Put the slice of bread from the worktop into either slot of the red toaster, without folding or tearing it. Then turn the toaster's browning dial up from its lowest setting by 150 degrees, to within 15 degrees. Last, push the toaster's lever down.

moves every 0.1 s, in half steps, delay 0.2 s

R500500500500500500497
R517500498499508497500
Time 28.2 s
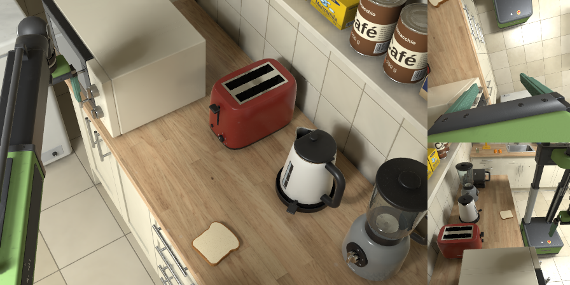C552 R403788500500600500416500446110e405721476

R543500492499522493495
R579498485498540487500
R609498476499558481495
R629496469501568478500
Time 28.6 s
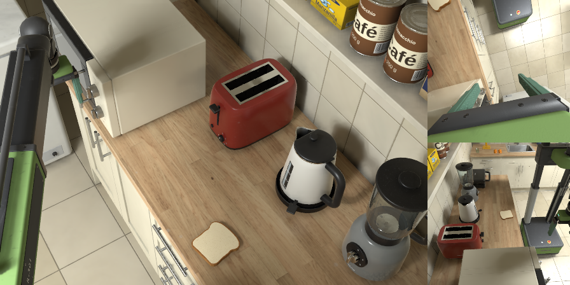C552 R406788500502600500413502451102e406721475

R641494464502574476495
R641492460503576474500
R642490455503576474495
R638488453504576472500
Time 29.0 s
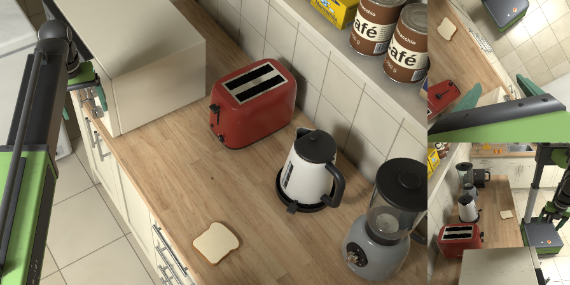C552 R423787496511599498403510480092e416721473

R637486451507576472495
R635484447508574470500
R632482443509574471496
R630480439510574469500
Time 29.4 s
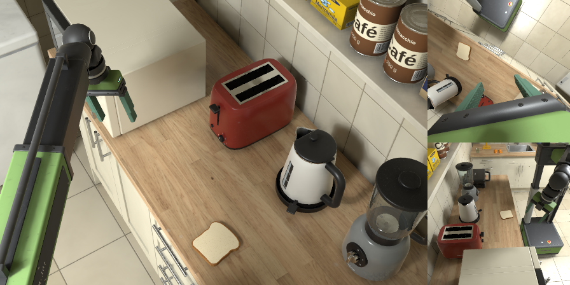C552 R445786489523597493405524521082e428721469

R627478436511574467495
R624476434511572467500
R621476430514572467495
R618474428515572465500
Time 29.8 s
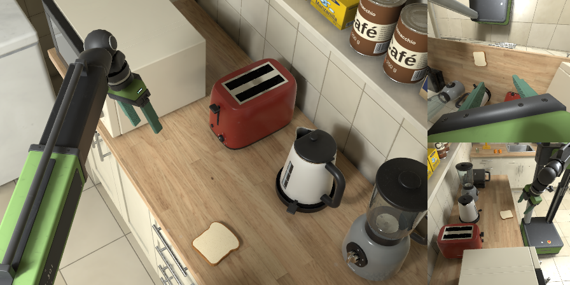C552 R468783479535592486430536561073e440721464

R615472424518572464495
R610470422516570463500
R606468420519568462495
R605468419520568461500
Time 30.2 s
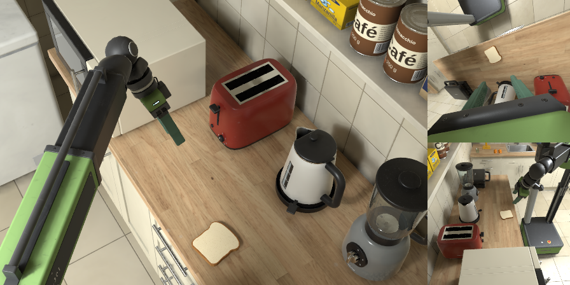C552 R484779470543588479461539583063e450721459

R601466417521566459495
R599464413521566459500
R593462412520564456495
R589460410520564456500
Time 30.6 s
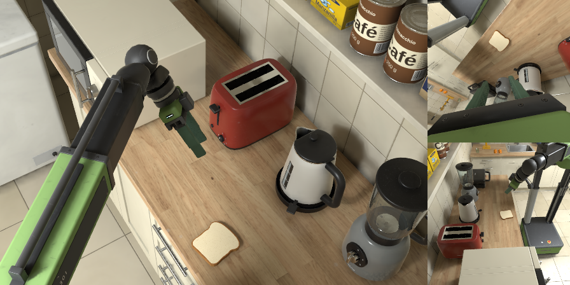C552 R503774456552580469507532595053e460721453

R586460408521564454497
R578462413520558456500
R565466424518550460500
R546474446514534471500
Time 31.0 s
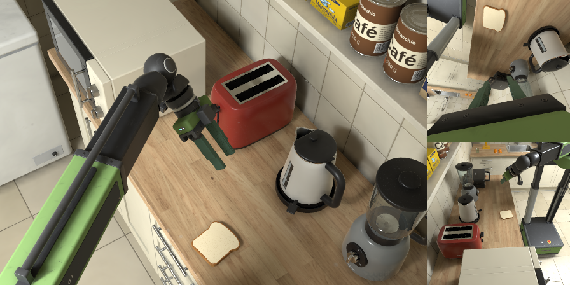C552 R517768442557571459545515588045e470721447

R525484468508520482500
hold
hold
hold
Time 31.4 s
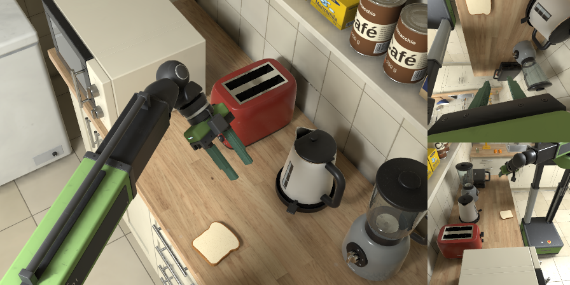C552 R525765433559566453562500579045e476721442

hold
R500500500
R500504500
R500512500e502512501
R500522500e502522501
R500532500e502532501
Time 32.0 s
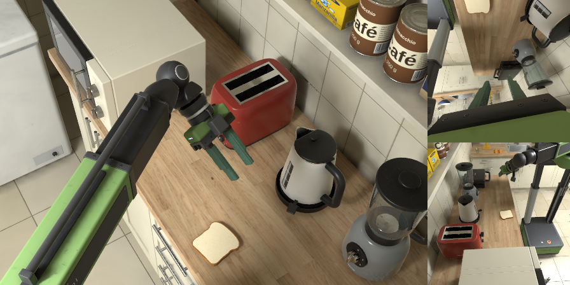C552 R525765433559565453562500578045e476721441

R500542500e502542501
R500552500e502550501
R500562500e503556499
R500570500e505560498
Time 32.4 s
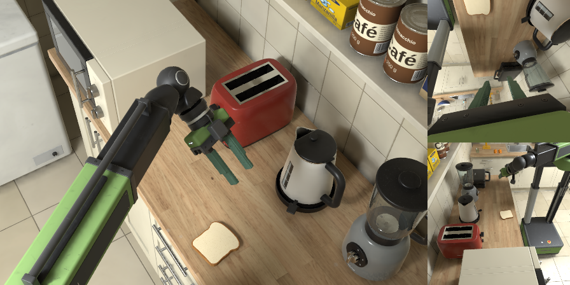C552 R525769433559565453562500578045e476725441

R499576502e506562497
R499574502e505562498
R500570500e503562499
R500570500e503562499
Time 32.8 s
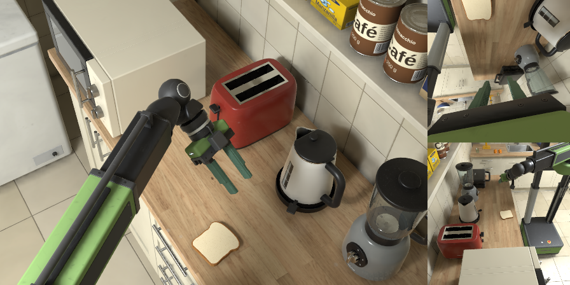C552 R525780433559566454562500578045e476734441

R500568500e502562501
R500568500e502562501
R500568500e502562501
R500568500e502562501
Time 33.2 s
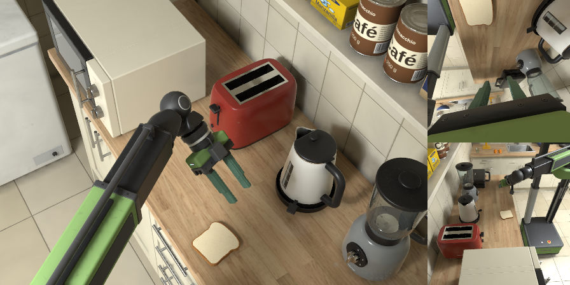C552 R525790433558567454562500578045e476744441

R500568500e502562501
R499568502e502562501
R499570502e502562501
R499570502e502562501
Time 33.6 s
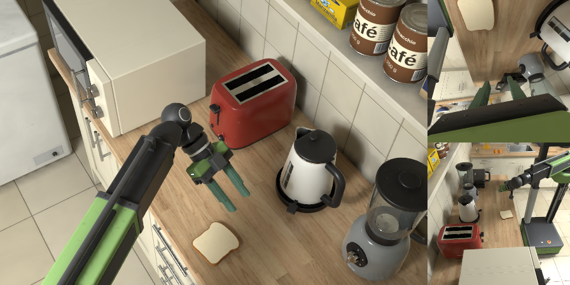C552 R525800433558567454562500578045e476754441

R500570500e503562499
R500570500e503562499
R500568500e503562499
R500568500e502562501
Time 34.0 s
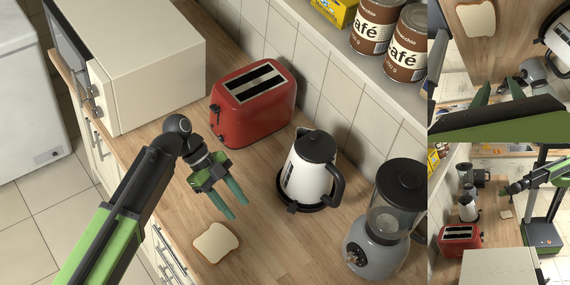C552 R525810433558567454562500578045e476764441

R500566500e500562500
R500568500e502562501
R500566500e500562500
R500568500e502562501
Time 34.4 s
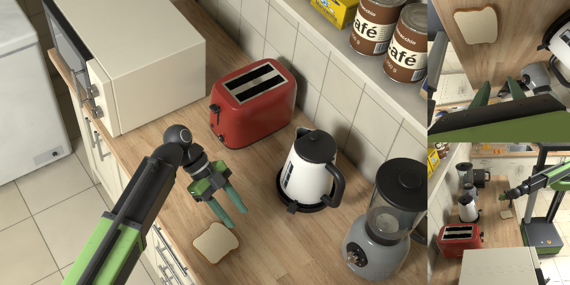C552 R525820433558567454562500578045e476774441

R500568500e502562501
R499570502e502562501
R499568502e502562501
R500568500e502562501
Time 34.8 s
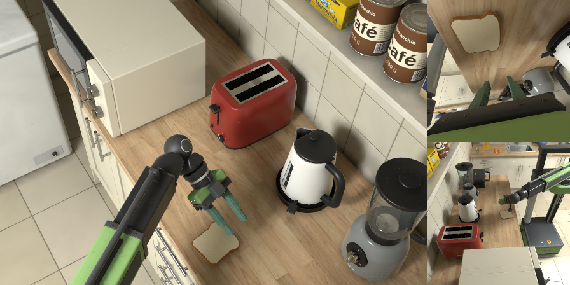C552 R525830433558567454562500578045e476784441

R500566500e500562500
R500560500e499562502
R500552500e497560505
R500542500e498548503
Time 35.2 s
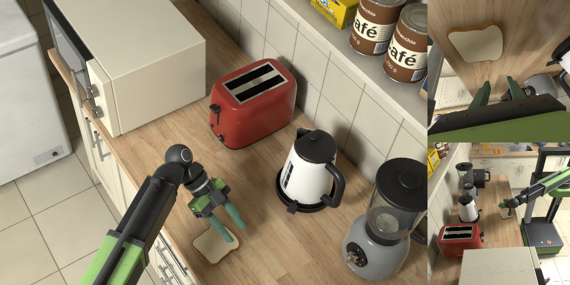C552 R525840433559567454562500578045e476794441

R500530500e499534502
R500518500e499520502
hold
hold
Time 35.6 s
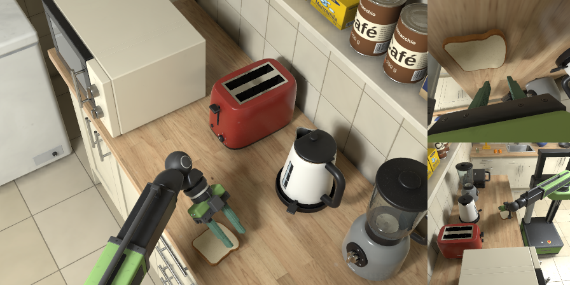C552 R525847433559565453562500578045e476802441

hold
R500502500
R505512491503498506500
R512524482508496511500
R520536477514494517500
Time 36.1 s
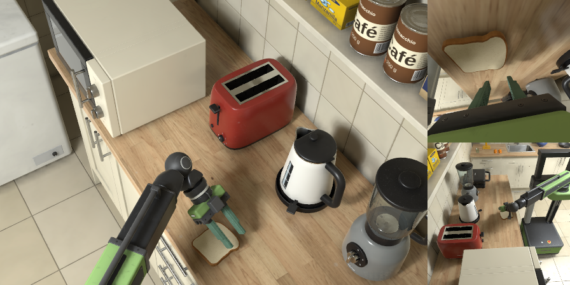C552 R525847433559565453562500578045e476804441

R521542479516492520500
R510548490519494524500
R497548501518496526500
R479538513516498520500
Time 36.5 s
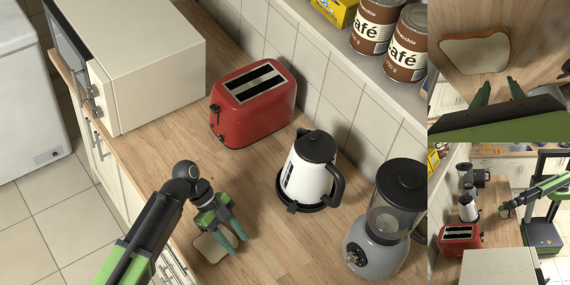C552 R528853430555573459560500580045e480804435

R465524522
R456512526
R451504526
R448502524
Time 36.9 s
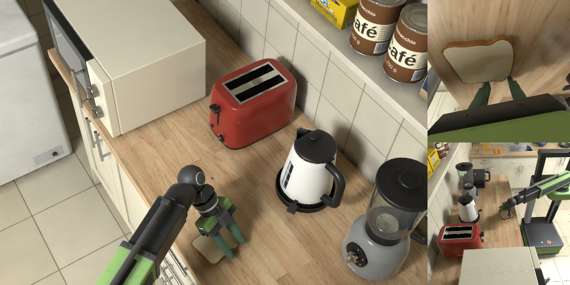C552 R526858431547581466559500581045e483804432

R447500521
R447500521
R447500521501500503500
R447500521
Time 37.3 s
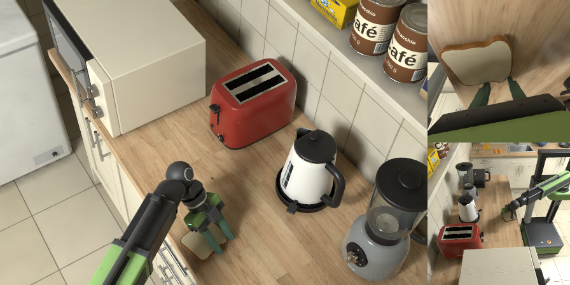C552 R518858435547581466559500581045e476804434

R447500521
R447500521
R449500522
R449500522
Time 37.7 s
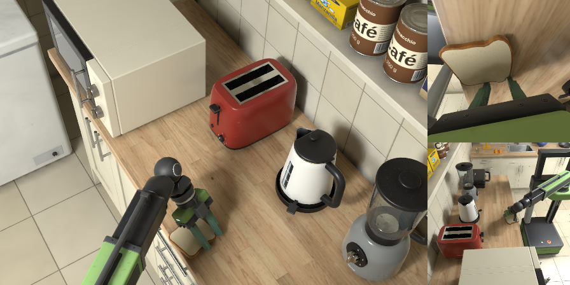C552 R509858438546582466559500581045e470803437

R449500522
R449500522
R449500522
R455500519
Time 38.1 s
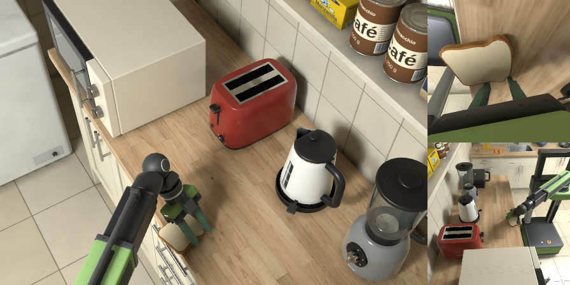C552 R502858441546582466558500581045e463803440

R464500515
R479500509
hold
hold
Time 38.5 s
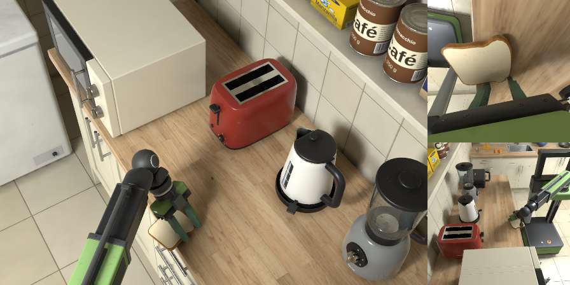C552 R494858444546582466558500581045e457803442

hold
hold
R500482500491500488500
R500458500483500477503
R496430511477490460500
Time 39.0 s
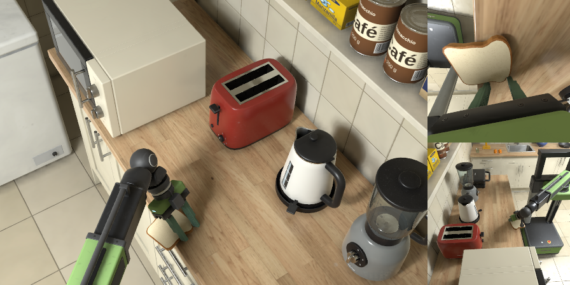C552 R493858445546582466559500581045e456803443

R489408524475480450500
R478396536472466448500
R469390540465458451500
R459390537457454458500
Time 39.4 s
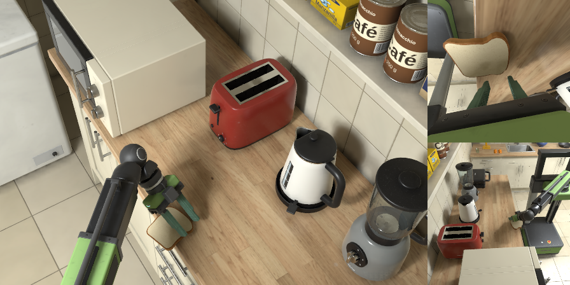C552 R493850446560570461555499583048e448803447

R454394534451454464503
R449400526445454472500
R445408520440456476500
R445418513436460480500
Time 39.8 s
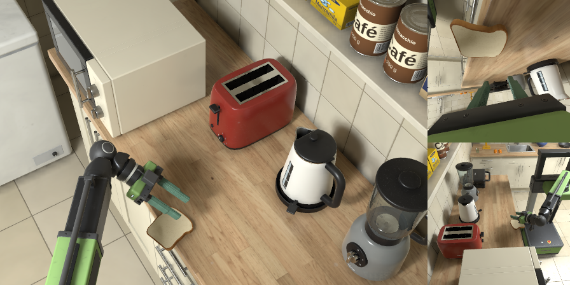C552 R487834451582546467535505594051e430803449

R443424507434462484503
R444432501432466487500
R446438495430470491500
R448444487429474492500
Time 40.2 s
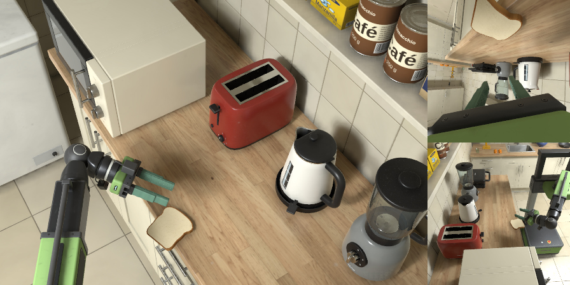C552 R480823454592528474518529594054e417804446

R450450483428476494500
R453454478427478496500
R456460476425480495504
R458464472424484497500
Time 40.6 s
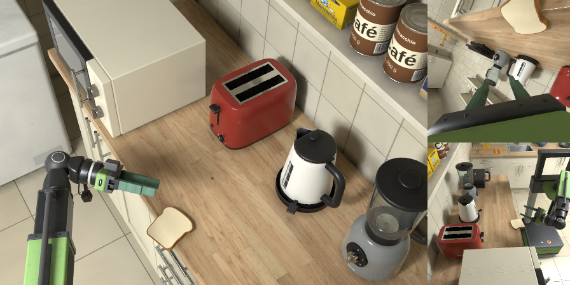C552 R470813452598513483505565576054e407804439

R460470469424486497505
R462474465426486498500
R466476463426488498500
R472482464434490500500
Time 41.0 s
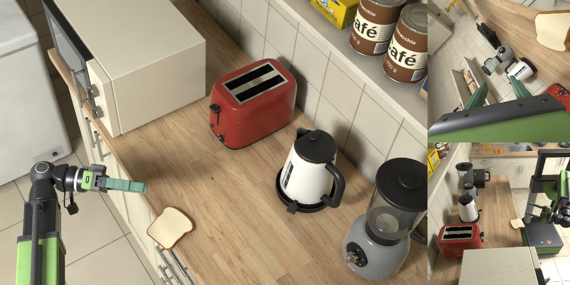C552 R464807448599505490500590544059e401804431

R478486469444492498500
R487492479463496500500
hold
hold
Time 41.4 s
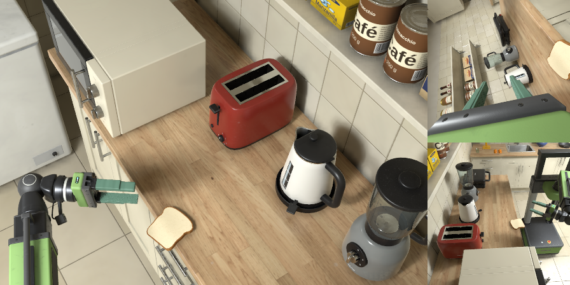C552 R459804443600500495500600509059e397804422

R500498500
hold
hold
R500502500
R500508500e500506500
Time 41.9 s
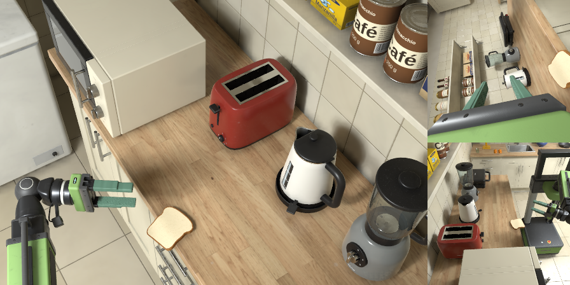C552 R458804441600500496500600500059e397804420

R500520500e500518500
R500534500e500534500
R500548500e500546500
R500560500e500554500
R500572500e500560500
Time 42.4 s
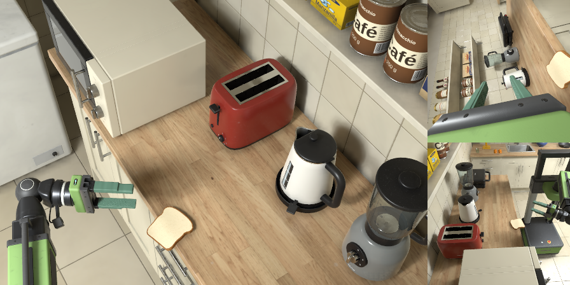C552 R458806441600500496500600500059e397806420

R500572500e500562500
R500572500e500562500
R500568500e500562500
R500568500e500562500
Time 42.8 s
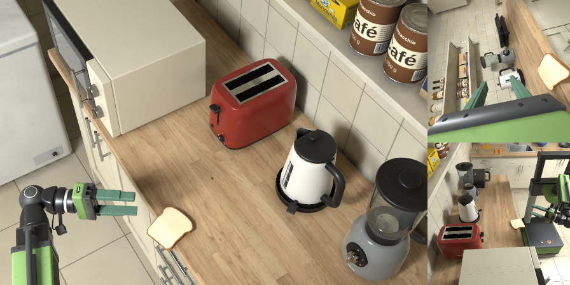C552 R458814441600501496499600500059e397815420

R499568502e500562500
R499566502e500562500
R500566500e500562500
R500568500e501562498
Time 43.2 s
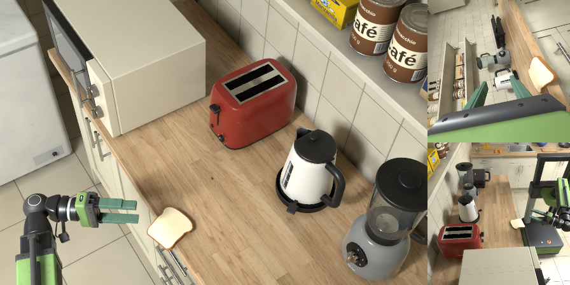C552 R458826441600502496498600500059e397825420

R500568500e501562498
R500568500e500562500
R500566500e500562500
R500568500e500562500
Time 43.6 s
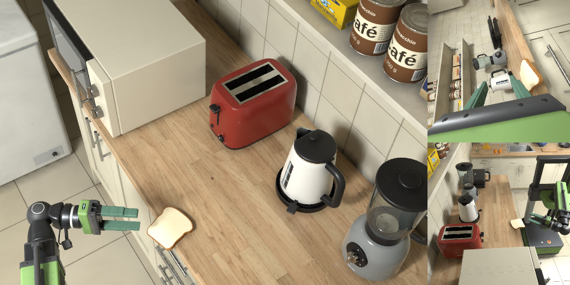C552 R458836441600502496498600500059e397835420

R500566500e500562500
R500566500e500562500
R500566500e500562500
R500562500e500562500
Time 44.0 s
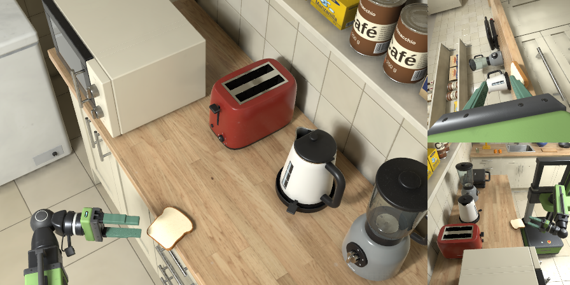C552 R458846441600502496498600500059e397845420

R500554500e500562500
R500542500e500550500
R500526500e500532500
hold
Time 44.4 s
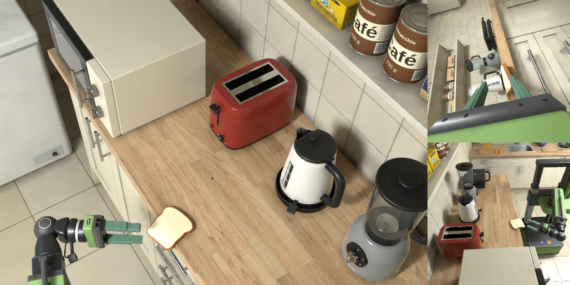C552 R458855441600501496499600500059e397855420

hold
hold
hold
R521500500
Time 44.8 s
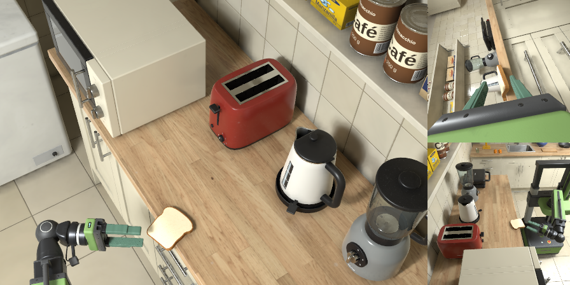C552 R458859441600500496500600500059e397859420

R542500498
R559500496
R566500496
R568500497
R566500496500498500487
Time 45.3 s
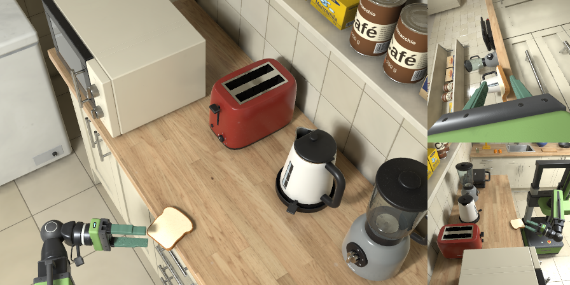C552 R462859441600500496500600500059e401859419

R555500496
R540500497
R523500499
hold
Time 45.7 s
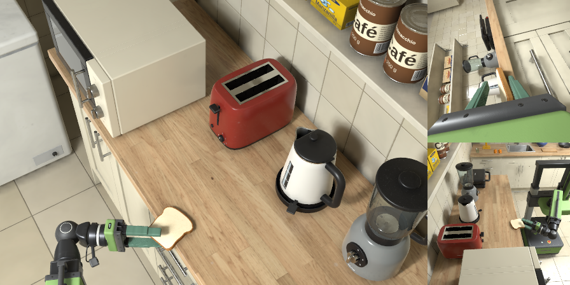C552 R473859440600500496500600500046e409859418

R504500500
R502500501500500500469
hold
hold
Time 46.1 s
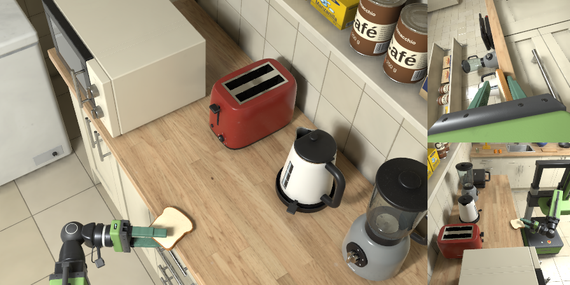C552 R476859440600500496500600500046e412859418

hold
R500500500500500500495
hold
hold
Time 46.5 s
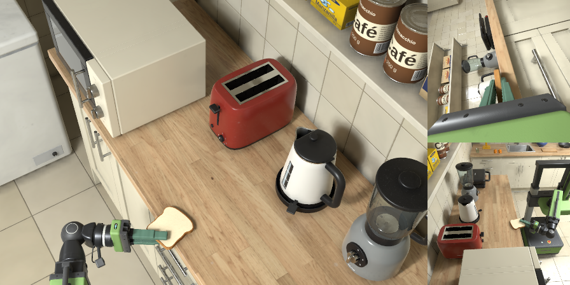C552 R476859440600500496500600500015e412859418

hold
R497478498474502493500
R493454496448504482500
R491432495421506474500
R490422494406510471500
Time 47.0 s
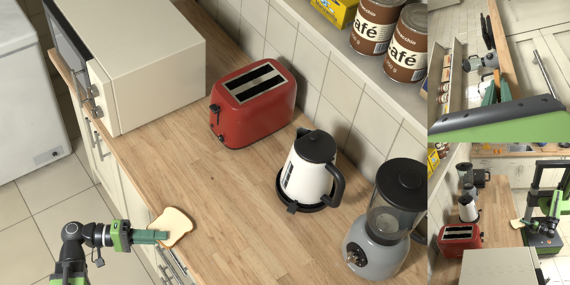C552 R476858440600498496501600495011e412859418

R491418495397516470500
R495420497395520471500
R497426498394524473500
R497432501395528476500
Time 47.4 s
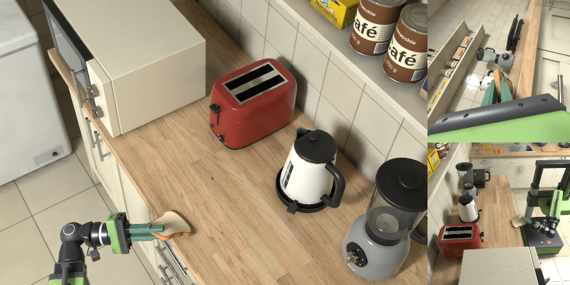C552 R475846439598481496514584448011e411859417

R497442501395534478500
R499450502398536482500
R500462500408534488500
R500470500424530492500
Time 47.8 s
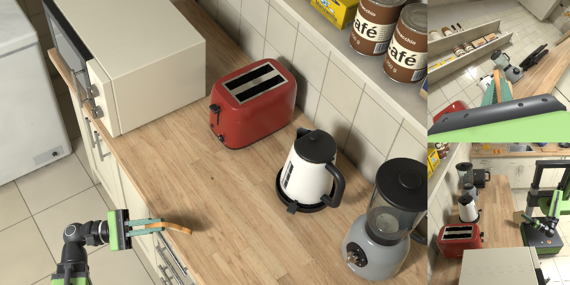C552 R474836439594466496511541409011e413859417

R500482500450520495500
R500490500472512496500
hold
hold
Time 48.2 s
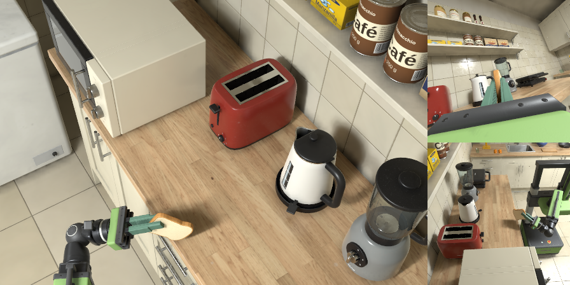C552 R474832439592460496497503400011e415859417

hold
hold
hold
hold
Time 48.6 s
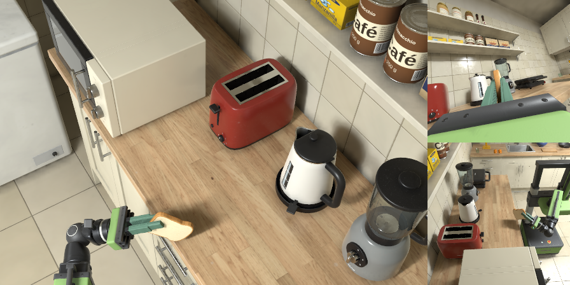C552 R475832439592460496496500400011e415859417

hold
hold
hold
hold
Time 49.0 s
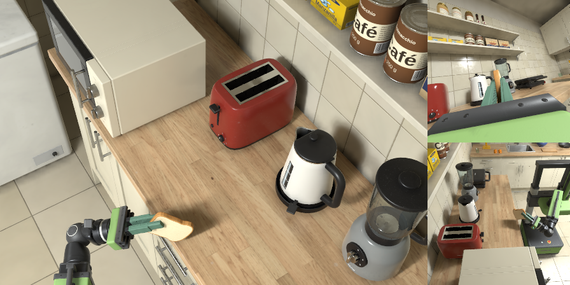C552 R475832439592460496496500400011e415859417

R500496500
R500488500e500490500
R500478500e500480500
R500468500e500466500
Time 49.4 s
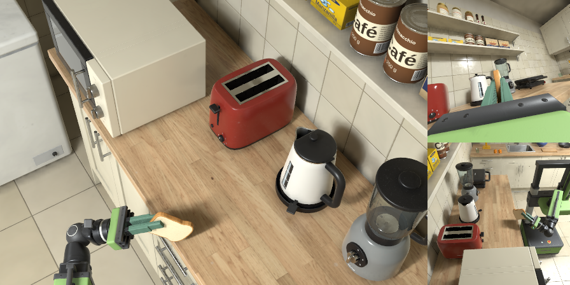C552 R475832439591460496496500400011e415859417

R500458500e500458500
R500448500e500450500
R499440502e500444500
R499430502e502440501
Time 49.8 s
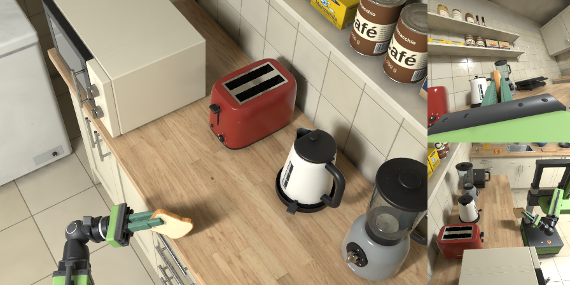C552 R475828439591459496496500400011e415855417

R500426500e503438499
R500428500e503438499
R500430500e503438499
R500430500e503438499
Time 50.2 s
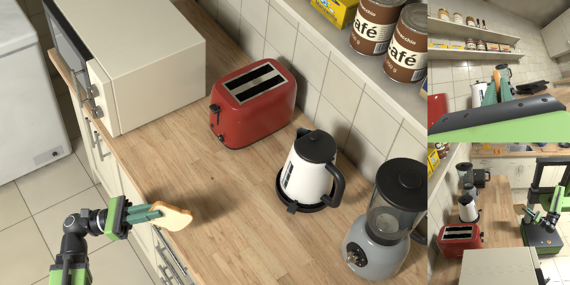C552 R475817439591459496496500400011e415846417

R500432500e500438500
R500430500e503438499
R500430500e500438500
R500430500e500438500
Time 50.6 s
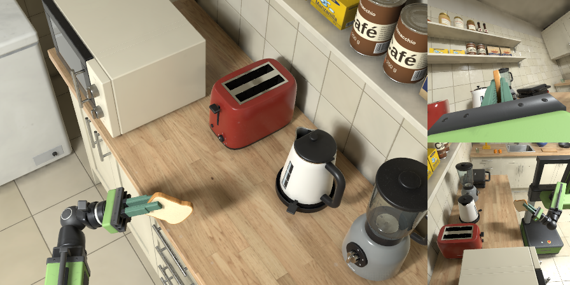C552 R475806439591458496496500400011e415836417

R500432500e500438500
R500432500e500438500
R500434500e500438500
R500434500e500438500
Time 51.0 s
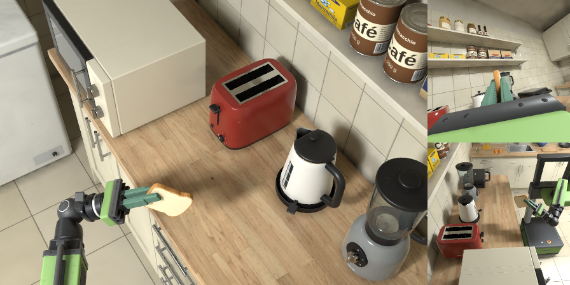C552 R475796439591458496496500400011e415826417

R499432502e500438500
R499432502e500438500
R499432502e500438500
R500432500e501438498
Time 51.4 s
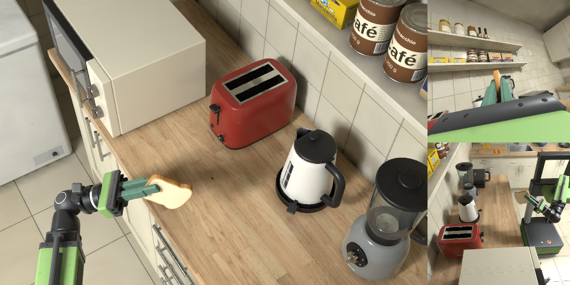C552 R475786439591458496496500400011e415816417

R500432500e501438498
R500432500e501438498
R500434500e501438498
R500432500e501438498
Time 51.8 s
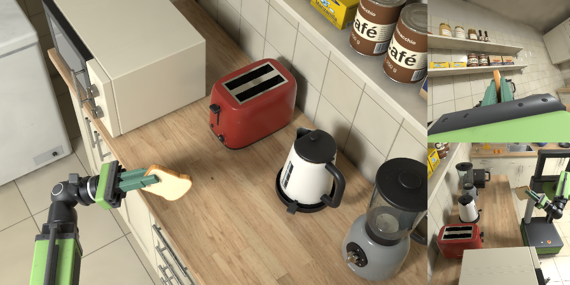C552 R475776439591458496496500400011e415806417

R500432500e501438498
R500430500e501438498
R500432500e500438500
R500432500e500438500
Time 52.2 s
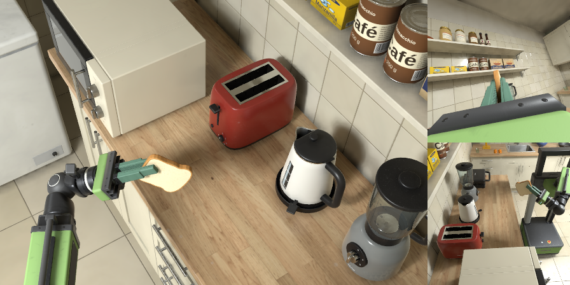C552 R475766439591458496496500400011e415796417

R500434500e500438500
R500432500e500438500
R500434500e500438500
R500438500e498438499
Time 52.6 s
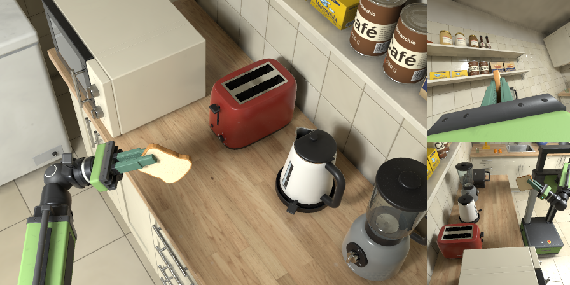C552 R475758439591458496496500400011e415786417

R500444500e497438501
R499454502e497448501
R499464502e497460501
R500476500e498474499
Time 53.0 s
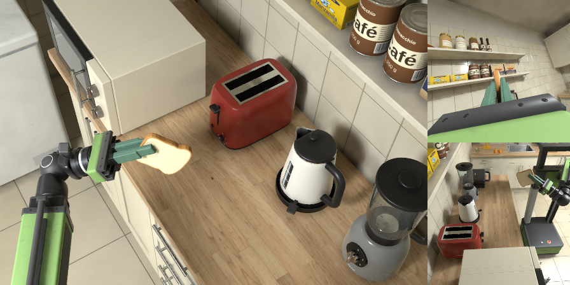C552 R475748439591459496496500400011e415776417

R500486500
hold
hold
hold
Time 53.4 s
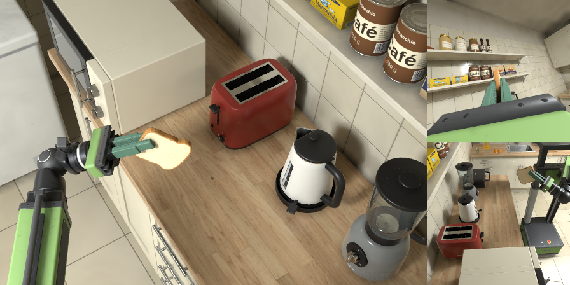C552 R475743439591460496496500400011e415771417

R517508519500496504500
R536518538500494509500
R562530566501488514500
R578540587501486519500
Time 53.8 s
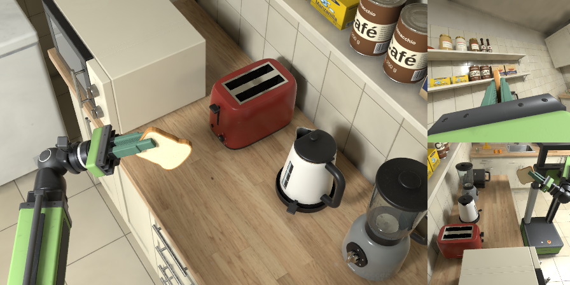C552 R476744441592460497497500400011e415770417

R587546599500484521500
R590548605499482522500
R588550609499482522500
R589552611498480524500
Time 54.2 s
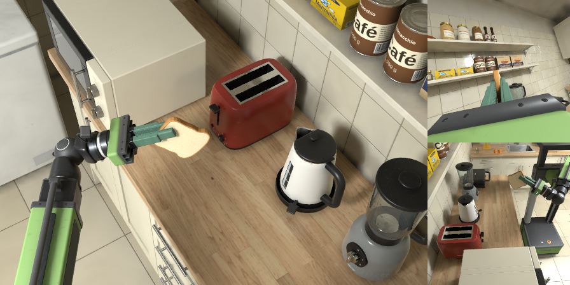C552 R487749454595469503504500400011e422770425

R586552612496480523500
R585552614496480523500
R583552615496480523500
R580552615496480523500
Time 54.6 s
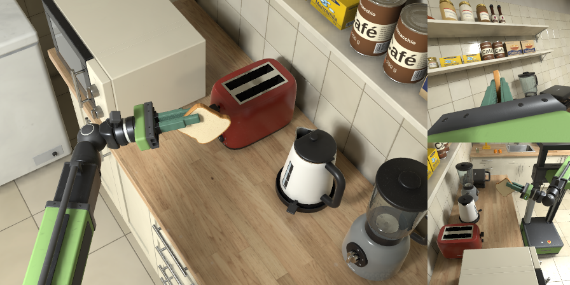C552 R501757471597480513513500401011e432770436

R579550617495480522500
R578550619496478520500
R576550618496478520500
R574548621494478519500
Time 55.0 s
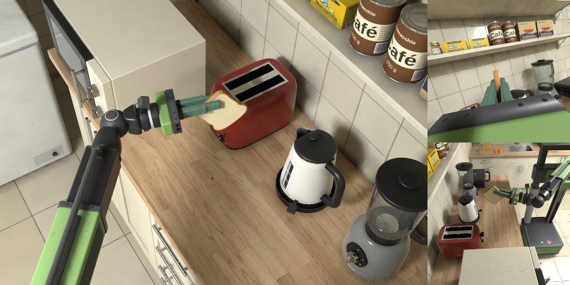C552 R513765489597491523523500403011e443770447

R573548620494478519500
R572548622494478519500
R571546624492478518500
R570544626492478518500
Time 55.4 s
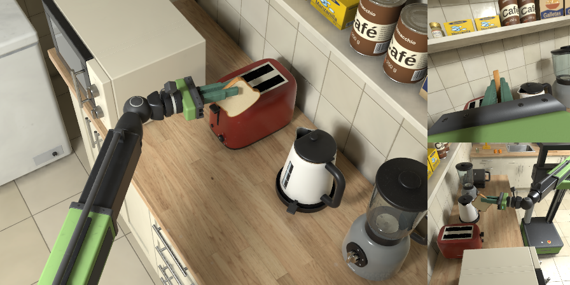C552 R523771505595501532532500405011e454770459

R570542626493478517500
R566540624493476517500
R562534615493478512500
R554528601494480510500
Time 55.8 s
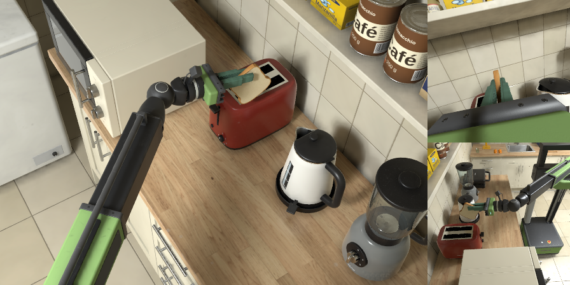C552 R534778524590511542542500409011e467770472

R542518581496484507500
R531512559497488505500
R517506535
hold
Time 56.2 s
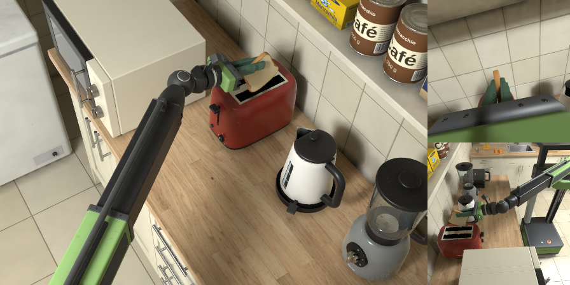C552 R544783542584519551552500415011e478770484

hold
R501500503
hold
hold
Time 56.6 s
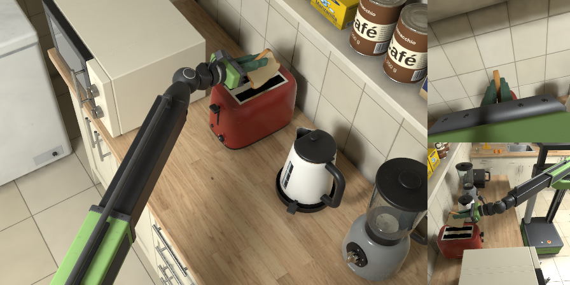C552 R545783545583519553554500416011e482770486

hold
hold
R502510501497500505500
R503522504495500509500
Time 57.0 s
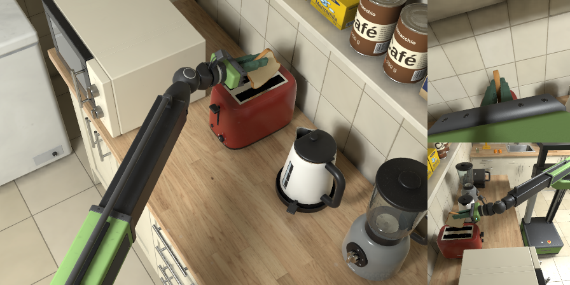C552 R545784546583520553554500416011e482770487

R504536505492498514500
R506544506489498517500
R507550504488500518500
R507552504487500520500
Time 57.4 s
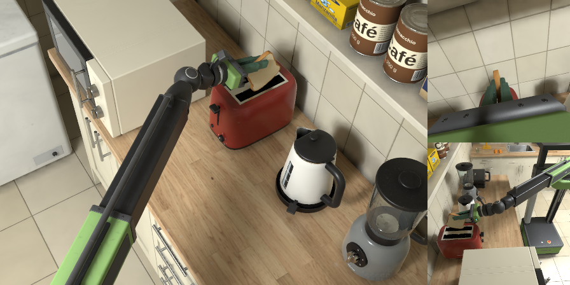C552 R545787546581525553554500416011e482770487

R505552503487500520500
R505552503487500520500
R505552503488500521500
R505550503488500521500
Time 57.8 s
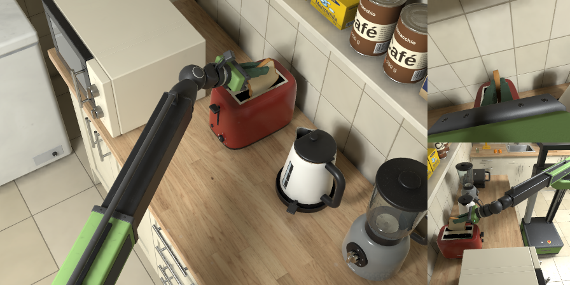C552 R547795547578536551554500416011e485770489

R504550505488500521500
R504548505487500520500
R503542504488500518500
R503532504490500515500
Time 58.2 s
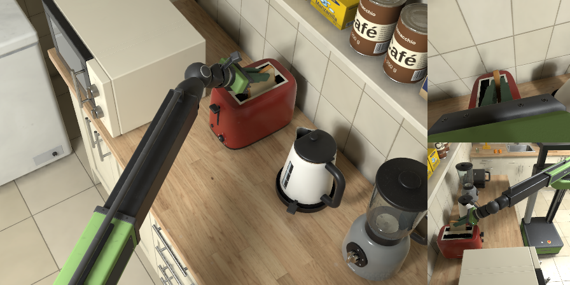C552 R548802547574548548554500416011e489770491

R502520501
hold
hold
hold
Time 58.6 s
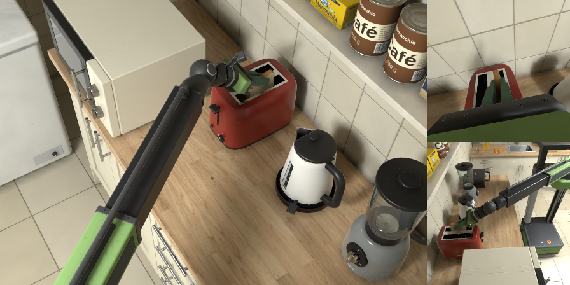C552 R548807548570555545554500416011e492770494

R500502500
hold
hold
R500500500500500500529
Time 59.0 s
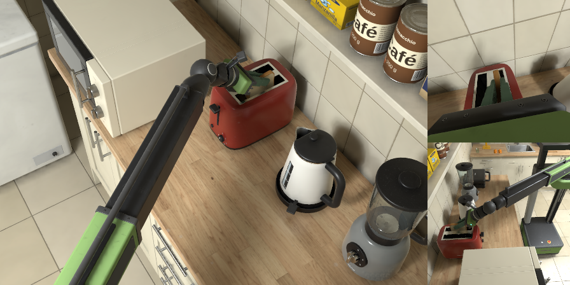C552 R548807548570556545554500416011e492770494

hold
hold
hold
R497498498503500499520
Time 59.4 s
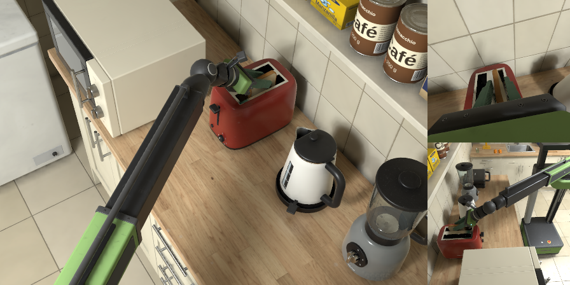C552 R548807548570556545554500416039e492770494

R485490490506500497500
R470480476509502491500
R447468464511502488500
R423460453509500480500
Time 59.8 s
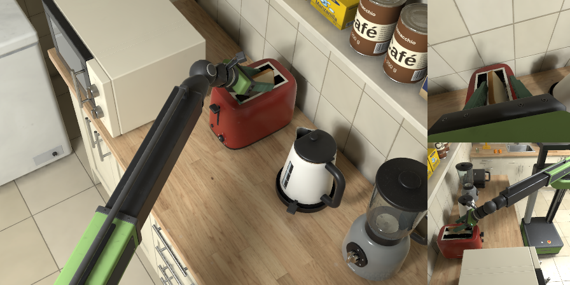C552 R548807547570555545554500416060e492770494

R397452447498496471500
R375452444482494462494
R371458435463496459500
R378468427448500457487
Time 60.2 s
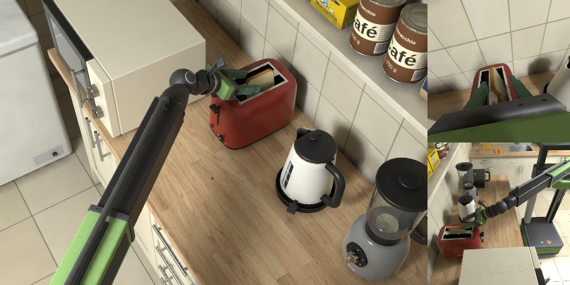C552 R535801539575545548555497416059e480770485

R392478422437504461500
R407486421434508466495
R424490430438508472500
R440494444447508480500
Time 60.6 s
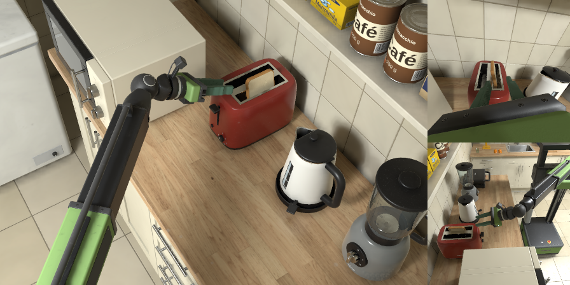C552 R518796530583539539552469421041e457770479

R463496463464506487500
R481500480479504493500
hold
hold
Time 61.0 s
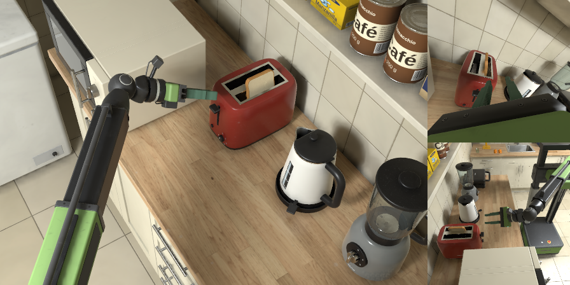C552 R507795520590537524543439433036e445770479

hold
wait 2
R500510500e500512500
R500520500e500522500
R500534500e500536500
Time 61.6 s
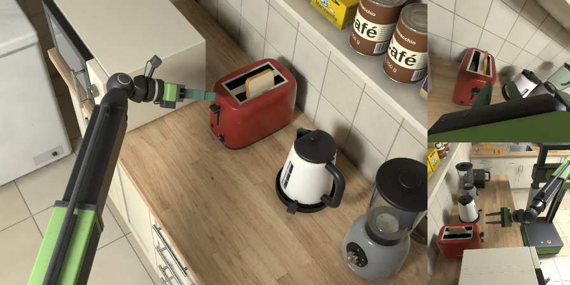C552 R507795519590537523542437435036e443770479

R499546502e500546500
R499558502e502554501
R500570500e502560501
R500574500e503562502
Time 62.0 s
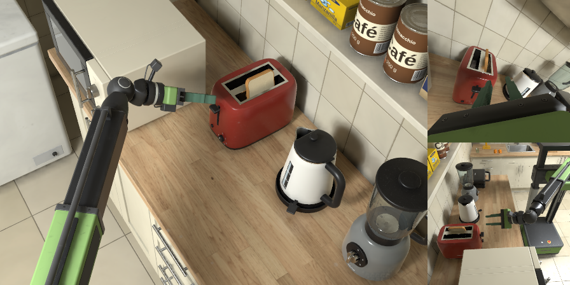C552 R507799519590537523542437435036e443774479

R500574500e504562500
R500570500e502562501
R500568500e500562500
R500568500e502562501
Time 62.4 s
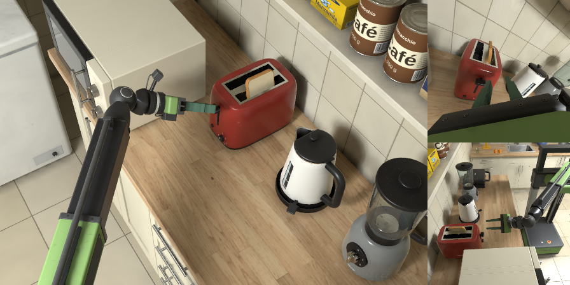C552 R507810519590538523543438435036e444784479

R500568500e500562500
R500568500e500562500
R500566500e500562500
R500566500e500562500
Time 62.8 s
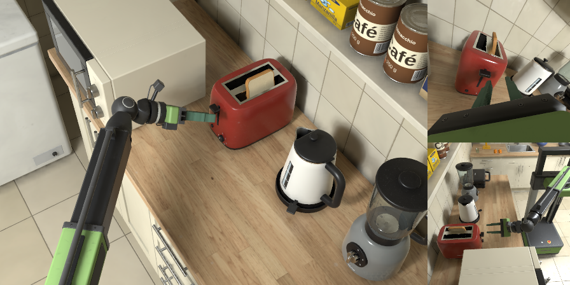C552 R507820519590538523543438435036e444794479

R500568500e500562500
R500566500e500562500
R500568500e500562500
R500566500e500562500
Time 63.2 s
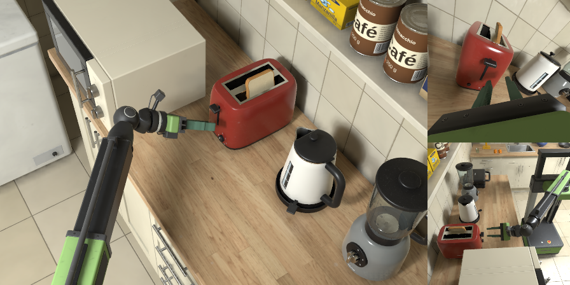C552 R507830519590538523543438435036e444804479

R499566502e500562500
R499568502e500562500
R499568502e500562500
R500564500e500562500
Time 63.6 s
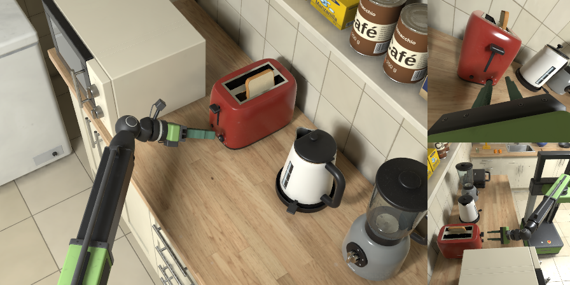C552 R507838519590538523543438435036e444814479

R500554500e497562498
R500542500e497550498
R500528500e498532499
hold
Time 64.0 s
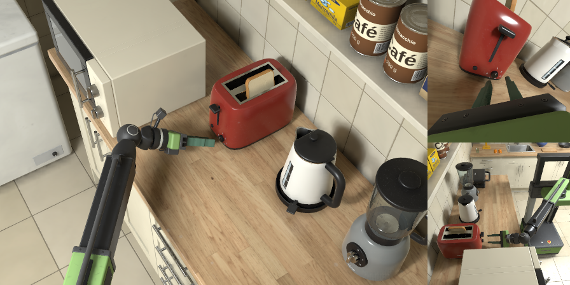C552 R507849519590538523543437435036e444824479

hold
hold
hold
R511498509
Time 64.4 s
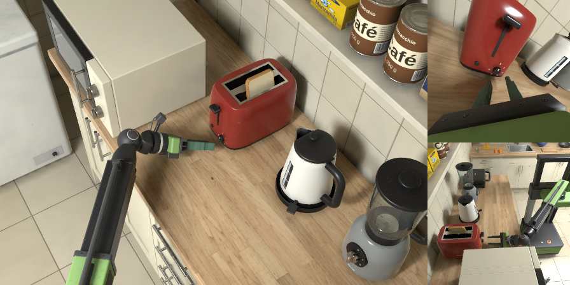C552 R507853519590537523542437435036e443828479

R525498516
R537498523
R541498525500498500500
R534498521
R525500516
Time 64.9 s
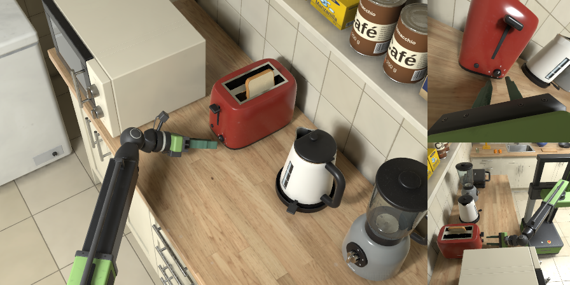C552 R510853521590537523542437435036e446828481

R515500510
R507500504500500500500
hold
R500498500500500500464
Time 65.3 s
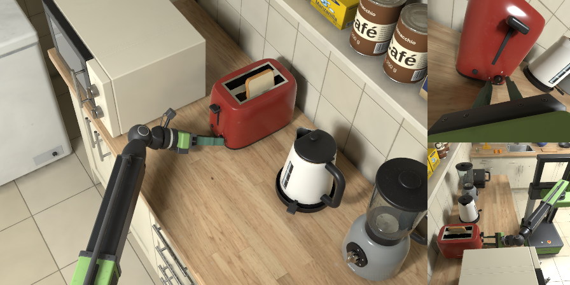C552 R515853524590537523542437435036e450828484

hold
hold
hold
hold
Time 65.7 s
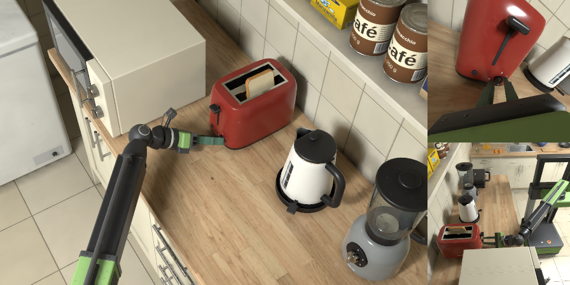C552 R515852524590536523542437435023e450828484

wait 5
R499500502512498502500
R499500502524496506500
R501502503541494513500
R501502503551494519500
R500502504558494523500
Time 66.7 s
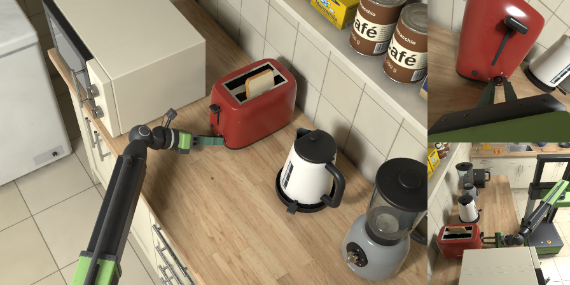C552 R515852524589537526544441432023e451828482

R500502504561496527500
R500502504561498530500
R500502504560498531500
R498502503558500535500
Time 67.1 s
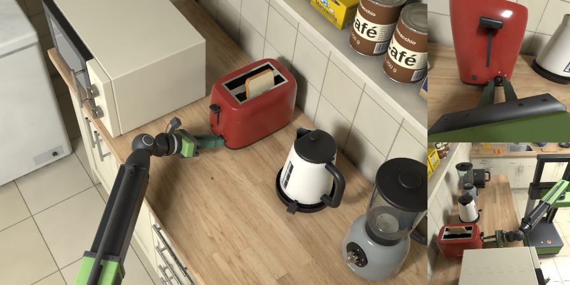C552 R515853525584537539551467421023e454828474

R498500503557500537500
R498500503555500537500
R498500503554498539500
R498500503552498543500
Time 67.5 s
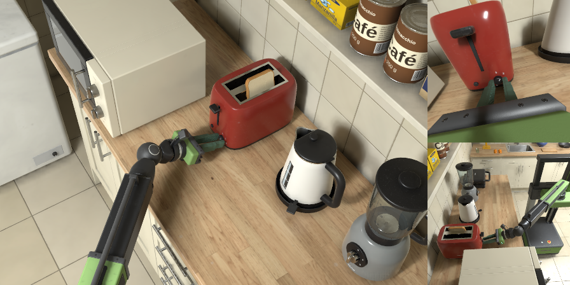C552 R514853525577537552554504416022e457828466

R498500503550496542500
R498498503544496540500
R498498503536494534500
R498498503527494526500
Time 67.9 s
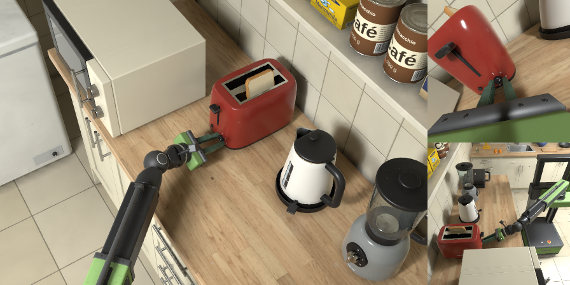C552 R514853525570537562551535421022e462828459

R499498502517496519500
R499498502510498510500
R499500502506498506511
hold
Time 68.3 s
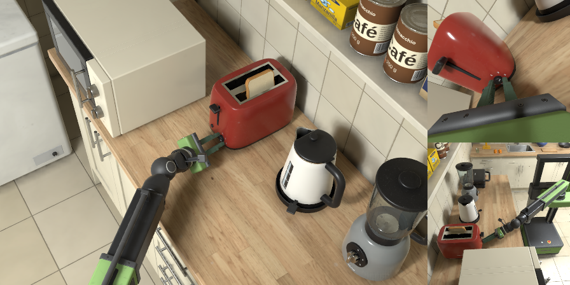C552 R514852525560536571544559432022e466828454

R499500502500500500500
hold
R500500500497502496500
R500502500484504484500
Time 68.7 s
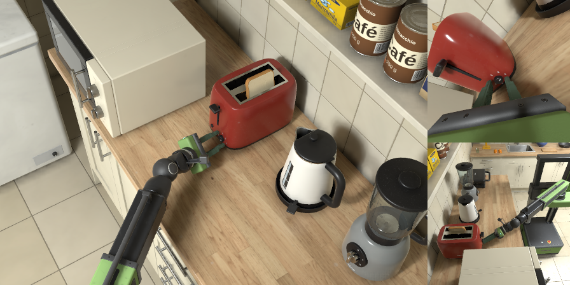C552 R514852526559536572543562434033e467828453

R503502499469506469500
R503504499454506456500
R503502499442506447500
R504500497434504445500
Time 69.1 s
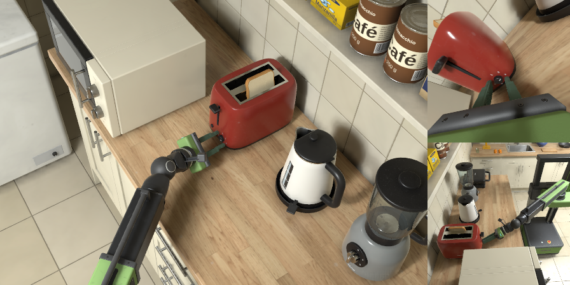C552 R514853526562537569545555430033e465828455

R504500497429502447500
R502500497425502449500
R503498495423502453500
R500498496421502456500
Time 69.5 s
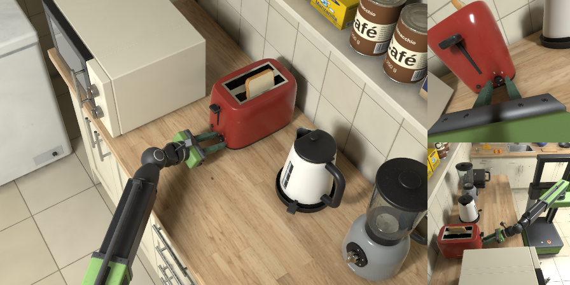C552 R514853525574537555554515417033e459828464

R500498496421504461500
R500498496428506469500
R499498497437506477500
R499498497454506484500
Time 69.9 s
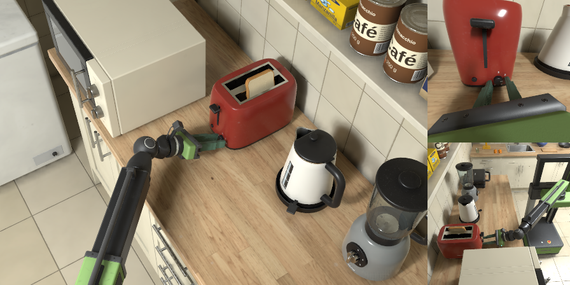C552 R515853525584537539551467421033e454828474

R501498498469506490500
R500498500482504495500
R500500500492502498467
hold
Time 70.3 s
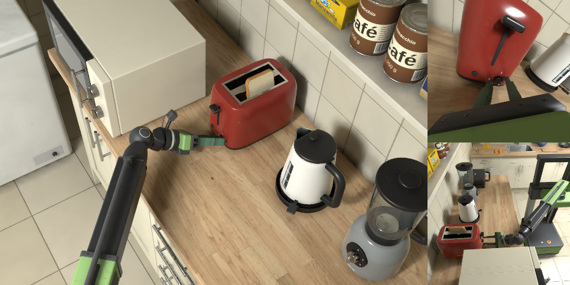C552 R515852524590536526544440433033e451828482

hold
hold
R500500500502500501500
R500500500511498504500
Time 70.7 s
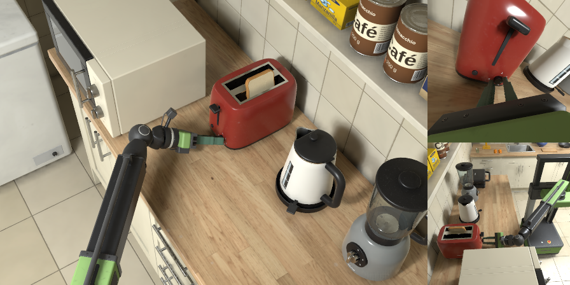C552 R515852524590536524542437435023e450828484

R499500502524496506500
R499502502539494512500
R499502502551494519500
R500502504558494523500
R500502504561496527500
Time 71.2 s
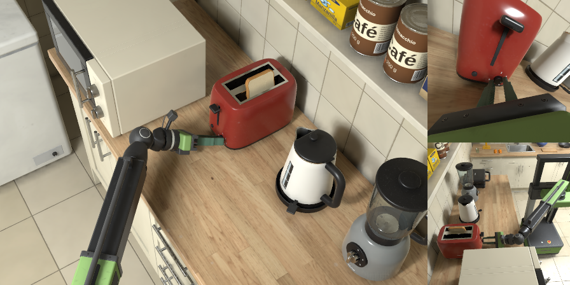C552 R515853524589537529545445430023e451828481

R498502503560498529500
R498502503559500530500
R498500503557500534500
R498500503557500537500
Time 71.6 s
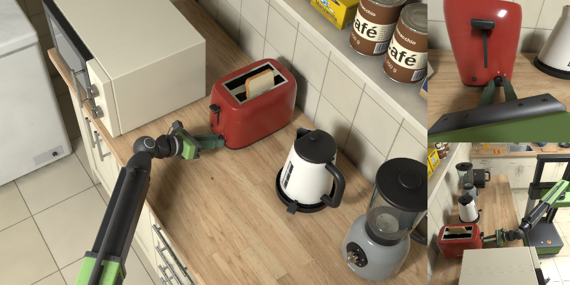C552 R515853525583537543553477418023e454828472

R498500503557498538500
R498500503556498540500
R498500503553498541500
R498498503550496542500
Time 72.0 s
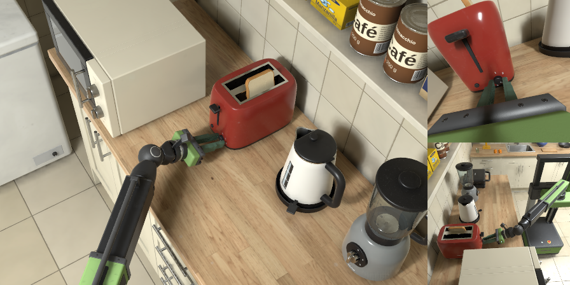C552 R514853525575537554554513417023e458828464

R498498503542496539500
R498498503536494534500
R498498503527496526500
R499498502519496520500
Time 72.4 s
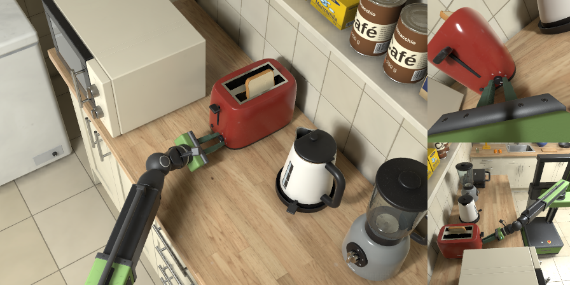C552 R514853525566537566548546426023e463828457

hold
hold
hold
hold
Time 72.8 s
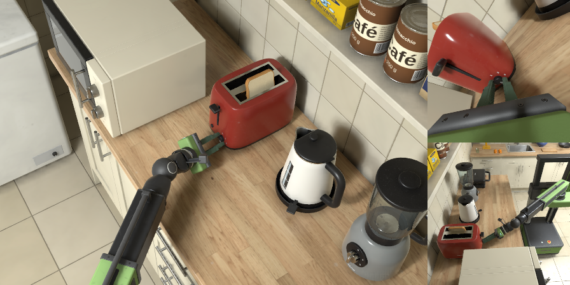C552 R514852526560536571543560433023e467828454

hold
R499498502500500500511
hold
R500500500
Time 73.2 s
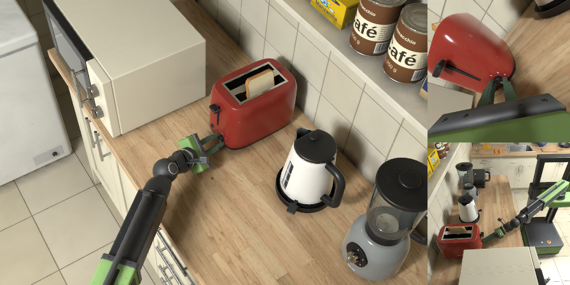C552 R514852526559536572543562434023e467828453

hold
R490500492
R470500483498500499500
R449500481491500491500
R432502487477500476500
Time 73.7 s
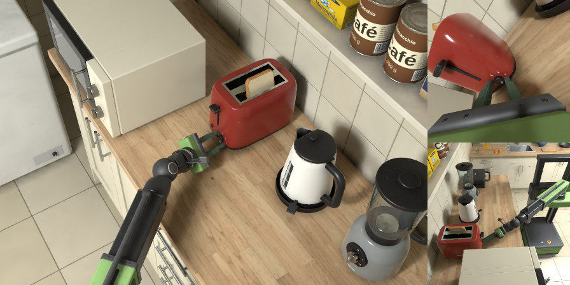C552 R514852526559536572543562434034e467828453

R435502498465502464500
R451502505455504457500
R472496510453506453486
R489492512451506452500
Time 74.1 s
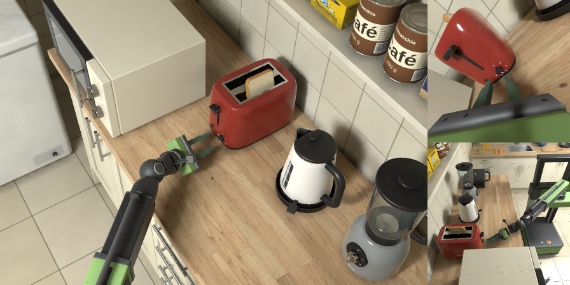C552 R506853523561537570547555431034e457828453

R499488513454506456479
R506488515457506462500
R508488511468504471500
R505492507
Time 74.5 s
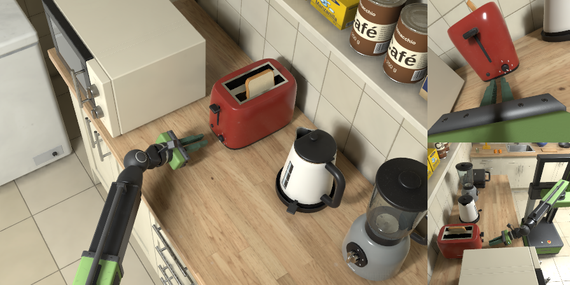C552 R502852525572536559555523419014e448828462

hold
hold
hold
hold
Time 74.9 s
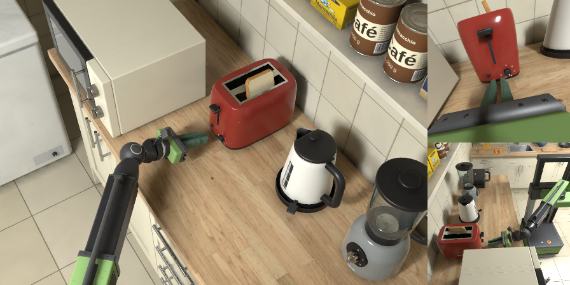C552 R503850526579533552555501416013e446828467

R500498500
R500488500e499488502
R500476500e499476502
R500460500e499460502
R500446500e499450502
R500432500e497442501
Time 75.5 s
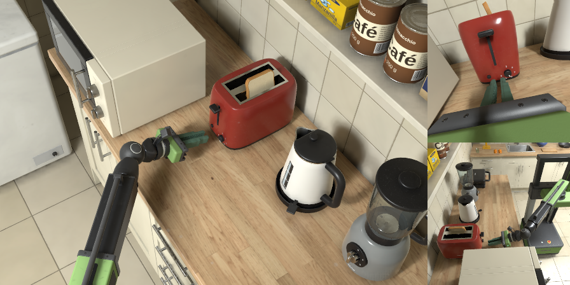C552 R503849526579533552555500416013e446827467

R500426500e497438501
R499428502e497438501
R499430502e497438501
R500432500e499438502
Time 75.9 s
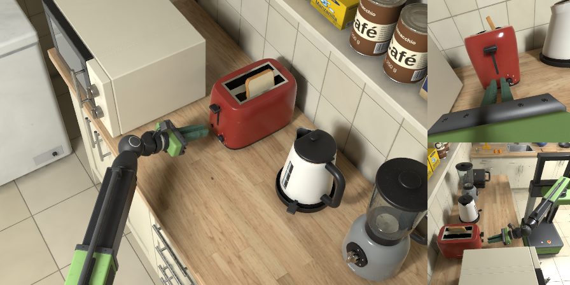C552 R503840526579532552555500416013e446818467

R500430500e499438502
R500432500e499438502
R500432500e499438502
R500432500e499438502
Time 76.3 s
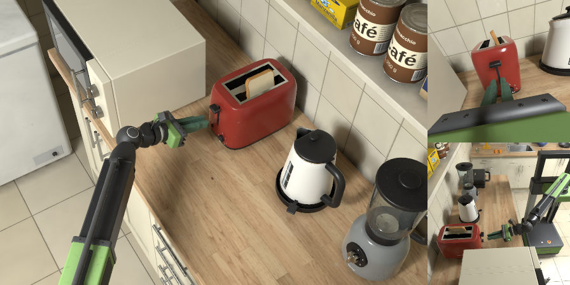C552 R502831526579532552555500416013e446808467

R500432500e499438502
R500432500e499438502
R500434500e499438502
R500436500e499438502
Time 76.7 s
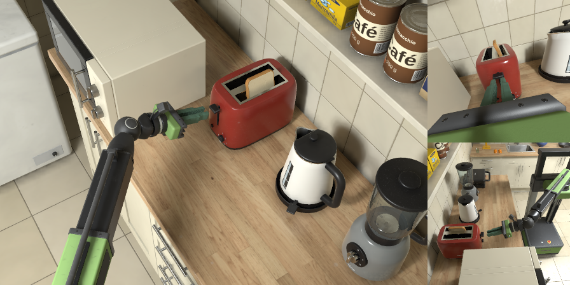C552 R503820526579532552555500416013e446798467

R500442500e501438503
R500454500e503446504
R500470500e501464503
hold
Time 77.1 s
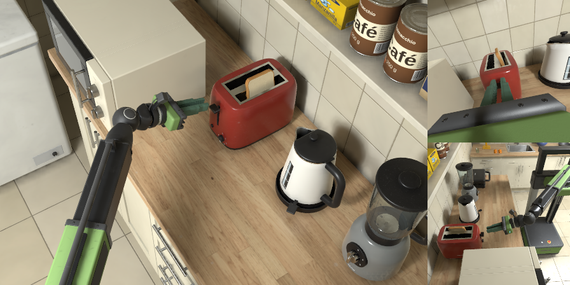C552 R502811526579532552555500416013e446788467

hold
hold
R502502501499502502488
R507514504495502504500
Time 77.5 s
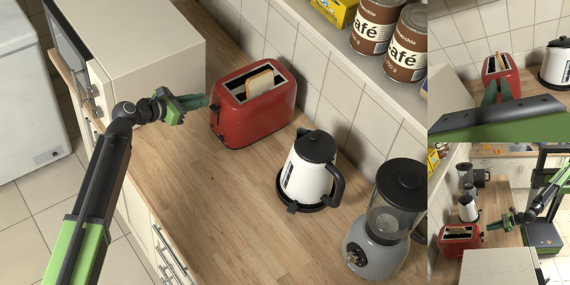C552 R503806526579533552555500416013e446784467

R513526510492502510500
R518536512490502515500
R522540514489500517500
R525540516490500517500
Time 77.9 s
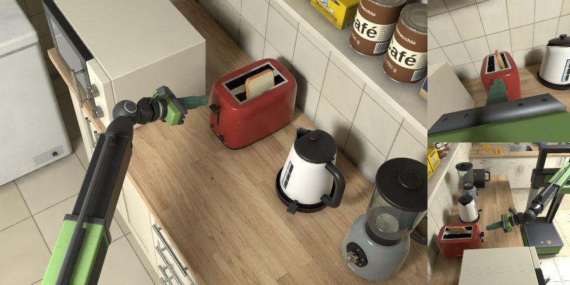C552 R503808527579536550554500416000e447784468

R525540516490500517500
R523542513490500517500
R514548508487500520500
R506552506486500522500
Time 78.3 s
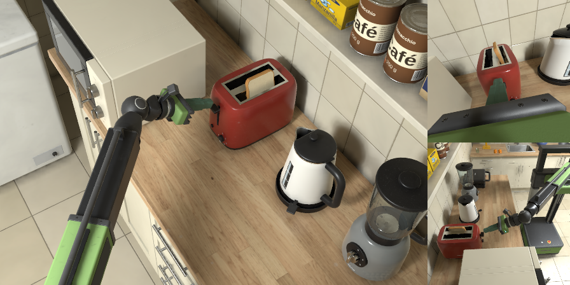C552 R507814529576545548554500416000e452784472

R503554504485500523500
R501556503484500525500
R503558502483500527500
R502560501484500528500
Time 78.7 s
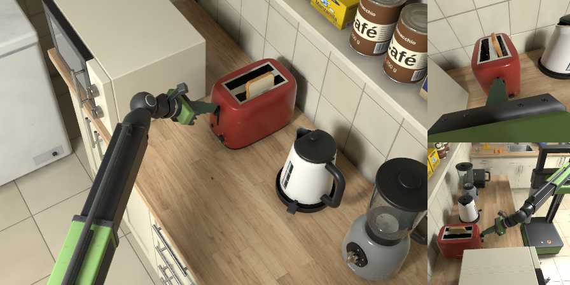C552 R509821530570556544554500416000e457784476

R502558501483500530500
R501554503484500528500
R501546503485500523500
R503538504488500518500
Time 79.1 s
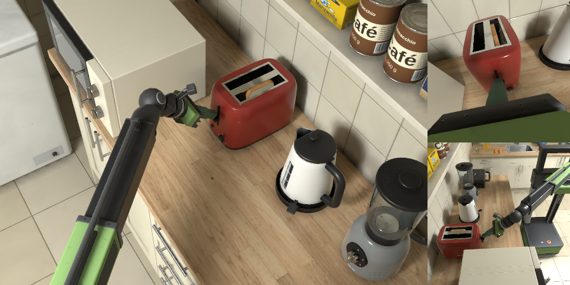C552 R509829530562568539554500416000e462784480

R504530505490500513500
R504520505495500509500
hold
R503502502499500502500
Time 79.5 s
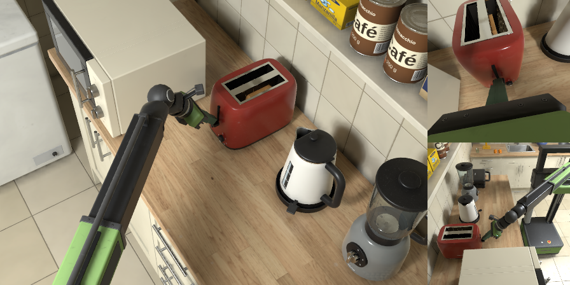C552 R509835530554577534554500416000e467784483

hold
hold
hold
R498492499502500497500
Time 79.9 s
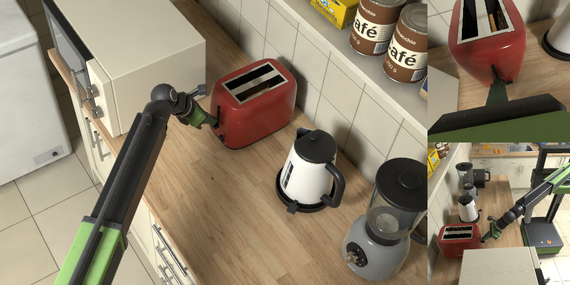C552 R509837531553578533554500416000e468784484

R495480497506500490510
R479464488512500482507
R461450476516500475528
R438450463515500477500
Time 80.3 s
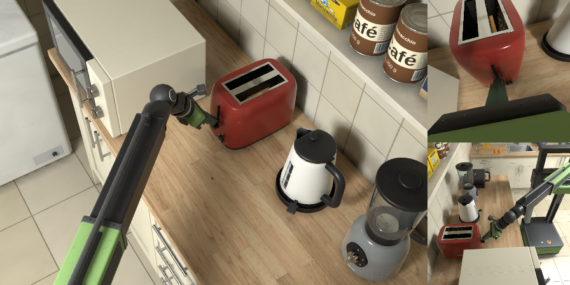C552 R509836530554577534554500416006e467784483

R423458453512500479540
R415470448508500486540
R414480445506500490540
R421488449504500493540
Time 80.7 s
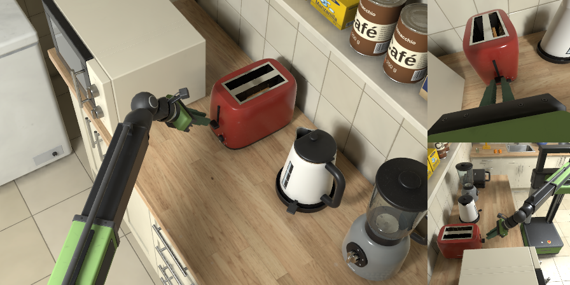C552 R501829526562567540554500416022e455784474

R432492458502500497529
R456496473
R476500486
hold
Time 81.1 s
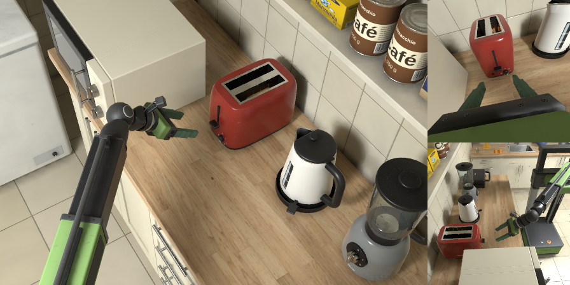C552 R489826517565563542554500416080e442784465

hold
hold
hold
hold
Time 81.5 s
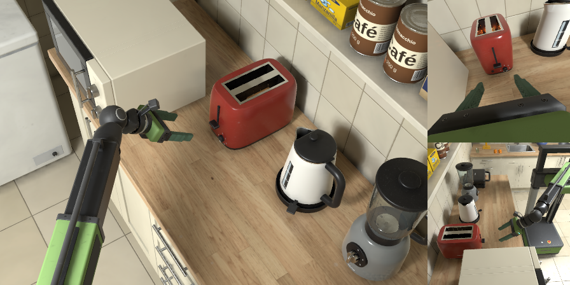C552 R486826516566563542554500416080e439784463

hold
hold
hold
hold
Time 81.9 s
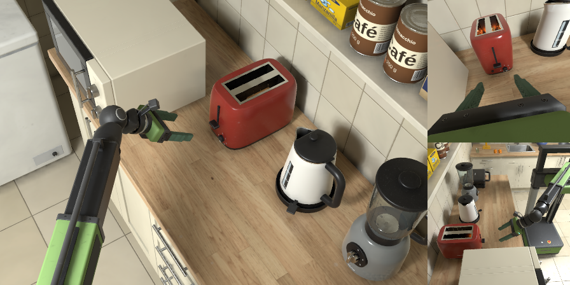C552 R486826516566563542554500416080e439784463

hold
hold
hold
hold
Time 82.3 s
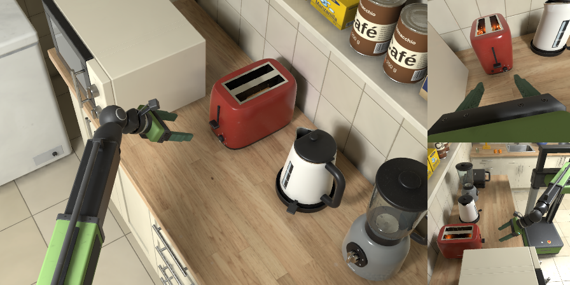C552 R486826516566563542554500416080e439784463

done
